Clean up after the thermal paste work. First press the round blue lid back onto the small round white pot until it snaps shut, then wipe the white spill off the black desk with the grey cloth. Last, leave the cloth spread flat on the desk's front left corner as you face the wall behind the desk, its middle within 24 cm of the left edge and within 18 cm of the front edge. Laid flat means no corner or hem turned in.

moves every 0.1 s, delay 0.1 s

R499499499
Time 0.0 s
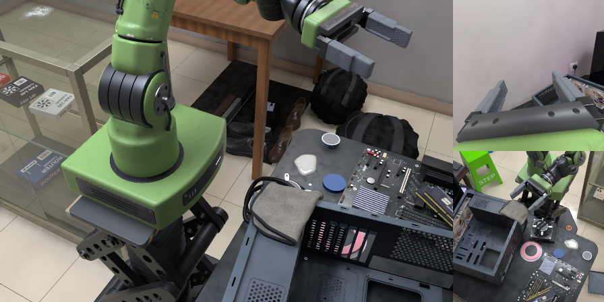C544 R560589391570507429428507431094e478546441

R499501499
R499508499e500509501
R499517500e500518501
R499523500e501524501
R498524499e502524502
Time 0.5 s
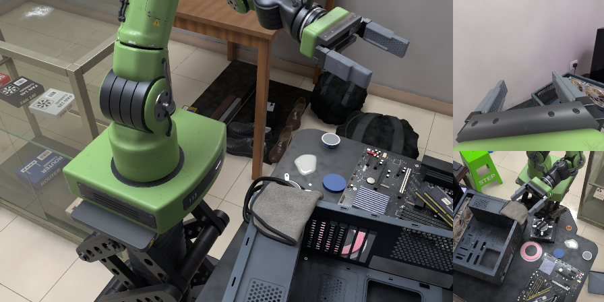C544 R560594391570507429428507431094e478550442

R498522499e501522502
R499518499e499520499
R499511499e496516495
hold
hold
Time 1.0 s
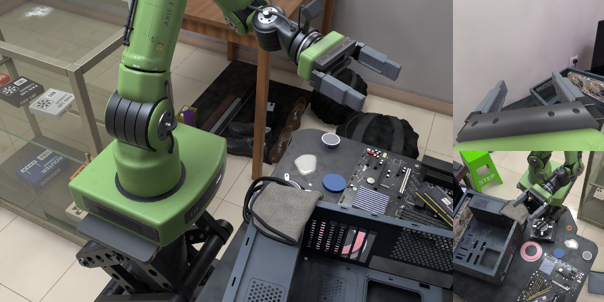C544 R560604391570507429428507431094e478561441

hold
hold
hold
R499500500
R502504506501499500500
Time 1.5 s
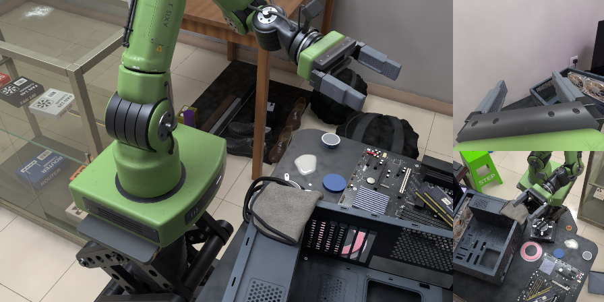C544 R560604391570507429428507431094e478562441

R508513517502498501500
R516526531503496503500
R520543543504495505500e518523528
R521560551506494508500e523531531
R518577553508495511500e525537533
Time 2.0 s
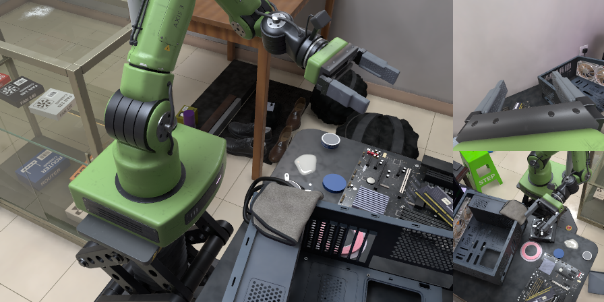C544 R568619406573514433432507427094e483568449

R511590551509496513500e526542532
R502598546510497515500e526545527
R493599539510499516500e523545522
R486590530509501516500e520541516
R482574522508502514500e516534511
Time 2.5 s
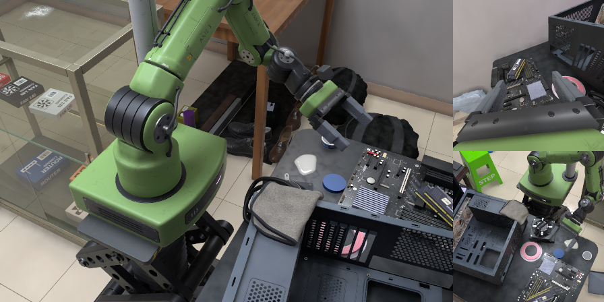C544 R571668431569543441434503425094e496591465

R483553514506502510500e511524506
R489529507504501506500
R495510502
R498501500
hold
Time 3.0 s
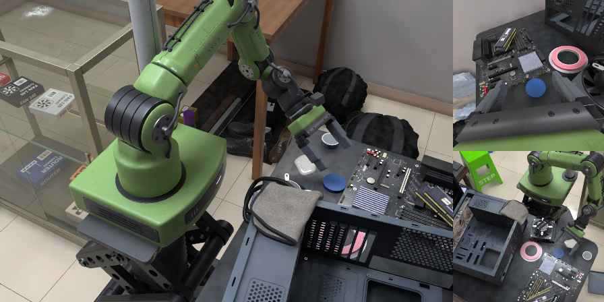C544 R566688437561556444432500427094e501602468

hold
hold
hold
R499498499
R499497499
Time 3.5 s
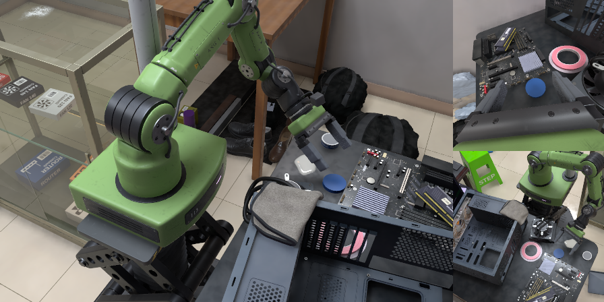C544 R566688437561556444432500427094e501602468

hold
hold
R499500499500500500494
R500507495
R502515491500500500487
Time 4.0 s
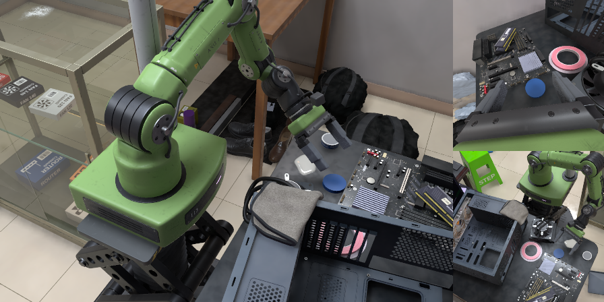C544 R566688436561556444432500427093e501602468

R504521487
R505523487
R504520490
R502516494
R500513497
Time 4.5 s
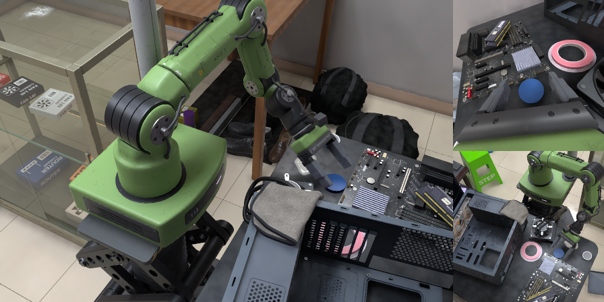C544 R568699431561556443432500427081e506611468

R500511498
R500506499
hold
hold
R498499500500500500460
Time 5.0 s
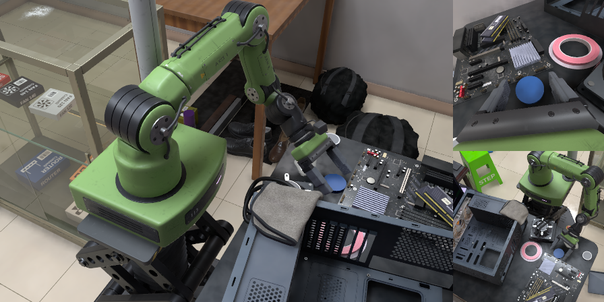C544 R568704430561556444432500427081e508616468

R499499500500500500460
R499499500500500500460
R499498499500500500460
R499498499500500500460
R499499500500500500490
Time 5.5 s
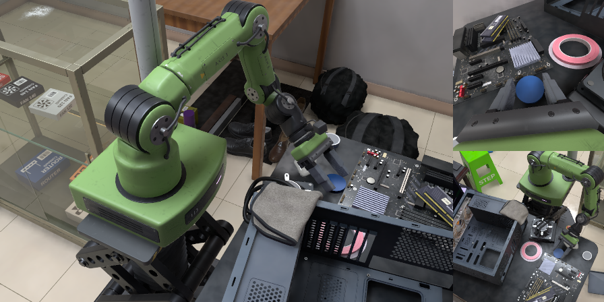C544 R568704430561556444432500427056e508616468

R499499500500500500490
R499499500500500500490
R499498499
hold
hold
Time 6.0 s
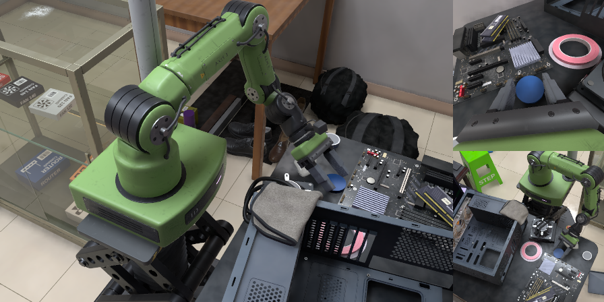C544 R568704430561556444432500427056e508616468

hold
hold
hold
R499499500e507499494
Re512500490
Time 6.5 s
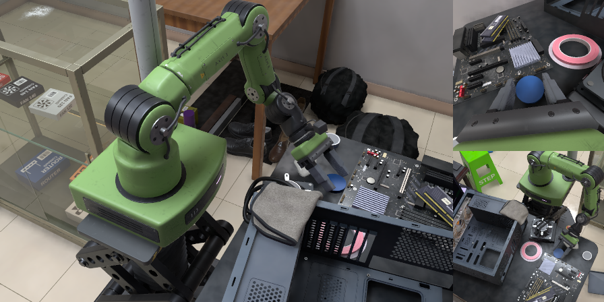C544 R568704430561556444432500427056e508615468

R500494499
R500484499
R498474505
R497470515
R496475527
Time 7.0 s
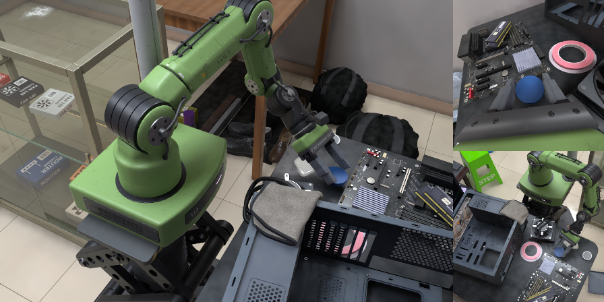C544 R568696432561556444432500427056e510610465

R495486538
R494495546
R494499548
R494500548
R494499548
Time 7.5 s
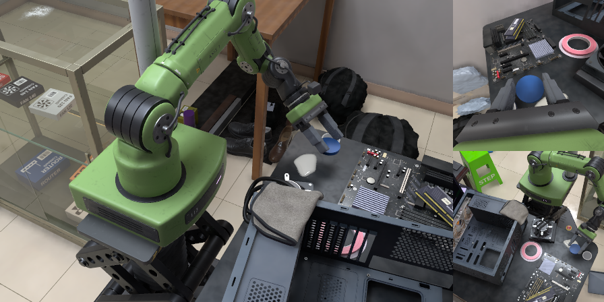C544 R566692454560556443432500427056e501609472

R494499547
R495499544e484534514
R497502534e491537509
R500509517
R503510503
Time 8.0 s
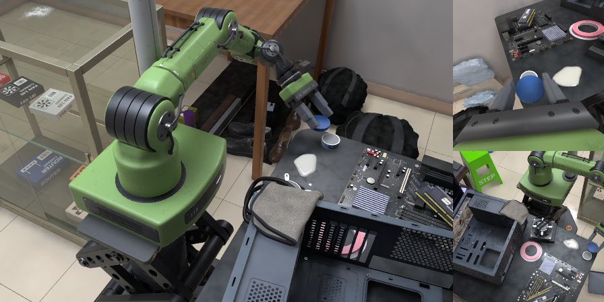C544 R564693476560556443432500427056e492625480

R502505499
hold
hold
hold
hold
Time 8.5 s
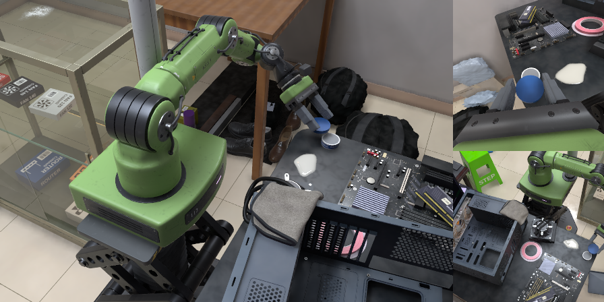C544 R565695477561556444432500427056e492630480

hold
hold
hold
R507500491
R514501483
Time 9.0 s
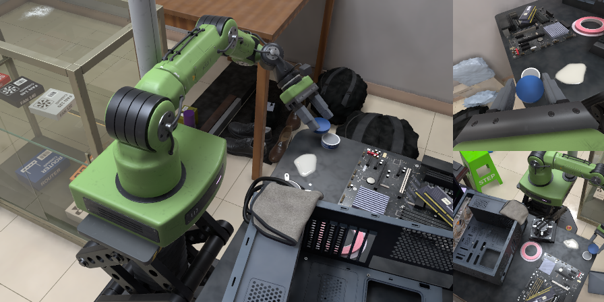C544 R565695477561556444432500427056e492630480

R517502480
R514503483
R508505490
R503506496
R500506499
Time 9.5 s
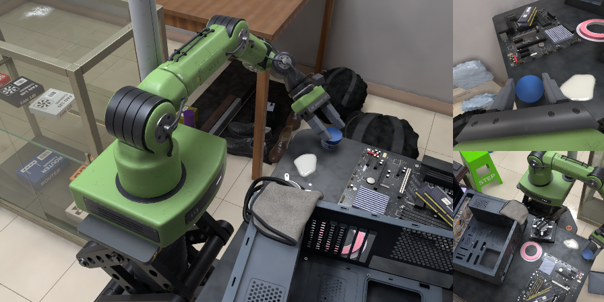C544 R572698469561556443432500427056e498628477

R499504499
R498504499
R498506499
R499509499
R500509499
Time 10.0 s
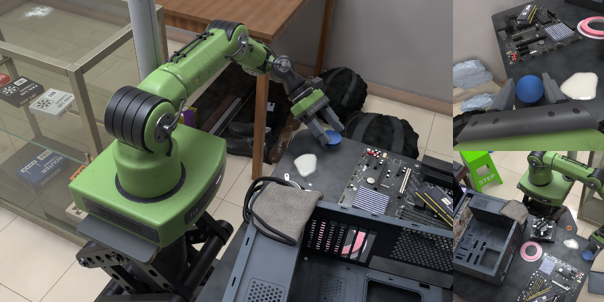C544 R572700469561555443432500427056e498631477

R499508499
R499509499501499501500
hold
hold
R500504499
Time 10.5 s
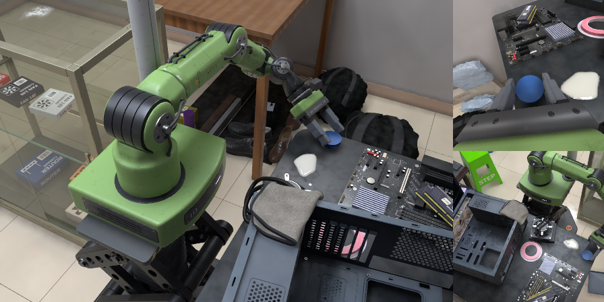C544 R572701469562554443432500427056e498633477

R500500499501500502522
R499499499
hold
R499498499
hold
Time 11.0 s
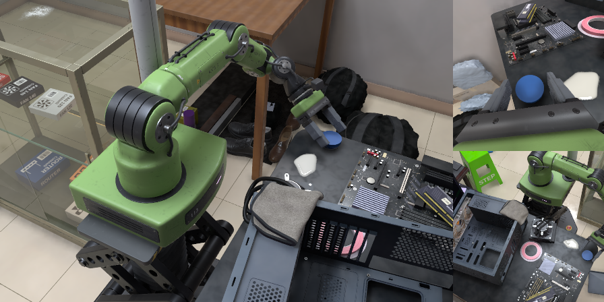C544 R572701469561556443432500427078e498632477

hold
hold
hold
R498488499
R495476499
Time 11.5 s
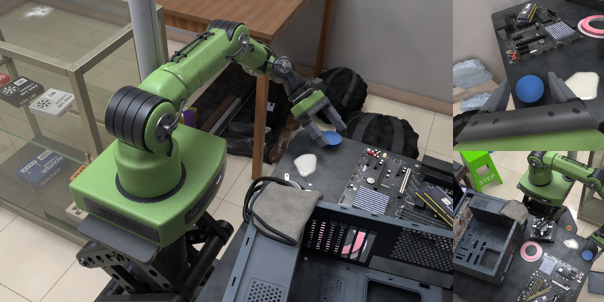C544 R572700469560556443432500427078e499631477

R492466495501502499500
R488463490500506497500
R485463482500511495500
R481466477500514494500
R480467474500516493500
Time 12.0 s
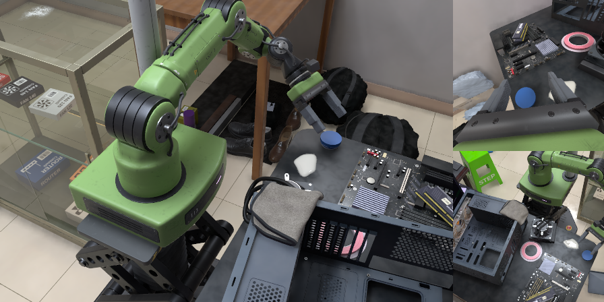C544 R567683464557553438425504434078e496617476

R479467472500517493500e489482501
R479467472500518493500e487482500
R478466473500517492500e488482499
R478467473500517492500e491484498
R478468473500517493500
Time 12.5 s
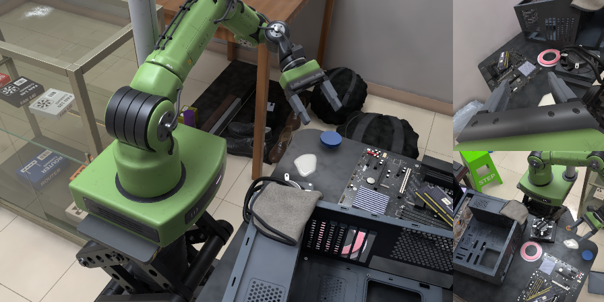C544 R555666450543547423410515459078e491605475

R477470472500518493500
R477472471500518493500
R476475470500517493500e495484494
R474478469500517493497e493483493
R471480467500517492500e494481491
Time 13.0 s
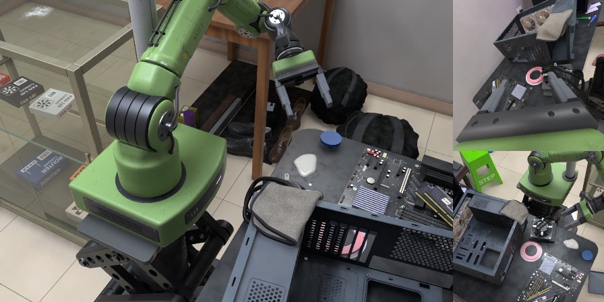C544 R543651436523543413405527488078e489594472

R470483465500517492500e495479488
R468486463500517493500e494478486
R466490461501517493495e497478483
R465493460501517493500
R465495460501517493497
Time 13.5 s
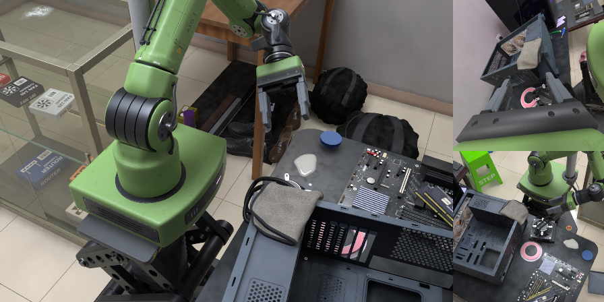C544 R527645417502542409410540516070e486582464

R467496462500517493500
R469497465500516494500
R475498473500512496500
R483498481501508497500
R491499491501505498500
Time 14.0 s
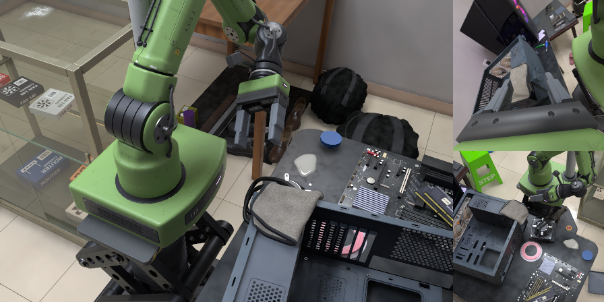C544 R511643400484543411422549538067e487571451

R496499497
hold
hold
hold
hold
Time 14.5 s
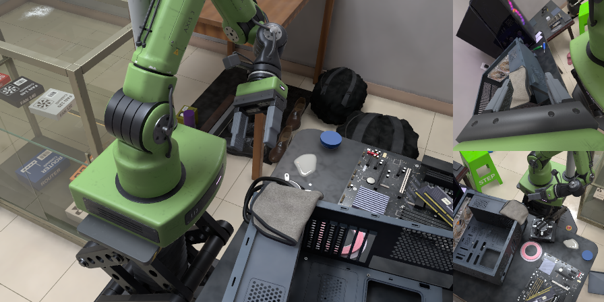C544 R510643399482544412424550541067e487570449

hold
hold
hold
R499500499
hold
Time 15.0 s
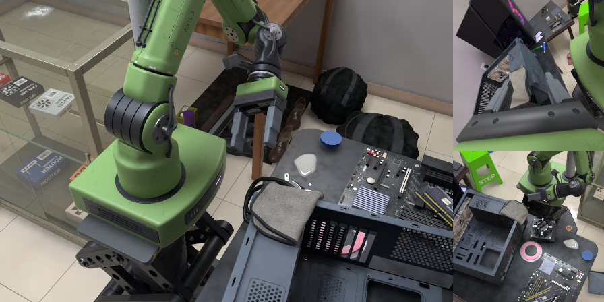C544 R510643399482544412423550541067e487570449

hold
hold
R498501499497501497497
R498504498495502493494
R497507498492502489500
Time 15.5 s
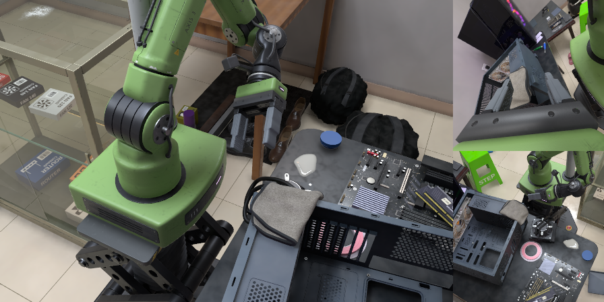C544 R510644398482541411425553540066e487571450

R496508497491503487497
R496509497490504486500
R495509497490504485497
R495509497489504485500
R495509497489504485497
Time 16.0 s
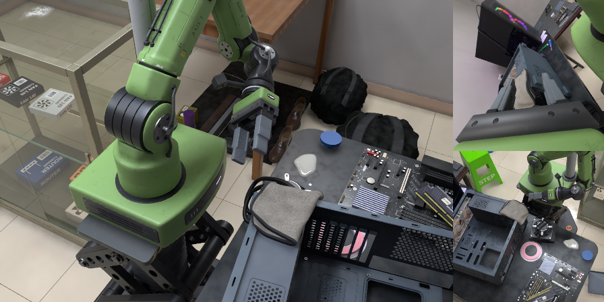C544 R508649397485528405444576532055e491579457

R496510497490504485500
R495509497490503486497
R495509497490503486500
R495508497491504487500
R496506498493503490500
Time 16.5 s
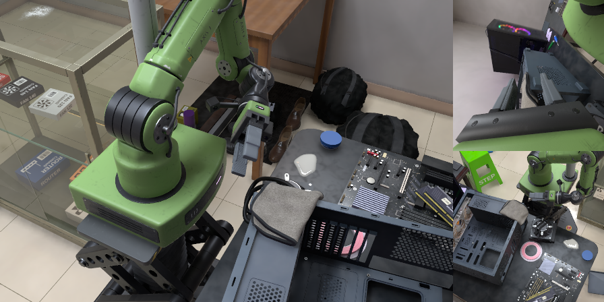C544 R506654396484513402468593517049e496591466

R497504499495502493500
R498502499497501496500
hold
hold
hold
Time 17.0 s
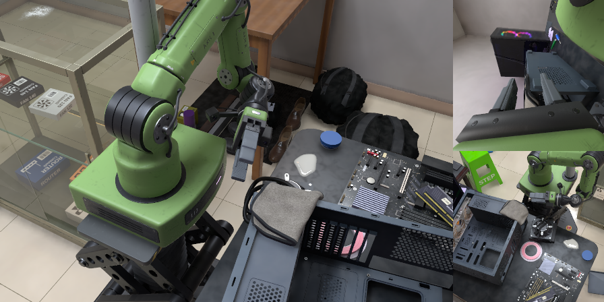C544 R505656396482507402477597511049e498598468

hold
hold
hold
R502501497499503498497
R506502495497507496495
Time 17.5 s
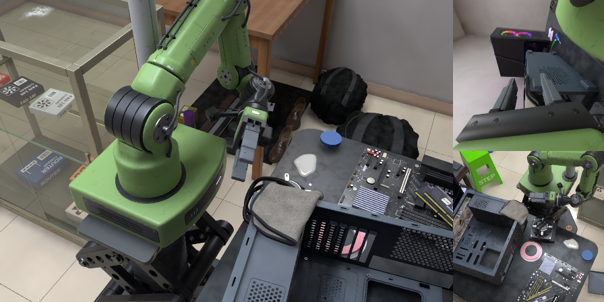C544 R505656396482507402477597512049e498598468

R510504492495510494500
R512505491494512492500
R511504492494511493500
R508502494496508494500
R506501495497504496500
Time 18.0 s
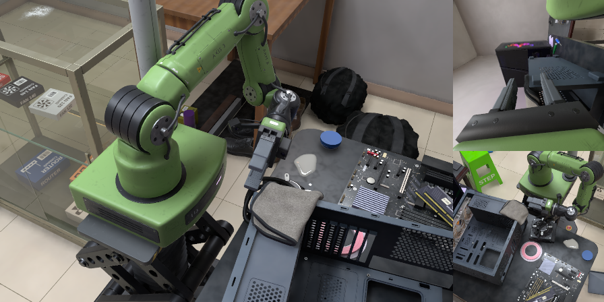C544 R511659392464501407490599505049e507608466

R506500495499502499500
R506499495
R506499495
hold
R501499499
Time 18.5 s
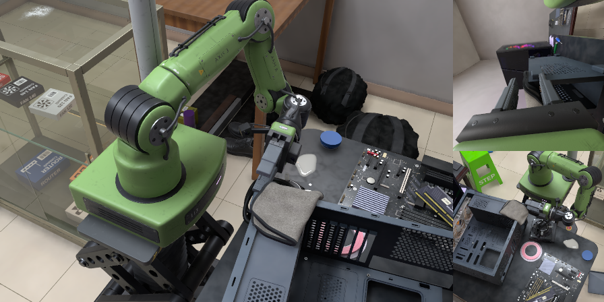C544 R515659390461501408492600504044e510613465

R499499500500499499497
hold
R499499499500500500500
R499499499
R499499499500500500460
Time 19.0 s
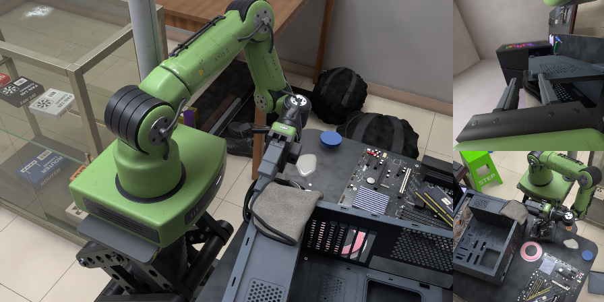C544 R515659390461501408492600504041e510613465

hold
hold
hold
hold
hold
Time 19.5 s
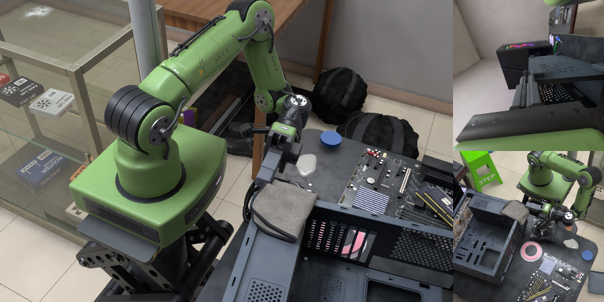C544 R515659390462501408492600504004e510613465

hold
hold
hold
hold
hold
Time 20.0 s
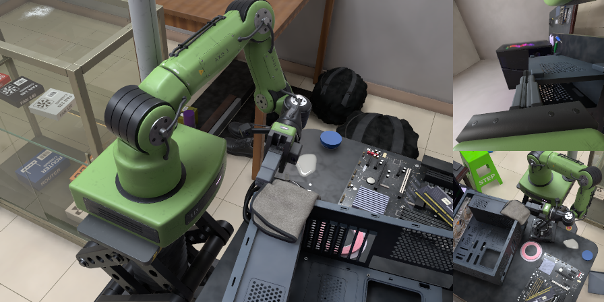C544 R515659390462501408492600504004e510613465

hold
hold
hold
hold
hold
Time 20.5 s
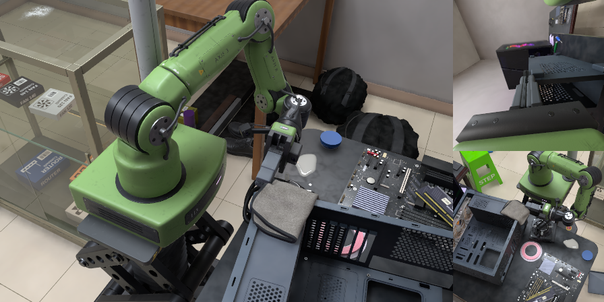C544 R515659390462501408492600504004e510613465

hold
hold
hold
hold
hold
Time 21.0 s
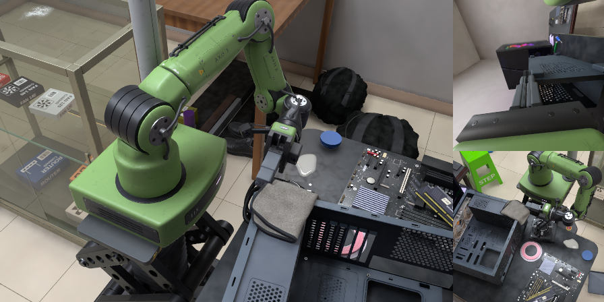C544 R515659390462501408492600504004e510613465

hold
hold
hold
hold
R499495500502498503500
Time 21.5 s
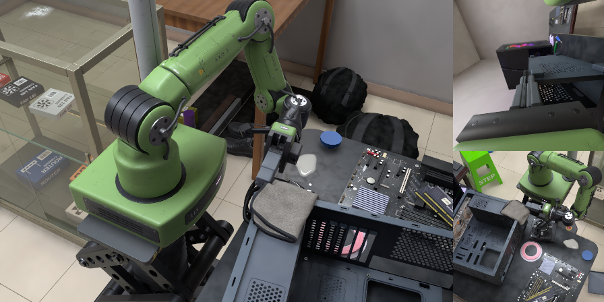C544 R515659390462501408492600504004e510613465

R500491500505496506500
R501487499507493508500
R502484499508491510500
R502482499509491512500
R503481500509491512500
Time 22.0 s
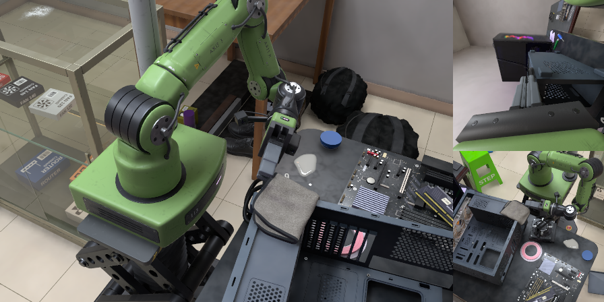C544 R516653390472507404478597513004e506604465

R503481500510490512500
R502482500510490512500
R502483500509490512500
R503483501509490512500
R504484503509490512500
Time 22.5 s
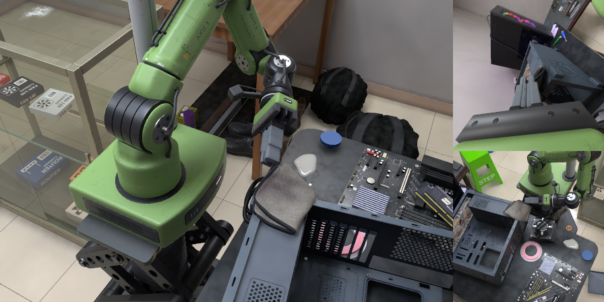C544 R518644390486520403454585524004e497587461

R505487505509490512500
R506488508509491513500
R508488512509492513500
R512490520509494514500
R516493529508495515500
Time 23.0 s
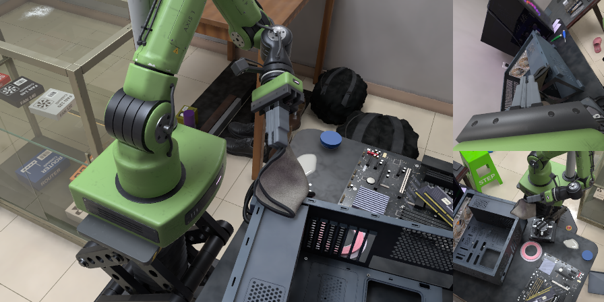C544 R522637395496535406432567528003e488574454

R519496535508496516500
R520499537508496516500
R520501537508496516500
R520501537508496516500
R518503537508496516500
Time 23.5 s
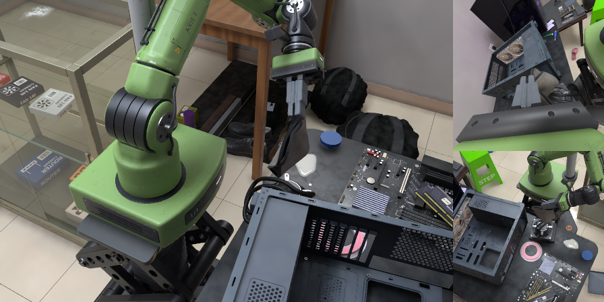C544 R533636414491548413414539531003e489581461

R517506537508496516500e505549532
R514510538508495515500e506551528
R511514540508495515500e509548518
R507523542507496514500e510542512
R504529542506497513500e512532504
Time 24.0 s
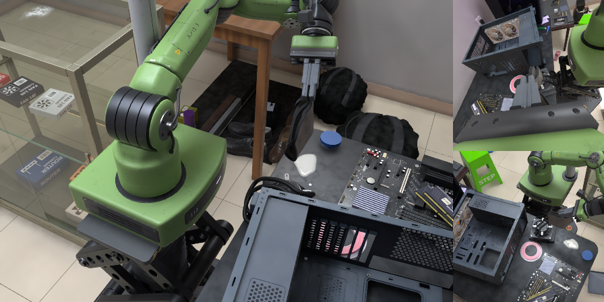C544 R542642435483557420404509527003e493605475

R501532540506498512500e513522500
R498531535506498511500e514515496
R497524527505498509500e512508495
R498517518504499506500
R498509509503500503500
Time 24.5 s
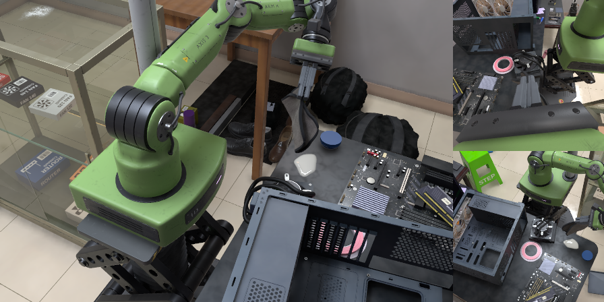C544 R543657454475560424403488522003e499616475

hold
hold
hold
hold
hold
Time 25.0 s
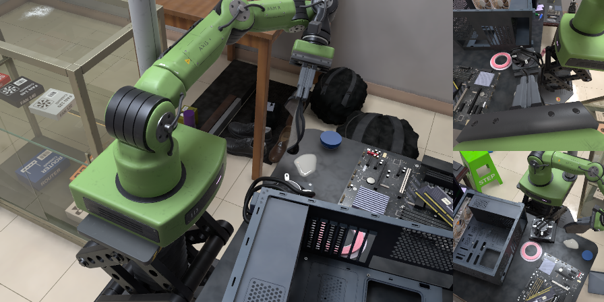C544 R543658456474561425403486522003e500617474

hold
hold
hold
hold
hold
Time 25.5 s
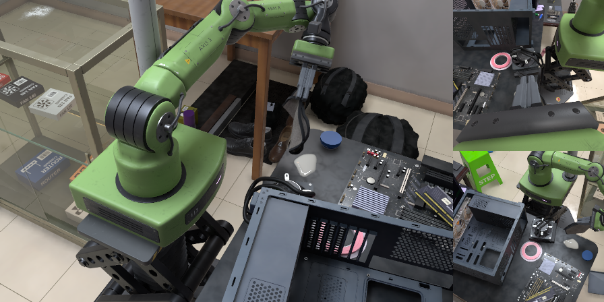C544 R543658456474561425403486522003e500617474

hold
hold
hold
hold
hold
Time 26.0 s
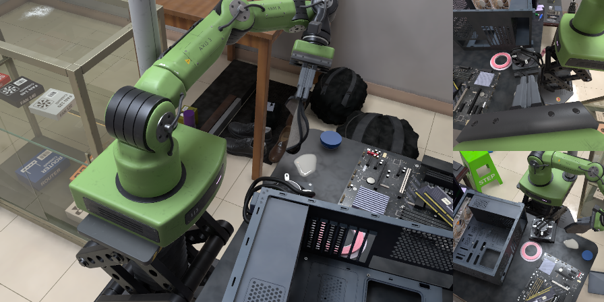C544 R543658456474561425403486522003e500617474

hold
hold
hold
hold
hold
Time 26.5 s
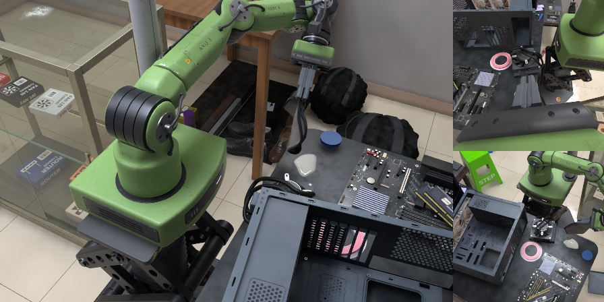C544 R543658456474561425403486522003e500617474

hold
hold
hold
hold
hold
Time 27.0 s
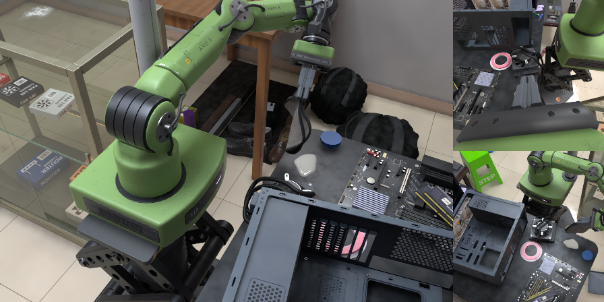C544 R543658456474561425403486522003e500617474

hold
hold
hold
hold
hold
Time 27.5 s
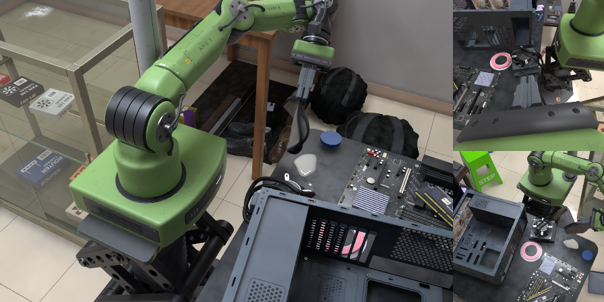C544 R543658456474561425403486522003e500617474

hold
hold
hold
hold
hold
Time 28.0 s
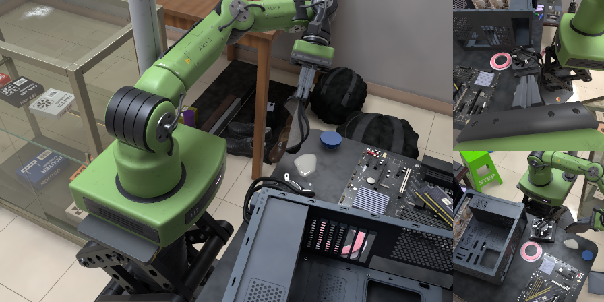C544 R543658456474561425403486522003e500617474

hold
hold
hold
hold
R489504504500502499500
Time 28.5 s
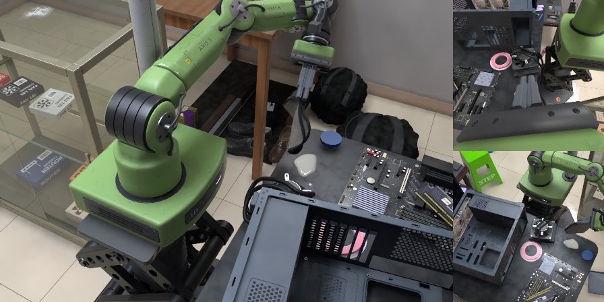C544 R543658456474561425403486522003e500617474

R479510509500504499500e490496505
R472513512499506498500e487493506
R471516513500506498500e488493505
R473521512500506499500e494499503
R478527510500506499500e500504501
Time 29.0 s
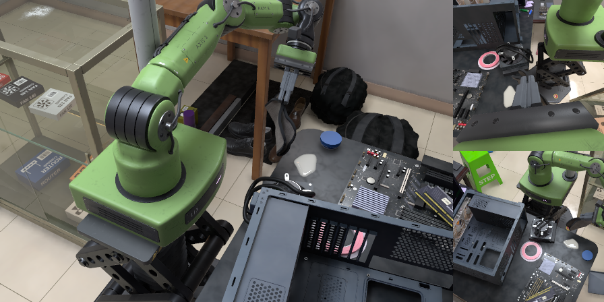C544 R531665462470561427405489530003e495614477

R485534506500505499500
R492539503500504500500
R497542500500503500500
R499542499500502500500
R499542499500503500500
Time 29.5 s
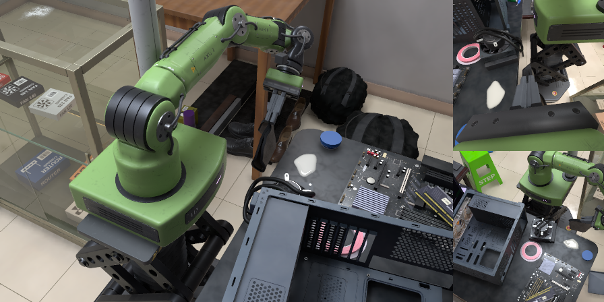C544 R526686464465560428408490537003e497623477

R500540499
R507531495502501499500
R514520492504500498500e512517492
R519509490505499498500e511507491
R521502489505497497500e509498493
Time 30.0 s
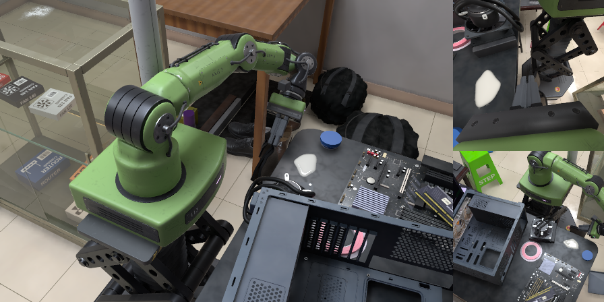C544 R530703462464562431408490539003e503638474

R521499489505495497500
R521498489504494498500
R522498490505491499500
R523499490506489499500
R520499492505490499500
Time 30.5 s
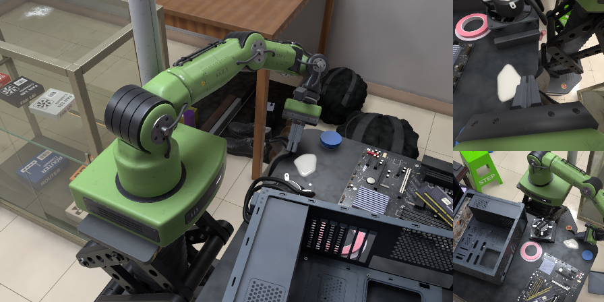C544 R542703457474569433404490527003e508635470

R514499494504492499500
R507498496
R502498498501498500500
hold
hold
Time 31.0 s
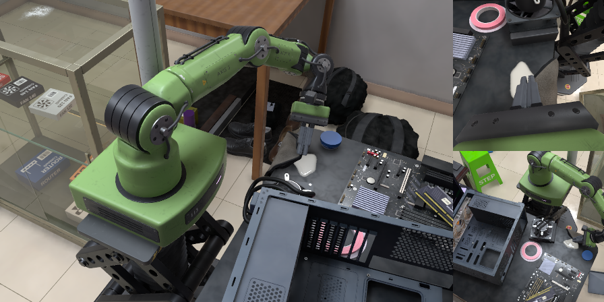C544 R548703454481573434402489517003e510630469

hold
hold
hold
hold
hold
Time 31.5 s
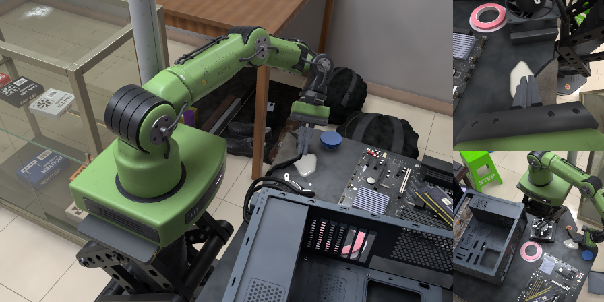C544 R548703454481573434402489517003e510630469

hold
hold
hold
hold
R500499499500496500500
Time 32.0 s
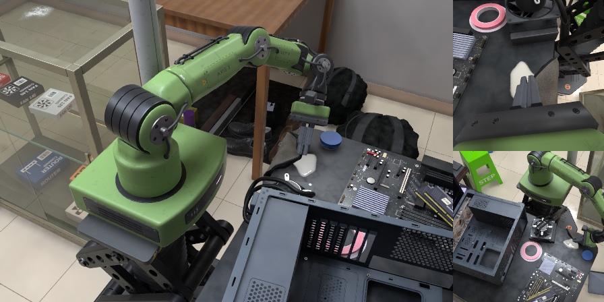C544 R548703455481573434402489517003e510630469

R502499499500492501500
R504499500500488501500
R506500499500485501500
R507500499500483501500
R508499500500483502500
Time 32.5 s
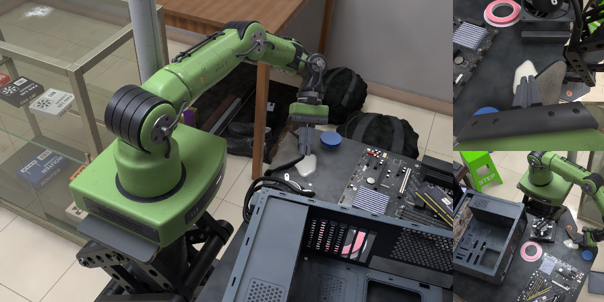C544 R550703454492572431401487498003e508628471

R511499500501483501500
R514499500502483500500
R512499499502486500500
R510499497501489500500
R509499493501492500500
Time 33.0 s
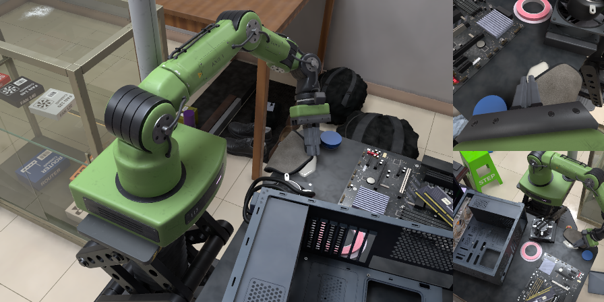C544 R557703454510574433406486470003e505623472

R508499490501495500500
R510499492502496500500
R512498498502497501500
R512498499
R511499496501499500500
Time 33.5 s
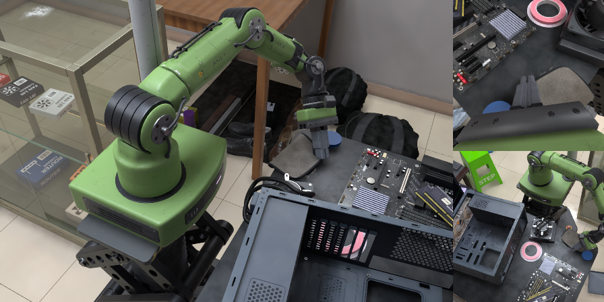C544 R563703451515575436409485462003e507620470

R509500492
R507499490
R508499493
R511498499
hold
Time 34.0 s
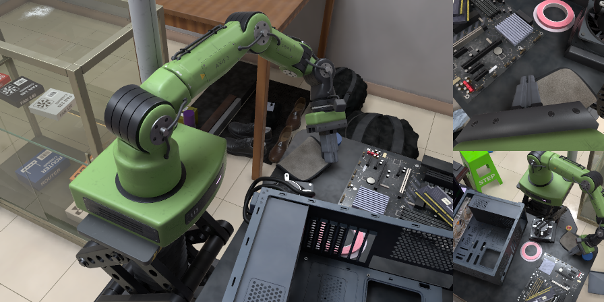C544 R568704448515576437409486461003e510621468

R502499500
hold
hold
hold
hold
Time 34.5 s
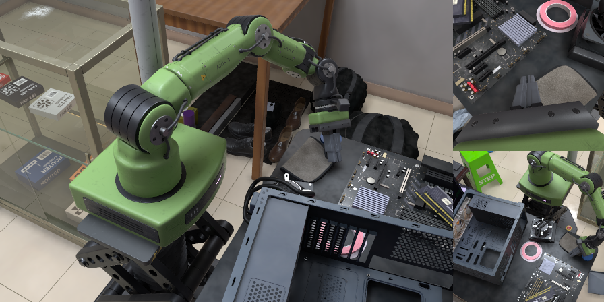C544 R569704448515576436409486461003e511623468

hold
hold
hold
R501499498501496500500
R503499495501493501500
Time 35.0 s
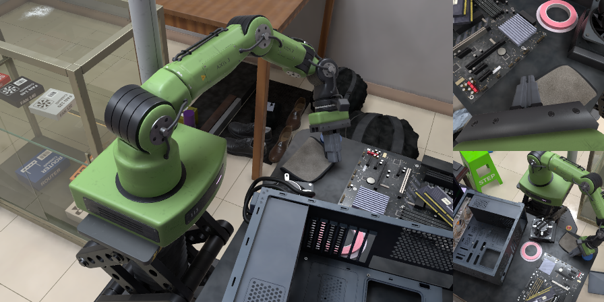C544 R569704448516576437409486461003e511623468

R504499493502490501500
R505499492502489501500e503485493
R506498493502490501500
R507498493501492500500
R509499494501494500500
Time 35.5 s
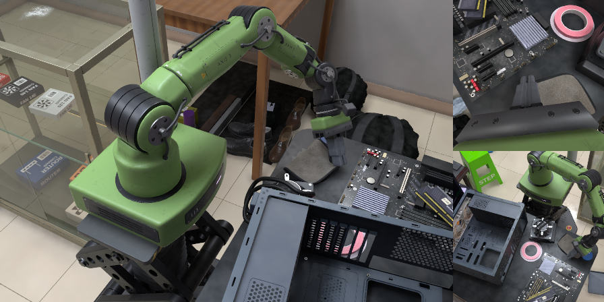C544 R573704445525578443418486445003e512617465

R511499495501494501500
R512498495502495501500
R512498495502495500500
R511498495501495500500
R509498496501496501500
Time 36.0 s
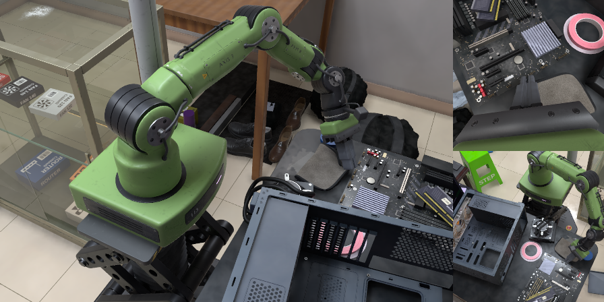C544 R579704442529580447424486437003e514615462

R505499497
hold
R499498500500499499500
hold
hold
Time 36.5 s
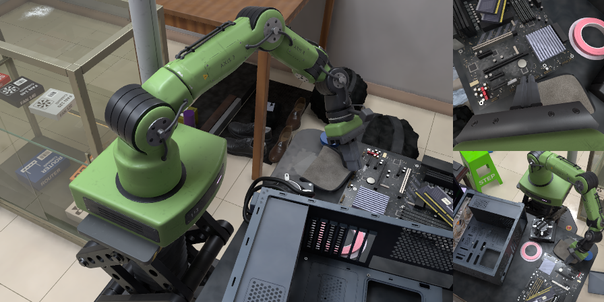C544 R581703441530580448426486435003e515615461

R499499499
hold
hold
hold
hold
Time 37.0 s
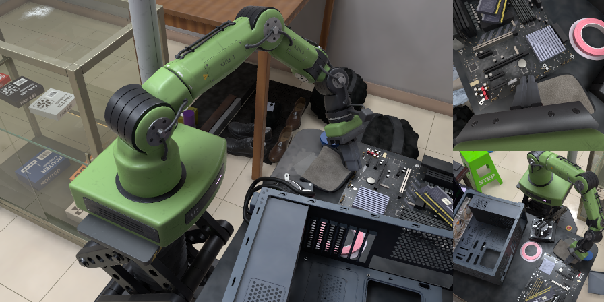C544 R581703441530580448426486435003e515615461

hold
hold
hold
hold
hold
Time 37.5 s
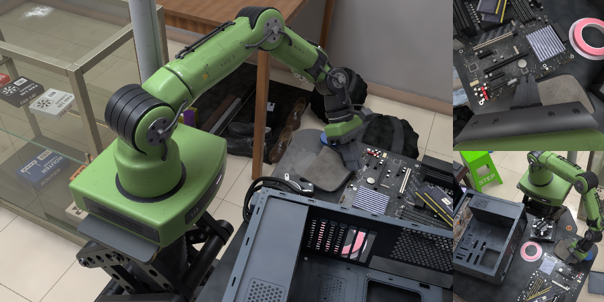C544 R581703441530580448426486435003e515615461

Re498503504
Re494504508
Re491506511
Re491507511
Re492510511
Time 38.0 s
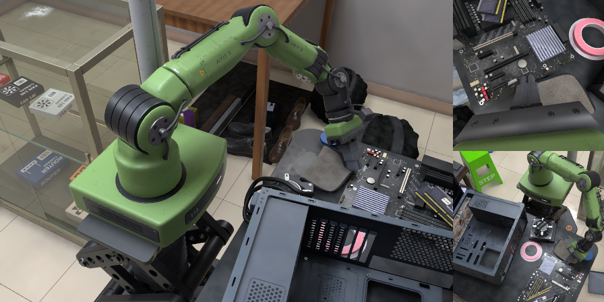C544 R581704441531580448426486435003e513616464

Re492511510
Re493513509
Re495515507
Re495515507
Re497516504
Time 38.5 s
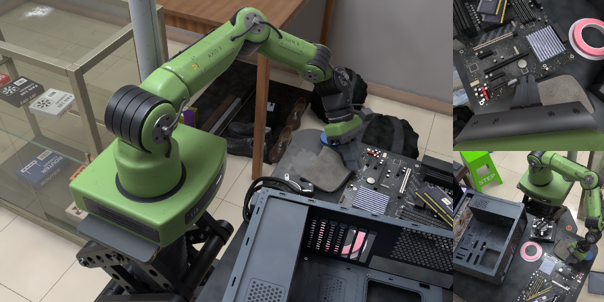C544 R581703441531580448426486435003e509622469

R497495500500503499500
R494490502499506498500
R490483504498510496500
R487479505497514495500
R485477506497517495500
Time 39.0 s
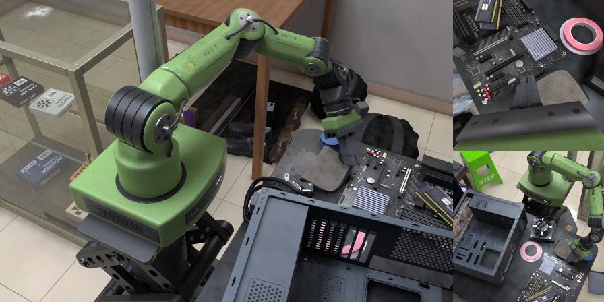C544 R578699443528578443418488444003e506624471

R484479507497517494500
R484482507497517494500
R484485506497517494500
R484488506497518494500
R483489507497518494500
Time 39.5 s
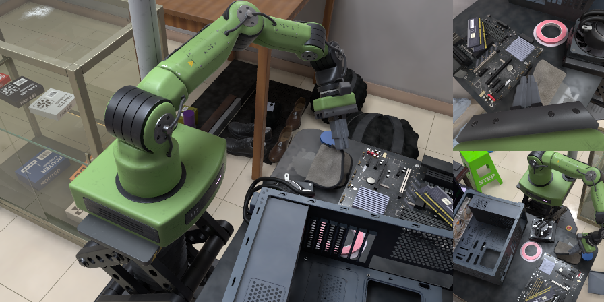C544 R571690447516572432404496472002e505619471

R483490507497517494500
R483490507497517494500
R483491508497517494500
R483493508497518494500
R481497509497518494500
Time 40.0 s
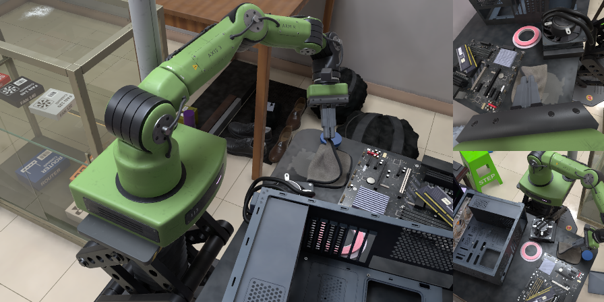C544 R562685452501567426400506504002e507619470

R478500510497517495500
R476503512497517495500
R475507513497517494500
R476510512497517494500
R477510511497516495500
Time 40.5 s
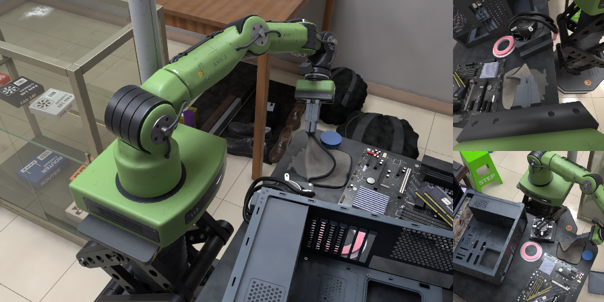C544 R551687458484563424408518534002e509625469

R479511510498513496500
R481512509499508497500
R482514509499505498500
R483517509499504499500
R484517508500504499500
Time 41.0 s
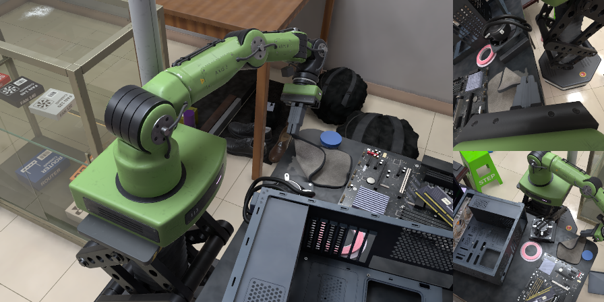C544 R541694465474562426417525549002e509633470

R486515506500503499500
R490509504
R495503501
hold
hold
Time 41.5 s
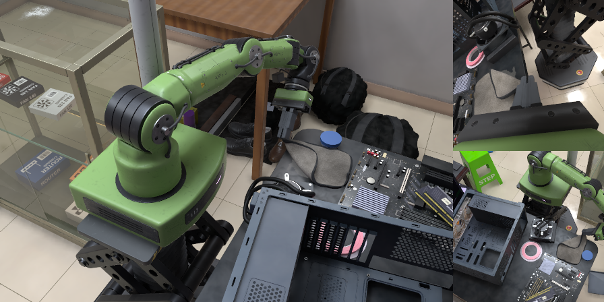C544 R536700467473562426418526552002e507639471

hold
hold
hold
hold
hold
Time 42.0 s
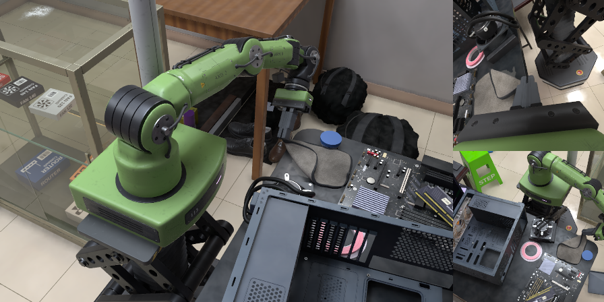C544 R537700467473562426418526552002e507639471

R498498498500500499520
hold
R499498499
hold
hold
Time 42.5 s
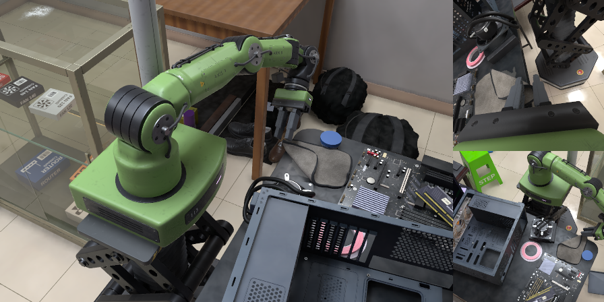C544 R536700467473562426419526552022e507638471

hold
hold
hold
R492495502500499501500
R488490505501497501500
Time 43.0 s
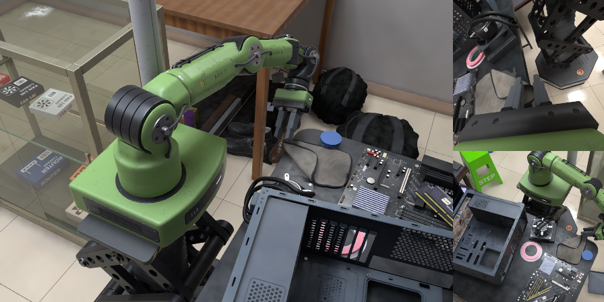C544 R536700467473562426419526552022e507638471

R492484502502492502500
R501481497503488504500
R507481494503485506500
R510483492503483506503
R512489492504482506500
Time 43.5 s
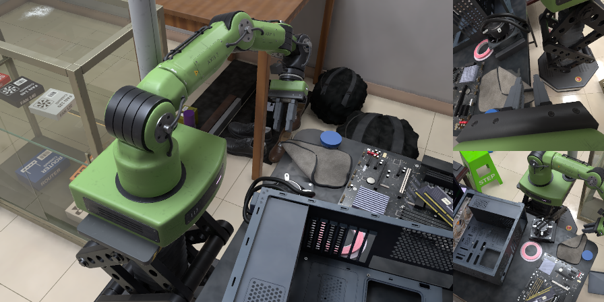C544 R536692467483564425408518536022e501625475

R513494492504482506507
R515498492504482506500
R516500492504482506505
R516502491504483506500
R514501492504484505500
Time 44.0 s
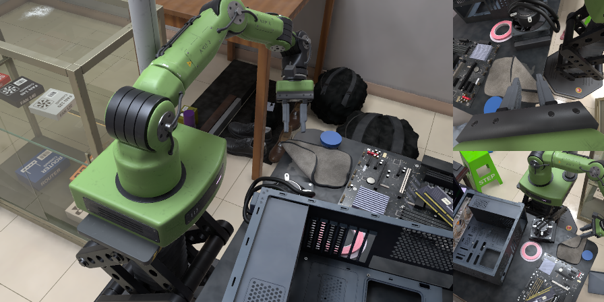C544 R544691463500568427400505504033e496617477

R509500495502490503500
R503499498501496501500
R500499499500498500503
R505500497501493502500
R511501494503487504503
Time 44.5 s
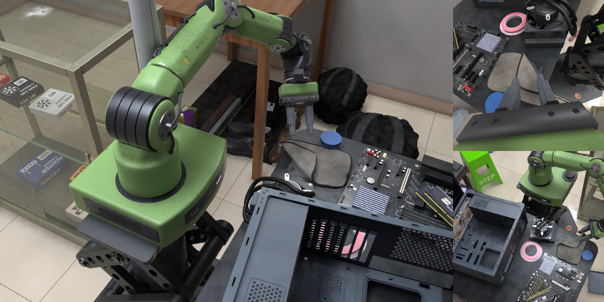C544 R548692461507571430401501490036e494615477

R514501492504484505500
R514501492504484505500e498492499
R511501494503487504500e501493498
R508500496502491503500e501495498
R503500498501495501500e501498499
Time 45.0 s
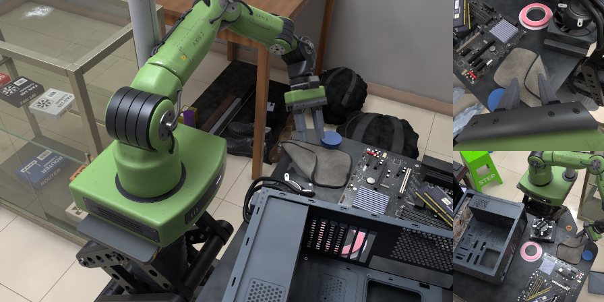C544 R555693457518576437407493465039e493612477

hold
hold
R499498500500500500500
hold
hold
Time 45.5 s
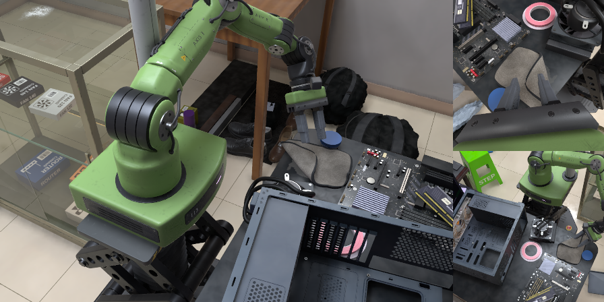C544 R555693457520576438408493462039e493611477

R502507494502500501500
R504515490503500501500
R503517490
R501515494501500500500
R500513496
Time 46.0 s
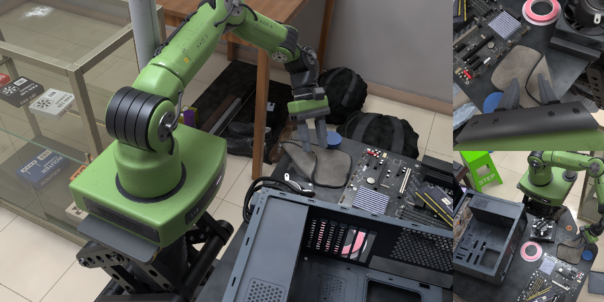C544 R557699454519578440408493462039e495613476

R499511498501500500500
R499507500
hold
hold
R499498499500500500490
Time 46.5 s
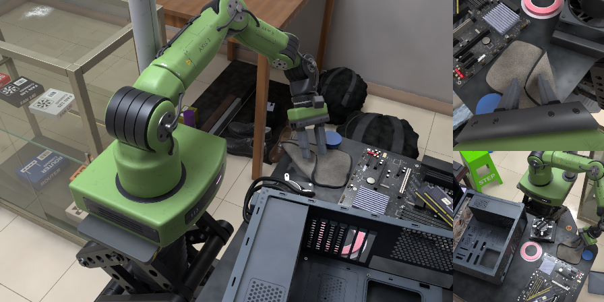C544 R557704454519579441408493462039e497616476

hold
hold
hold
R499498500500500500493
hold
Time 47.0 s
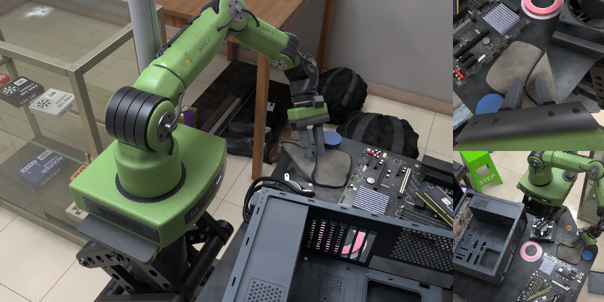C544 R557703454518579441408493462028e497616476

hold
R499499499500500500490
hold
hold
hold
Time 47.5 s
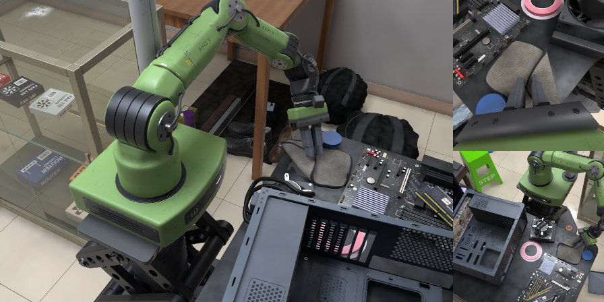C544 R557703454518579441408493462018e497616476

R499499500500500500491
hold
hold
R500499499
R500499499500500500495
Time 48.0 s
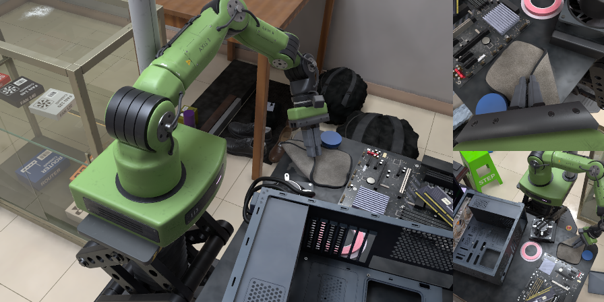C544 R557703454518578441408493462008e497616476

hold
hold
hold
hold
hold
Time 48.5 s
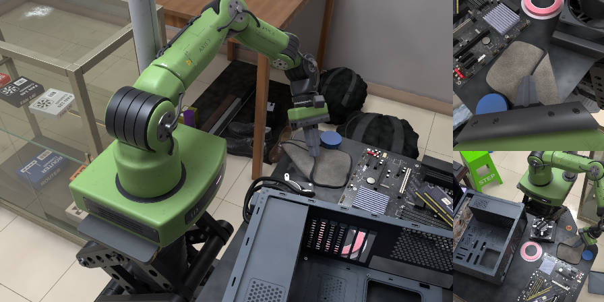C544 R557703454518578441408492462000e497616476

hold
hold
hold
hold
hold
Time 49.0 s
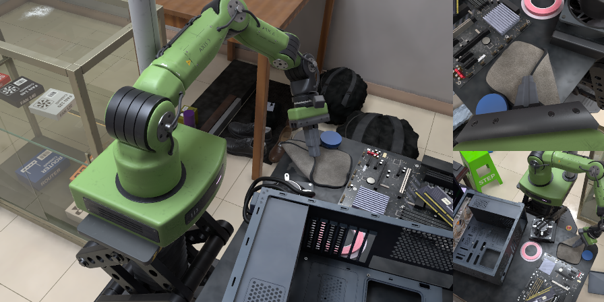C544 R557703454518578441408492462000e497616476

hold
hold
hold
hold
hold
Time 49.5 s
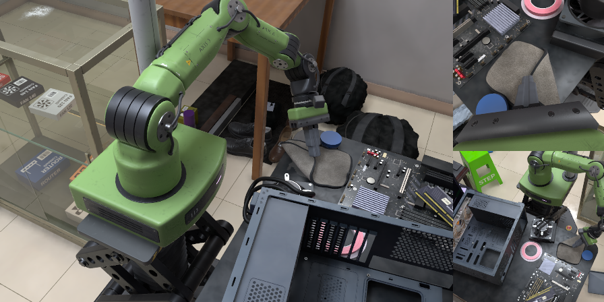C544 R557703454518578441408492462000e497616476

hold
hold
hold
hold
hold
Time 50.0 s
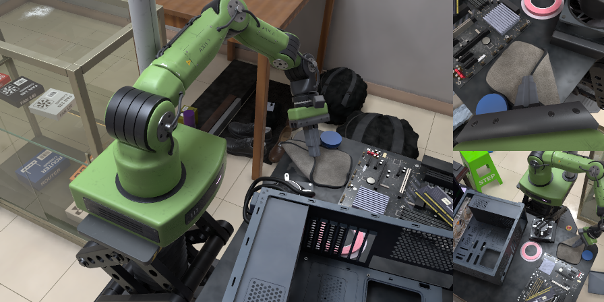C544 R557703454518578441408492462000e497616476

hold
hold
hold
hold
hold
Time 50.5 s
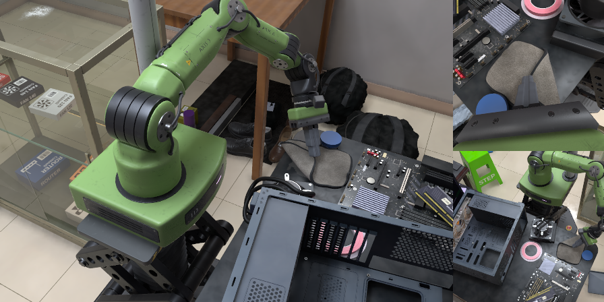C544 R557703454518578441408492462000e497616476

hold
hold
hold
hold
hold
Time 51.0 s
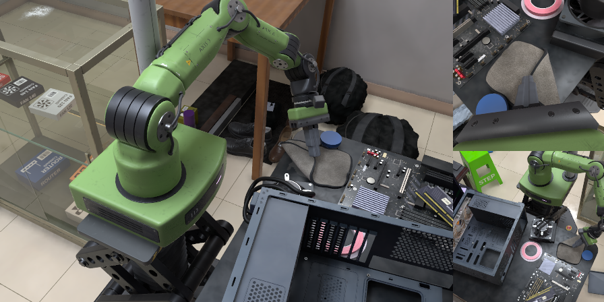C544 R557703454518578441408492462000e497616476

hold
hold
hold
hold
hold
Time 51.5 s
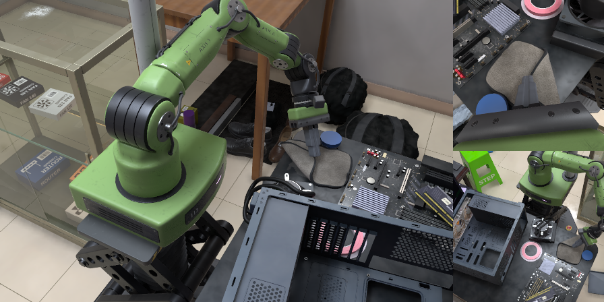C544 R557703454518578441408492462000e497616476

hold
hold
hold
hold
hold
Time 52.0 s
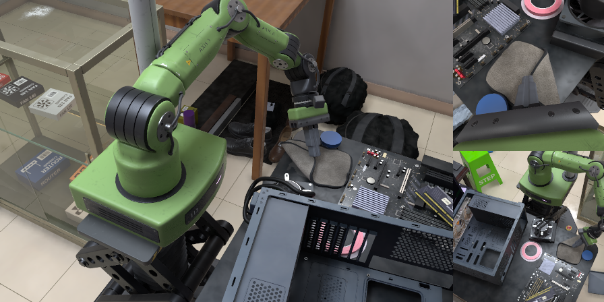C544 R557703454518578441408492462000e497616476

hold
hold
hold
hold
hold
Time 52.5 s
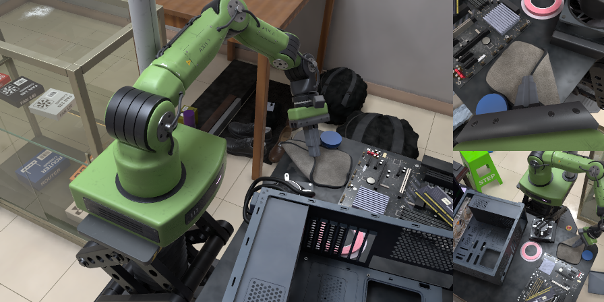C544 R557703454518578441408492462000e497616476

hold
hold
hold
hold
hold
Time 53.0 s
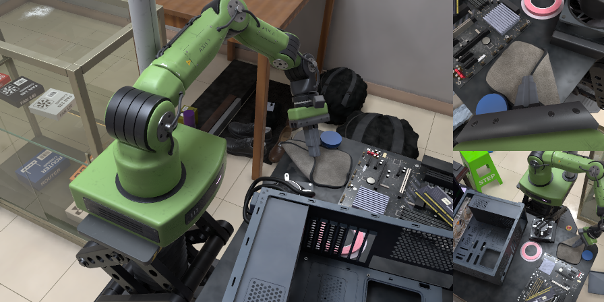C544 R557703454518578441408492462000e497616476

hold
hold
hold
hold
R498495499501500498532
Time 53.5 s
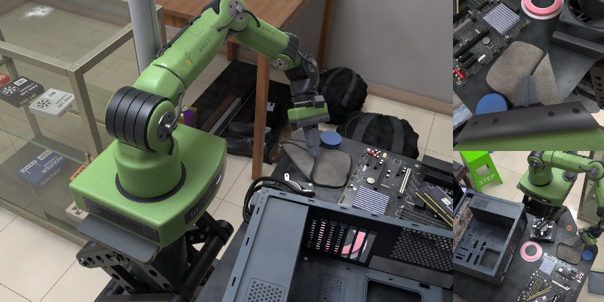C544 R557703454518578441408492462000e497616476

R497492499502500497500
R497491499502500496500
R498493498501500497500
R497495498
R495498498
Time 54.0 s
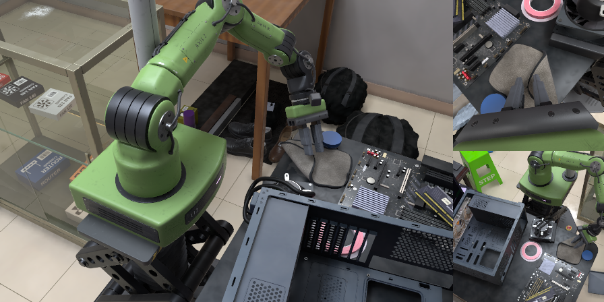C544 R556701453522579443408498462029e494613477

R496502498
R497505499
R498507499
R498507499
R499504499
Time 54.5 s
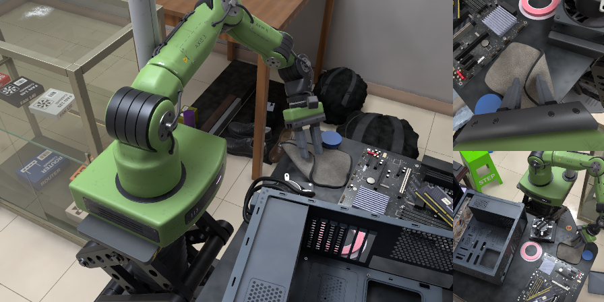C544 R555703453522579442408498462032e494614477

hold
R499499499
hold
R499499499500500499494
hold
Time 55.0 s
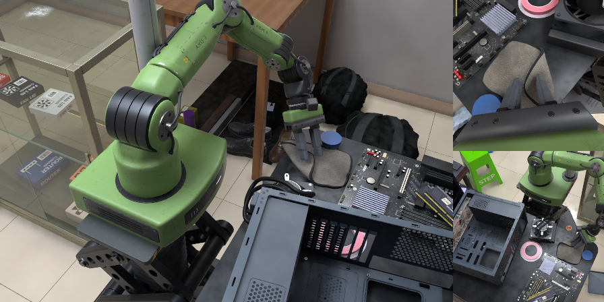C544 R555704453522579442408498462032e494614477

hold
hold
hold
hold
R499499500500500500491
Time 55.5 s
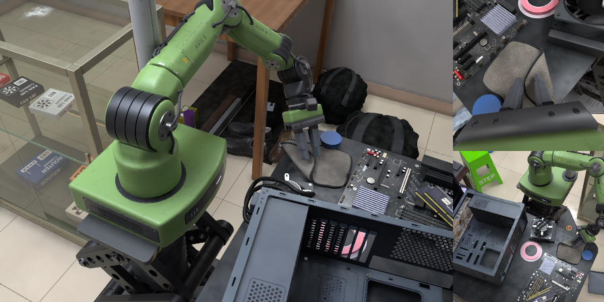C544 R555704453522579442408498462026e494614477

hold
R500500500500500500503
hold
R499499499
hold
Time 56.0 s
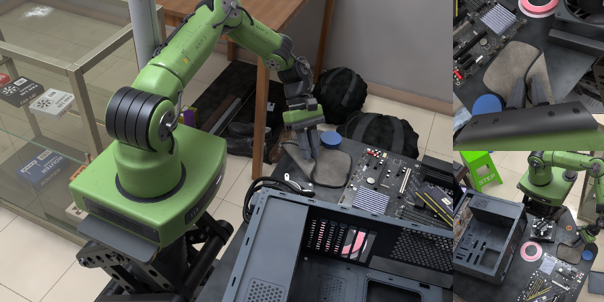C544 R555704453522578442408498462017e494615477

R499499499501500500496
hold
hold
R499499500500500500491
hold
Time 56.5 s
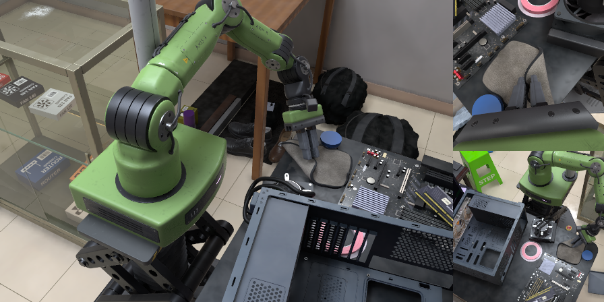C544 R555704453522579443408498462011e494614477

R500499499500500500503
R500499499500500500494
R499499499500500500494
R499499499500500500493
R499498500500500500493
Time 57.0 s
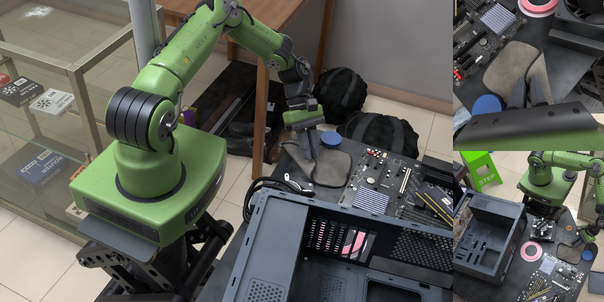C544 R555704453522579443408498462014e494615477

R499498500500500500495
hold
hold
hold
hold
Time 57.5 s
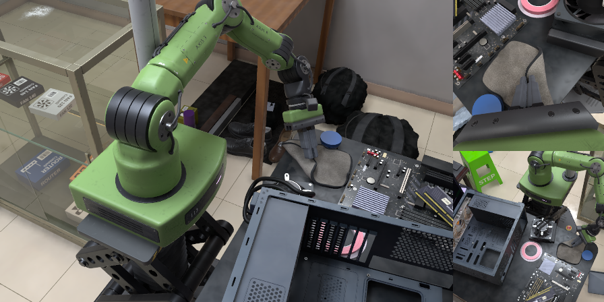C544 R555704453522579442408498462005e494614477

hold
R500499499500500499490
hold
R499499499
hold
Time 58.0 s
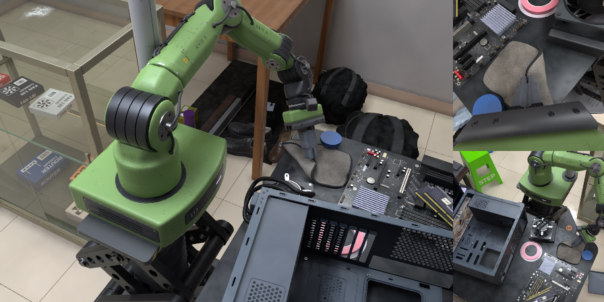C544 R555704453522579442408498462004e494615477

hold
hold
hold
hold
Re506496496
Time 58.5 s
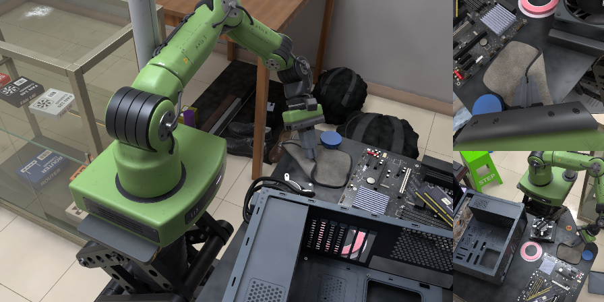C544 R555704453522579442408498462004e494615477

Re510493493
Re511493492
Re511496493
R497495499
R493487497501501499500
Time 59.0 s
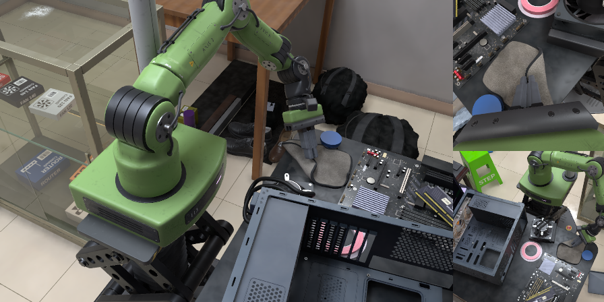C544 R555704453522579442407498462004e498611474

R488481495
R484479493501502498500
R480483492502502498500
R477488491502502497500
R476494490502503497500
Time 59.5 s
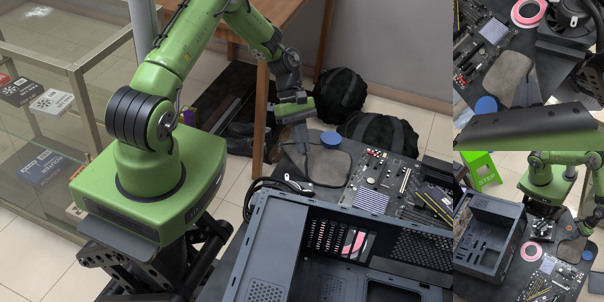C544 R547696450523580444407502464004e493601473

R476500490502503497500
R476506490502503497500
R477511491502503497500e499498499
R480513492502502498500
R484512493501502499500
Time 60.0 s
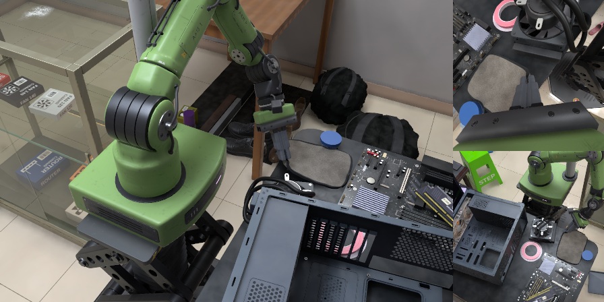C544 R535699445525580446405509469004e489595472

R489509495501501499500
hold
R498500499
hold
hold
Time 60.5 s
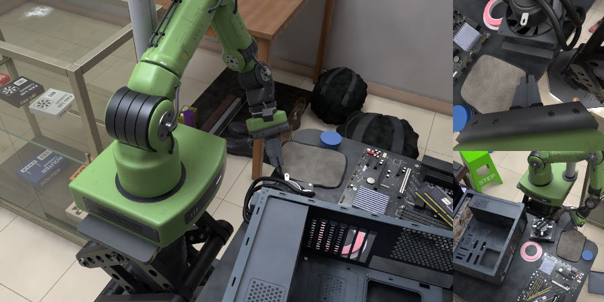C544 R531702444526580446405510470004e489596473

hold
hold
R500499500
hold
hold
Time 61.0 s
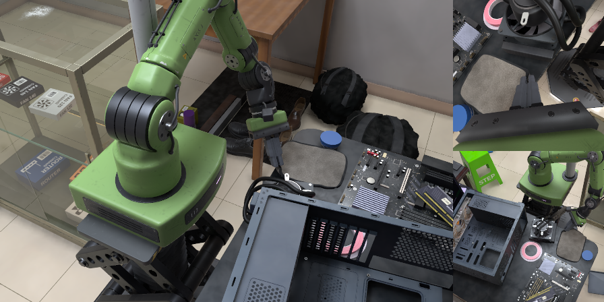C544 R531702444526580446405510470004e489596473

hold
hold
hold
hold
R499499500500500500518
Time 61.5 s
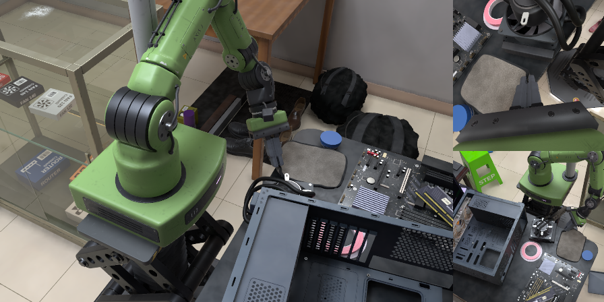C544 R531702444526580446405510470004e489596473

hold
hold
hold
hold
hold
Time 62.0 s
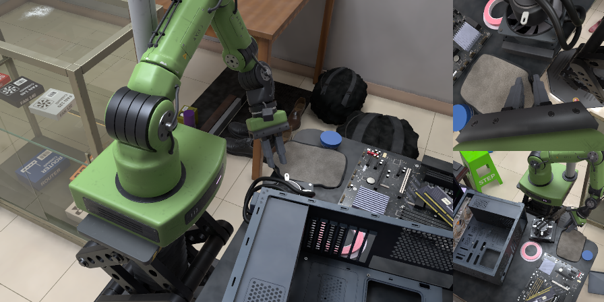C544 R531702444525580446405510470022e489597473

hold
hold
hold
R494495497e501495497
R489491496499498499500e500489494
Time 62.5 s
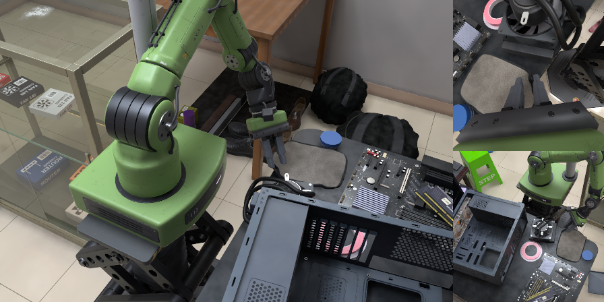C544 R531702444526580446405510470022e489597473

R493483498498494499500e497486493
R501477501496490499509e494485493
R509477504495487499500e496489495
R516482505494485499524e498495498
R521488507494484499500e500502501
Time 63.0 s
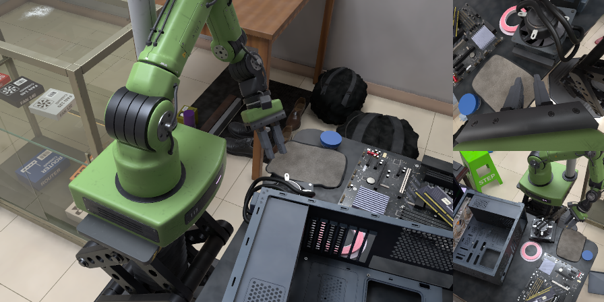C544 R531693445535577447411509454031e487590469

R523494508493484499523e502508504
R524496508494485499500
R524496508494485499515
R523497507494485498500
R521497507495486498505
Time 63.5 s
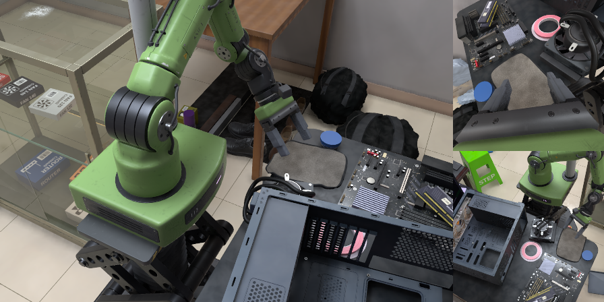C544 R544690449551570450428503431075e488592471

R516497506496489499500
R511497504498493499500
R505498501499497499500
R501499500500499500500
hold
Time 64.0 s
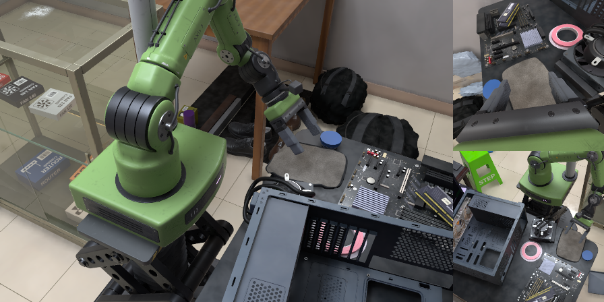C544 R551689451559567454438500421079e488595472

hold
hold
R508504496500497500500
R518510493501493501500
R526516490502490502500
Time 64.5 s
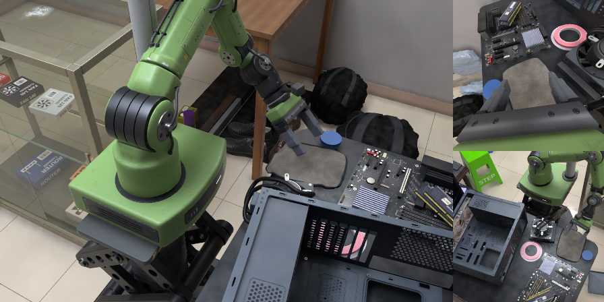C544 R553691450560567456441500419079e489595472

R529518489502488503500
R526517490502489502500
R520514493501492502500
R512512495501495501500
R506511496
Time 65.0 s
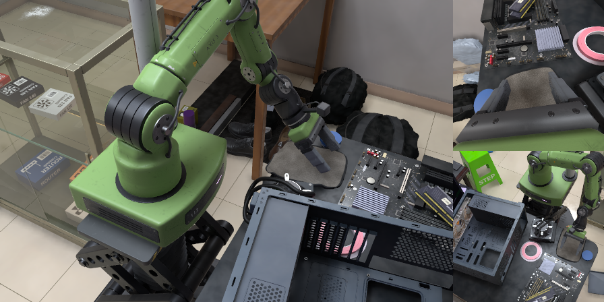C544 R566700446563571468456499410079e501601468

R503510497
R502509498
R503505497500502500500
R504501496500503500500
R504499495500504500500
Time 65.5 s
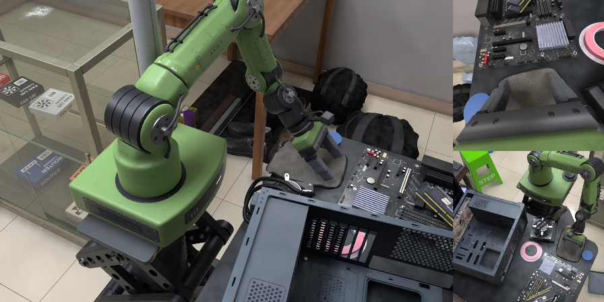C544 R569705444563571468455500411079e505606467

R504499494500504500500
R505499494500503500500
R505499495500503500500
hold
hold
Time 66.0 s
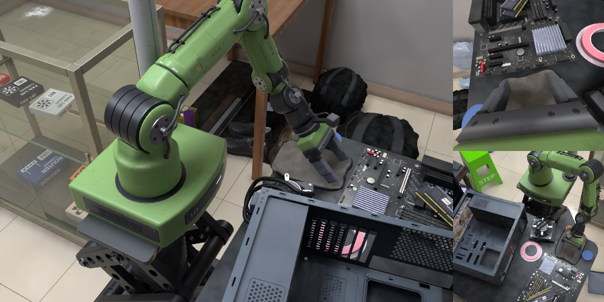C544 R571705442561571464450500414079e507606466

R499499499
hold
hold
hold
hold
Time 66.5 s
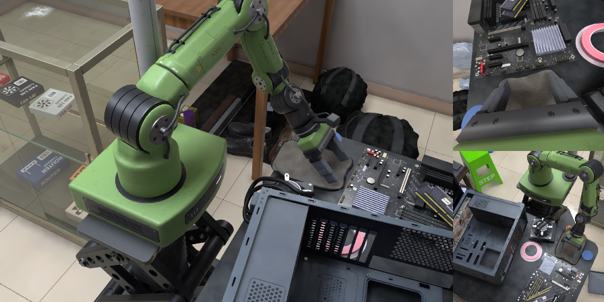C544 R571705442561571464450500414079e507606466

hold
hold
hold
R499488500
R498476500500500500503
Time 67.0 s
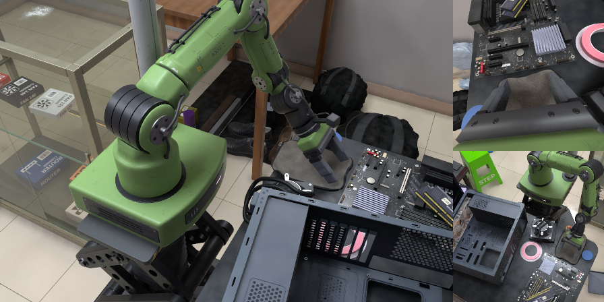C544 R571704442561571464450500414079e507606466

R496467501500500499500
R492463503499500498507
R485458507497499495500
R479454511496498493512
R476453512496498492500
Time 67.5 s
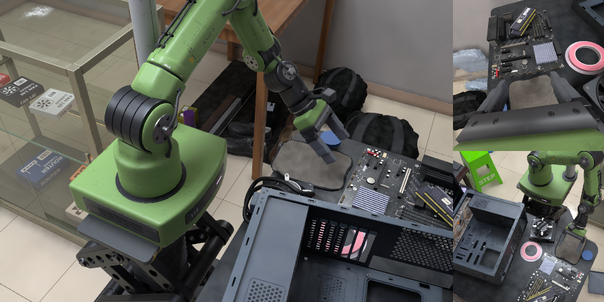C544 R567685444565567464451500413091e499593464

R477455511496498492500
R482464508496499494500
R488475506497499496500e487488496
R494487503e497494496
hold
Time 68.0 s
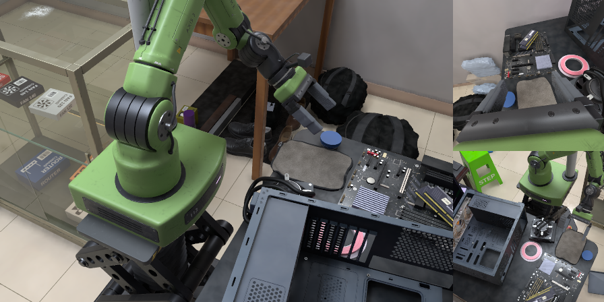C544 R557667449572558462454500411091e484581464

hold
hold
hold
hold
hold
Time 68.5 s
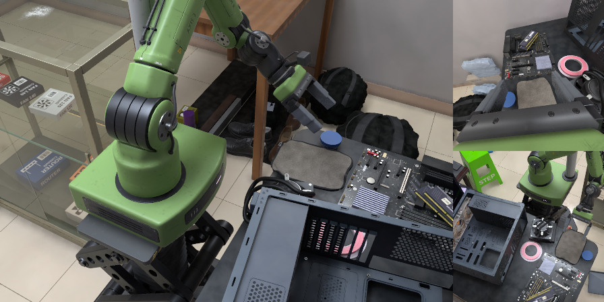C544 R557667449572558462454500411091e484581464

hold
hold
hold
hold
hold
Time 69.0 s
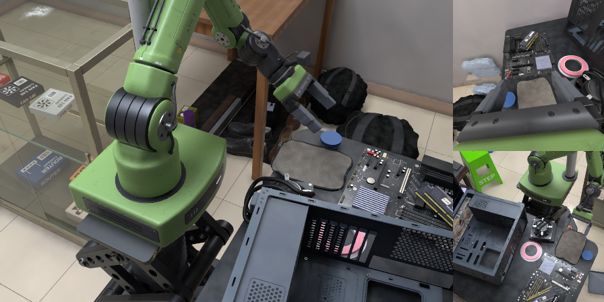C544 R557667449572558462454500411091e484581464

hold
hold
hold
hold
hold
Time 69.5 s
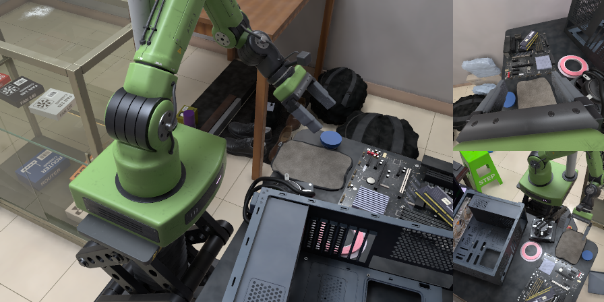C544 R557667449572558462454500411091e484581464

done
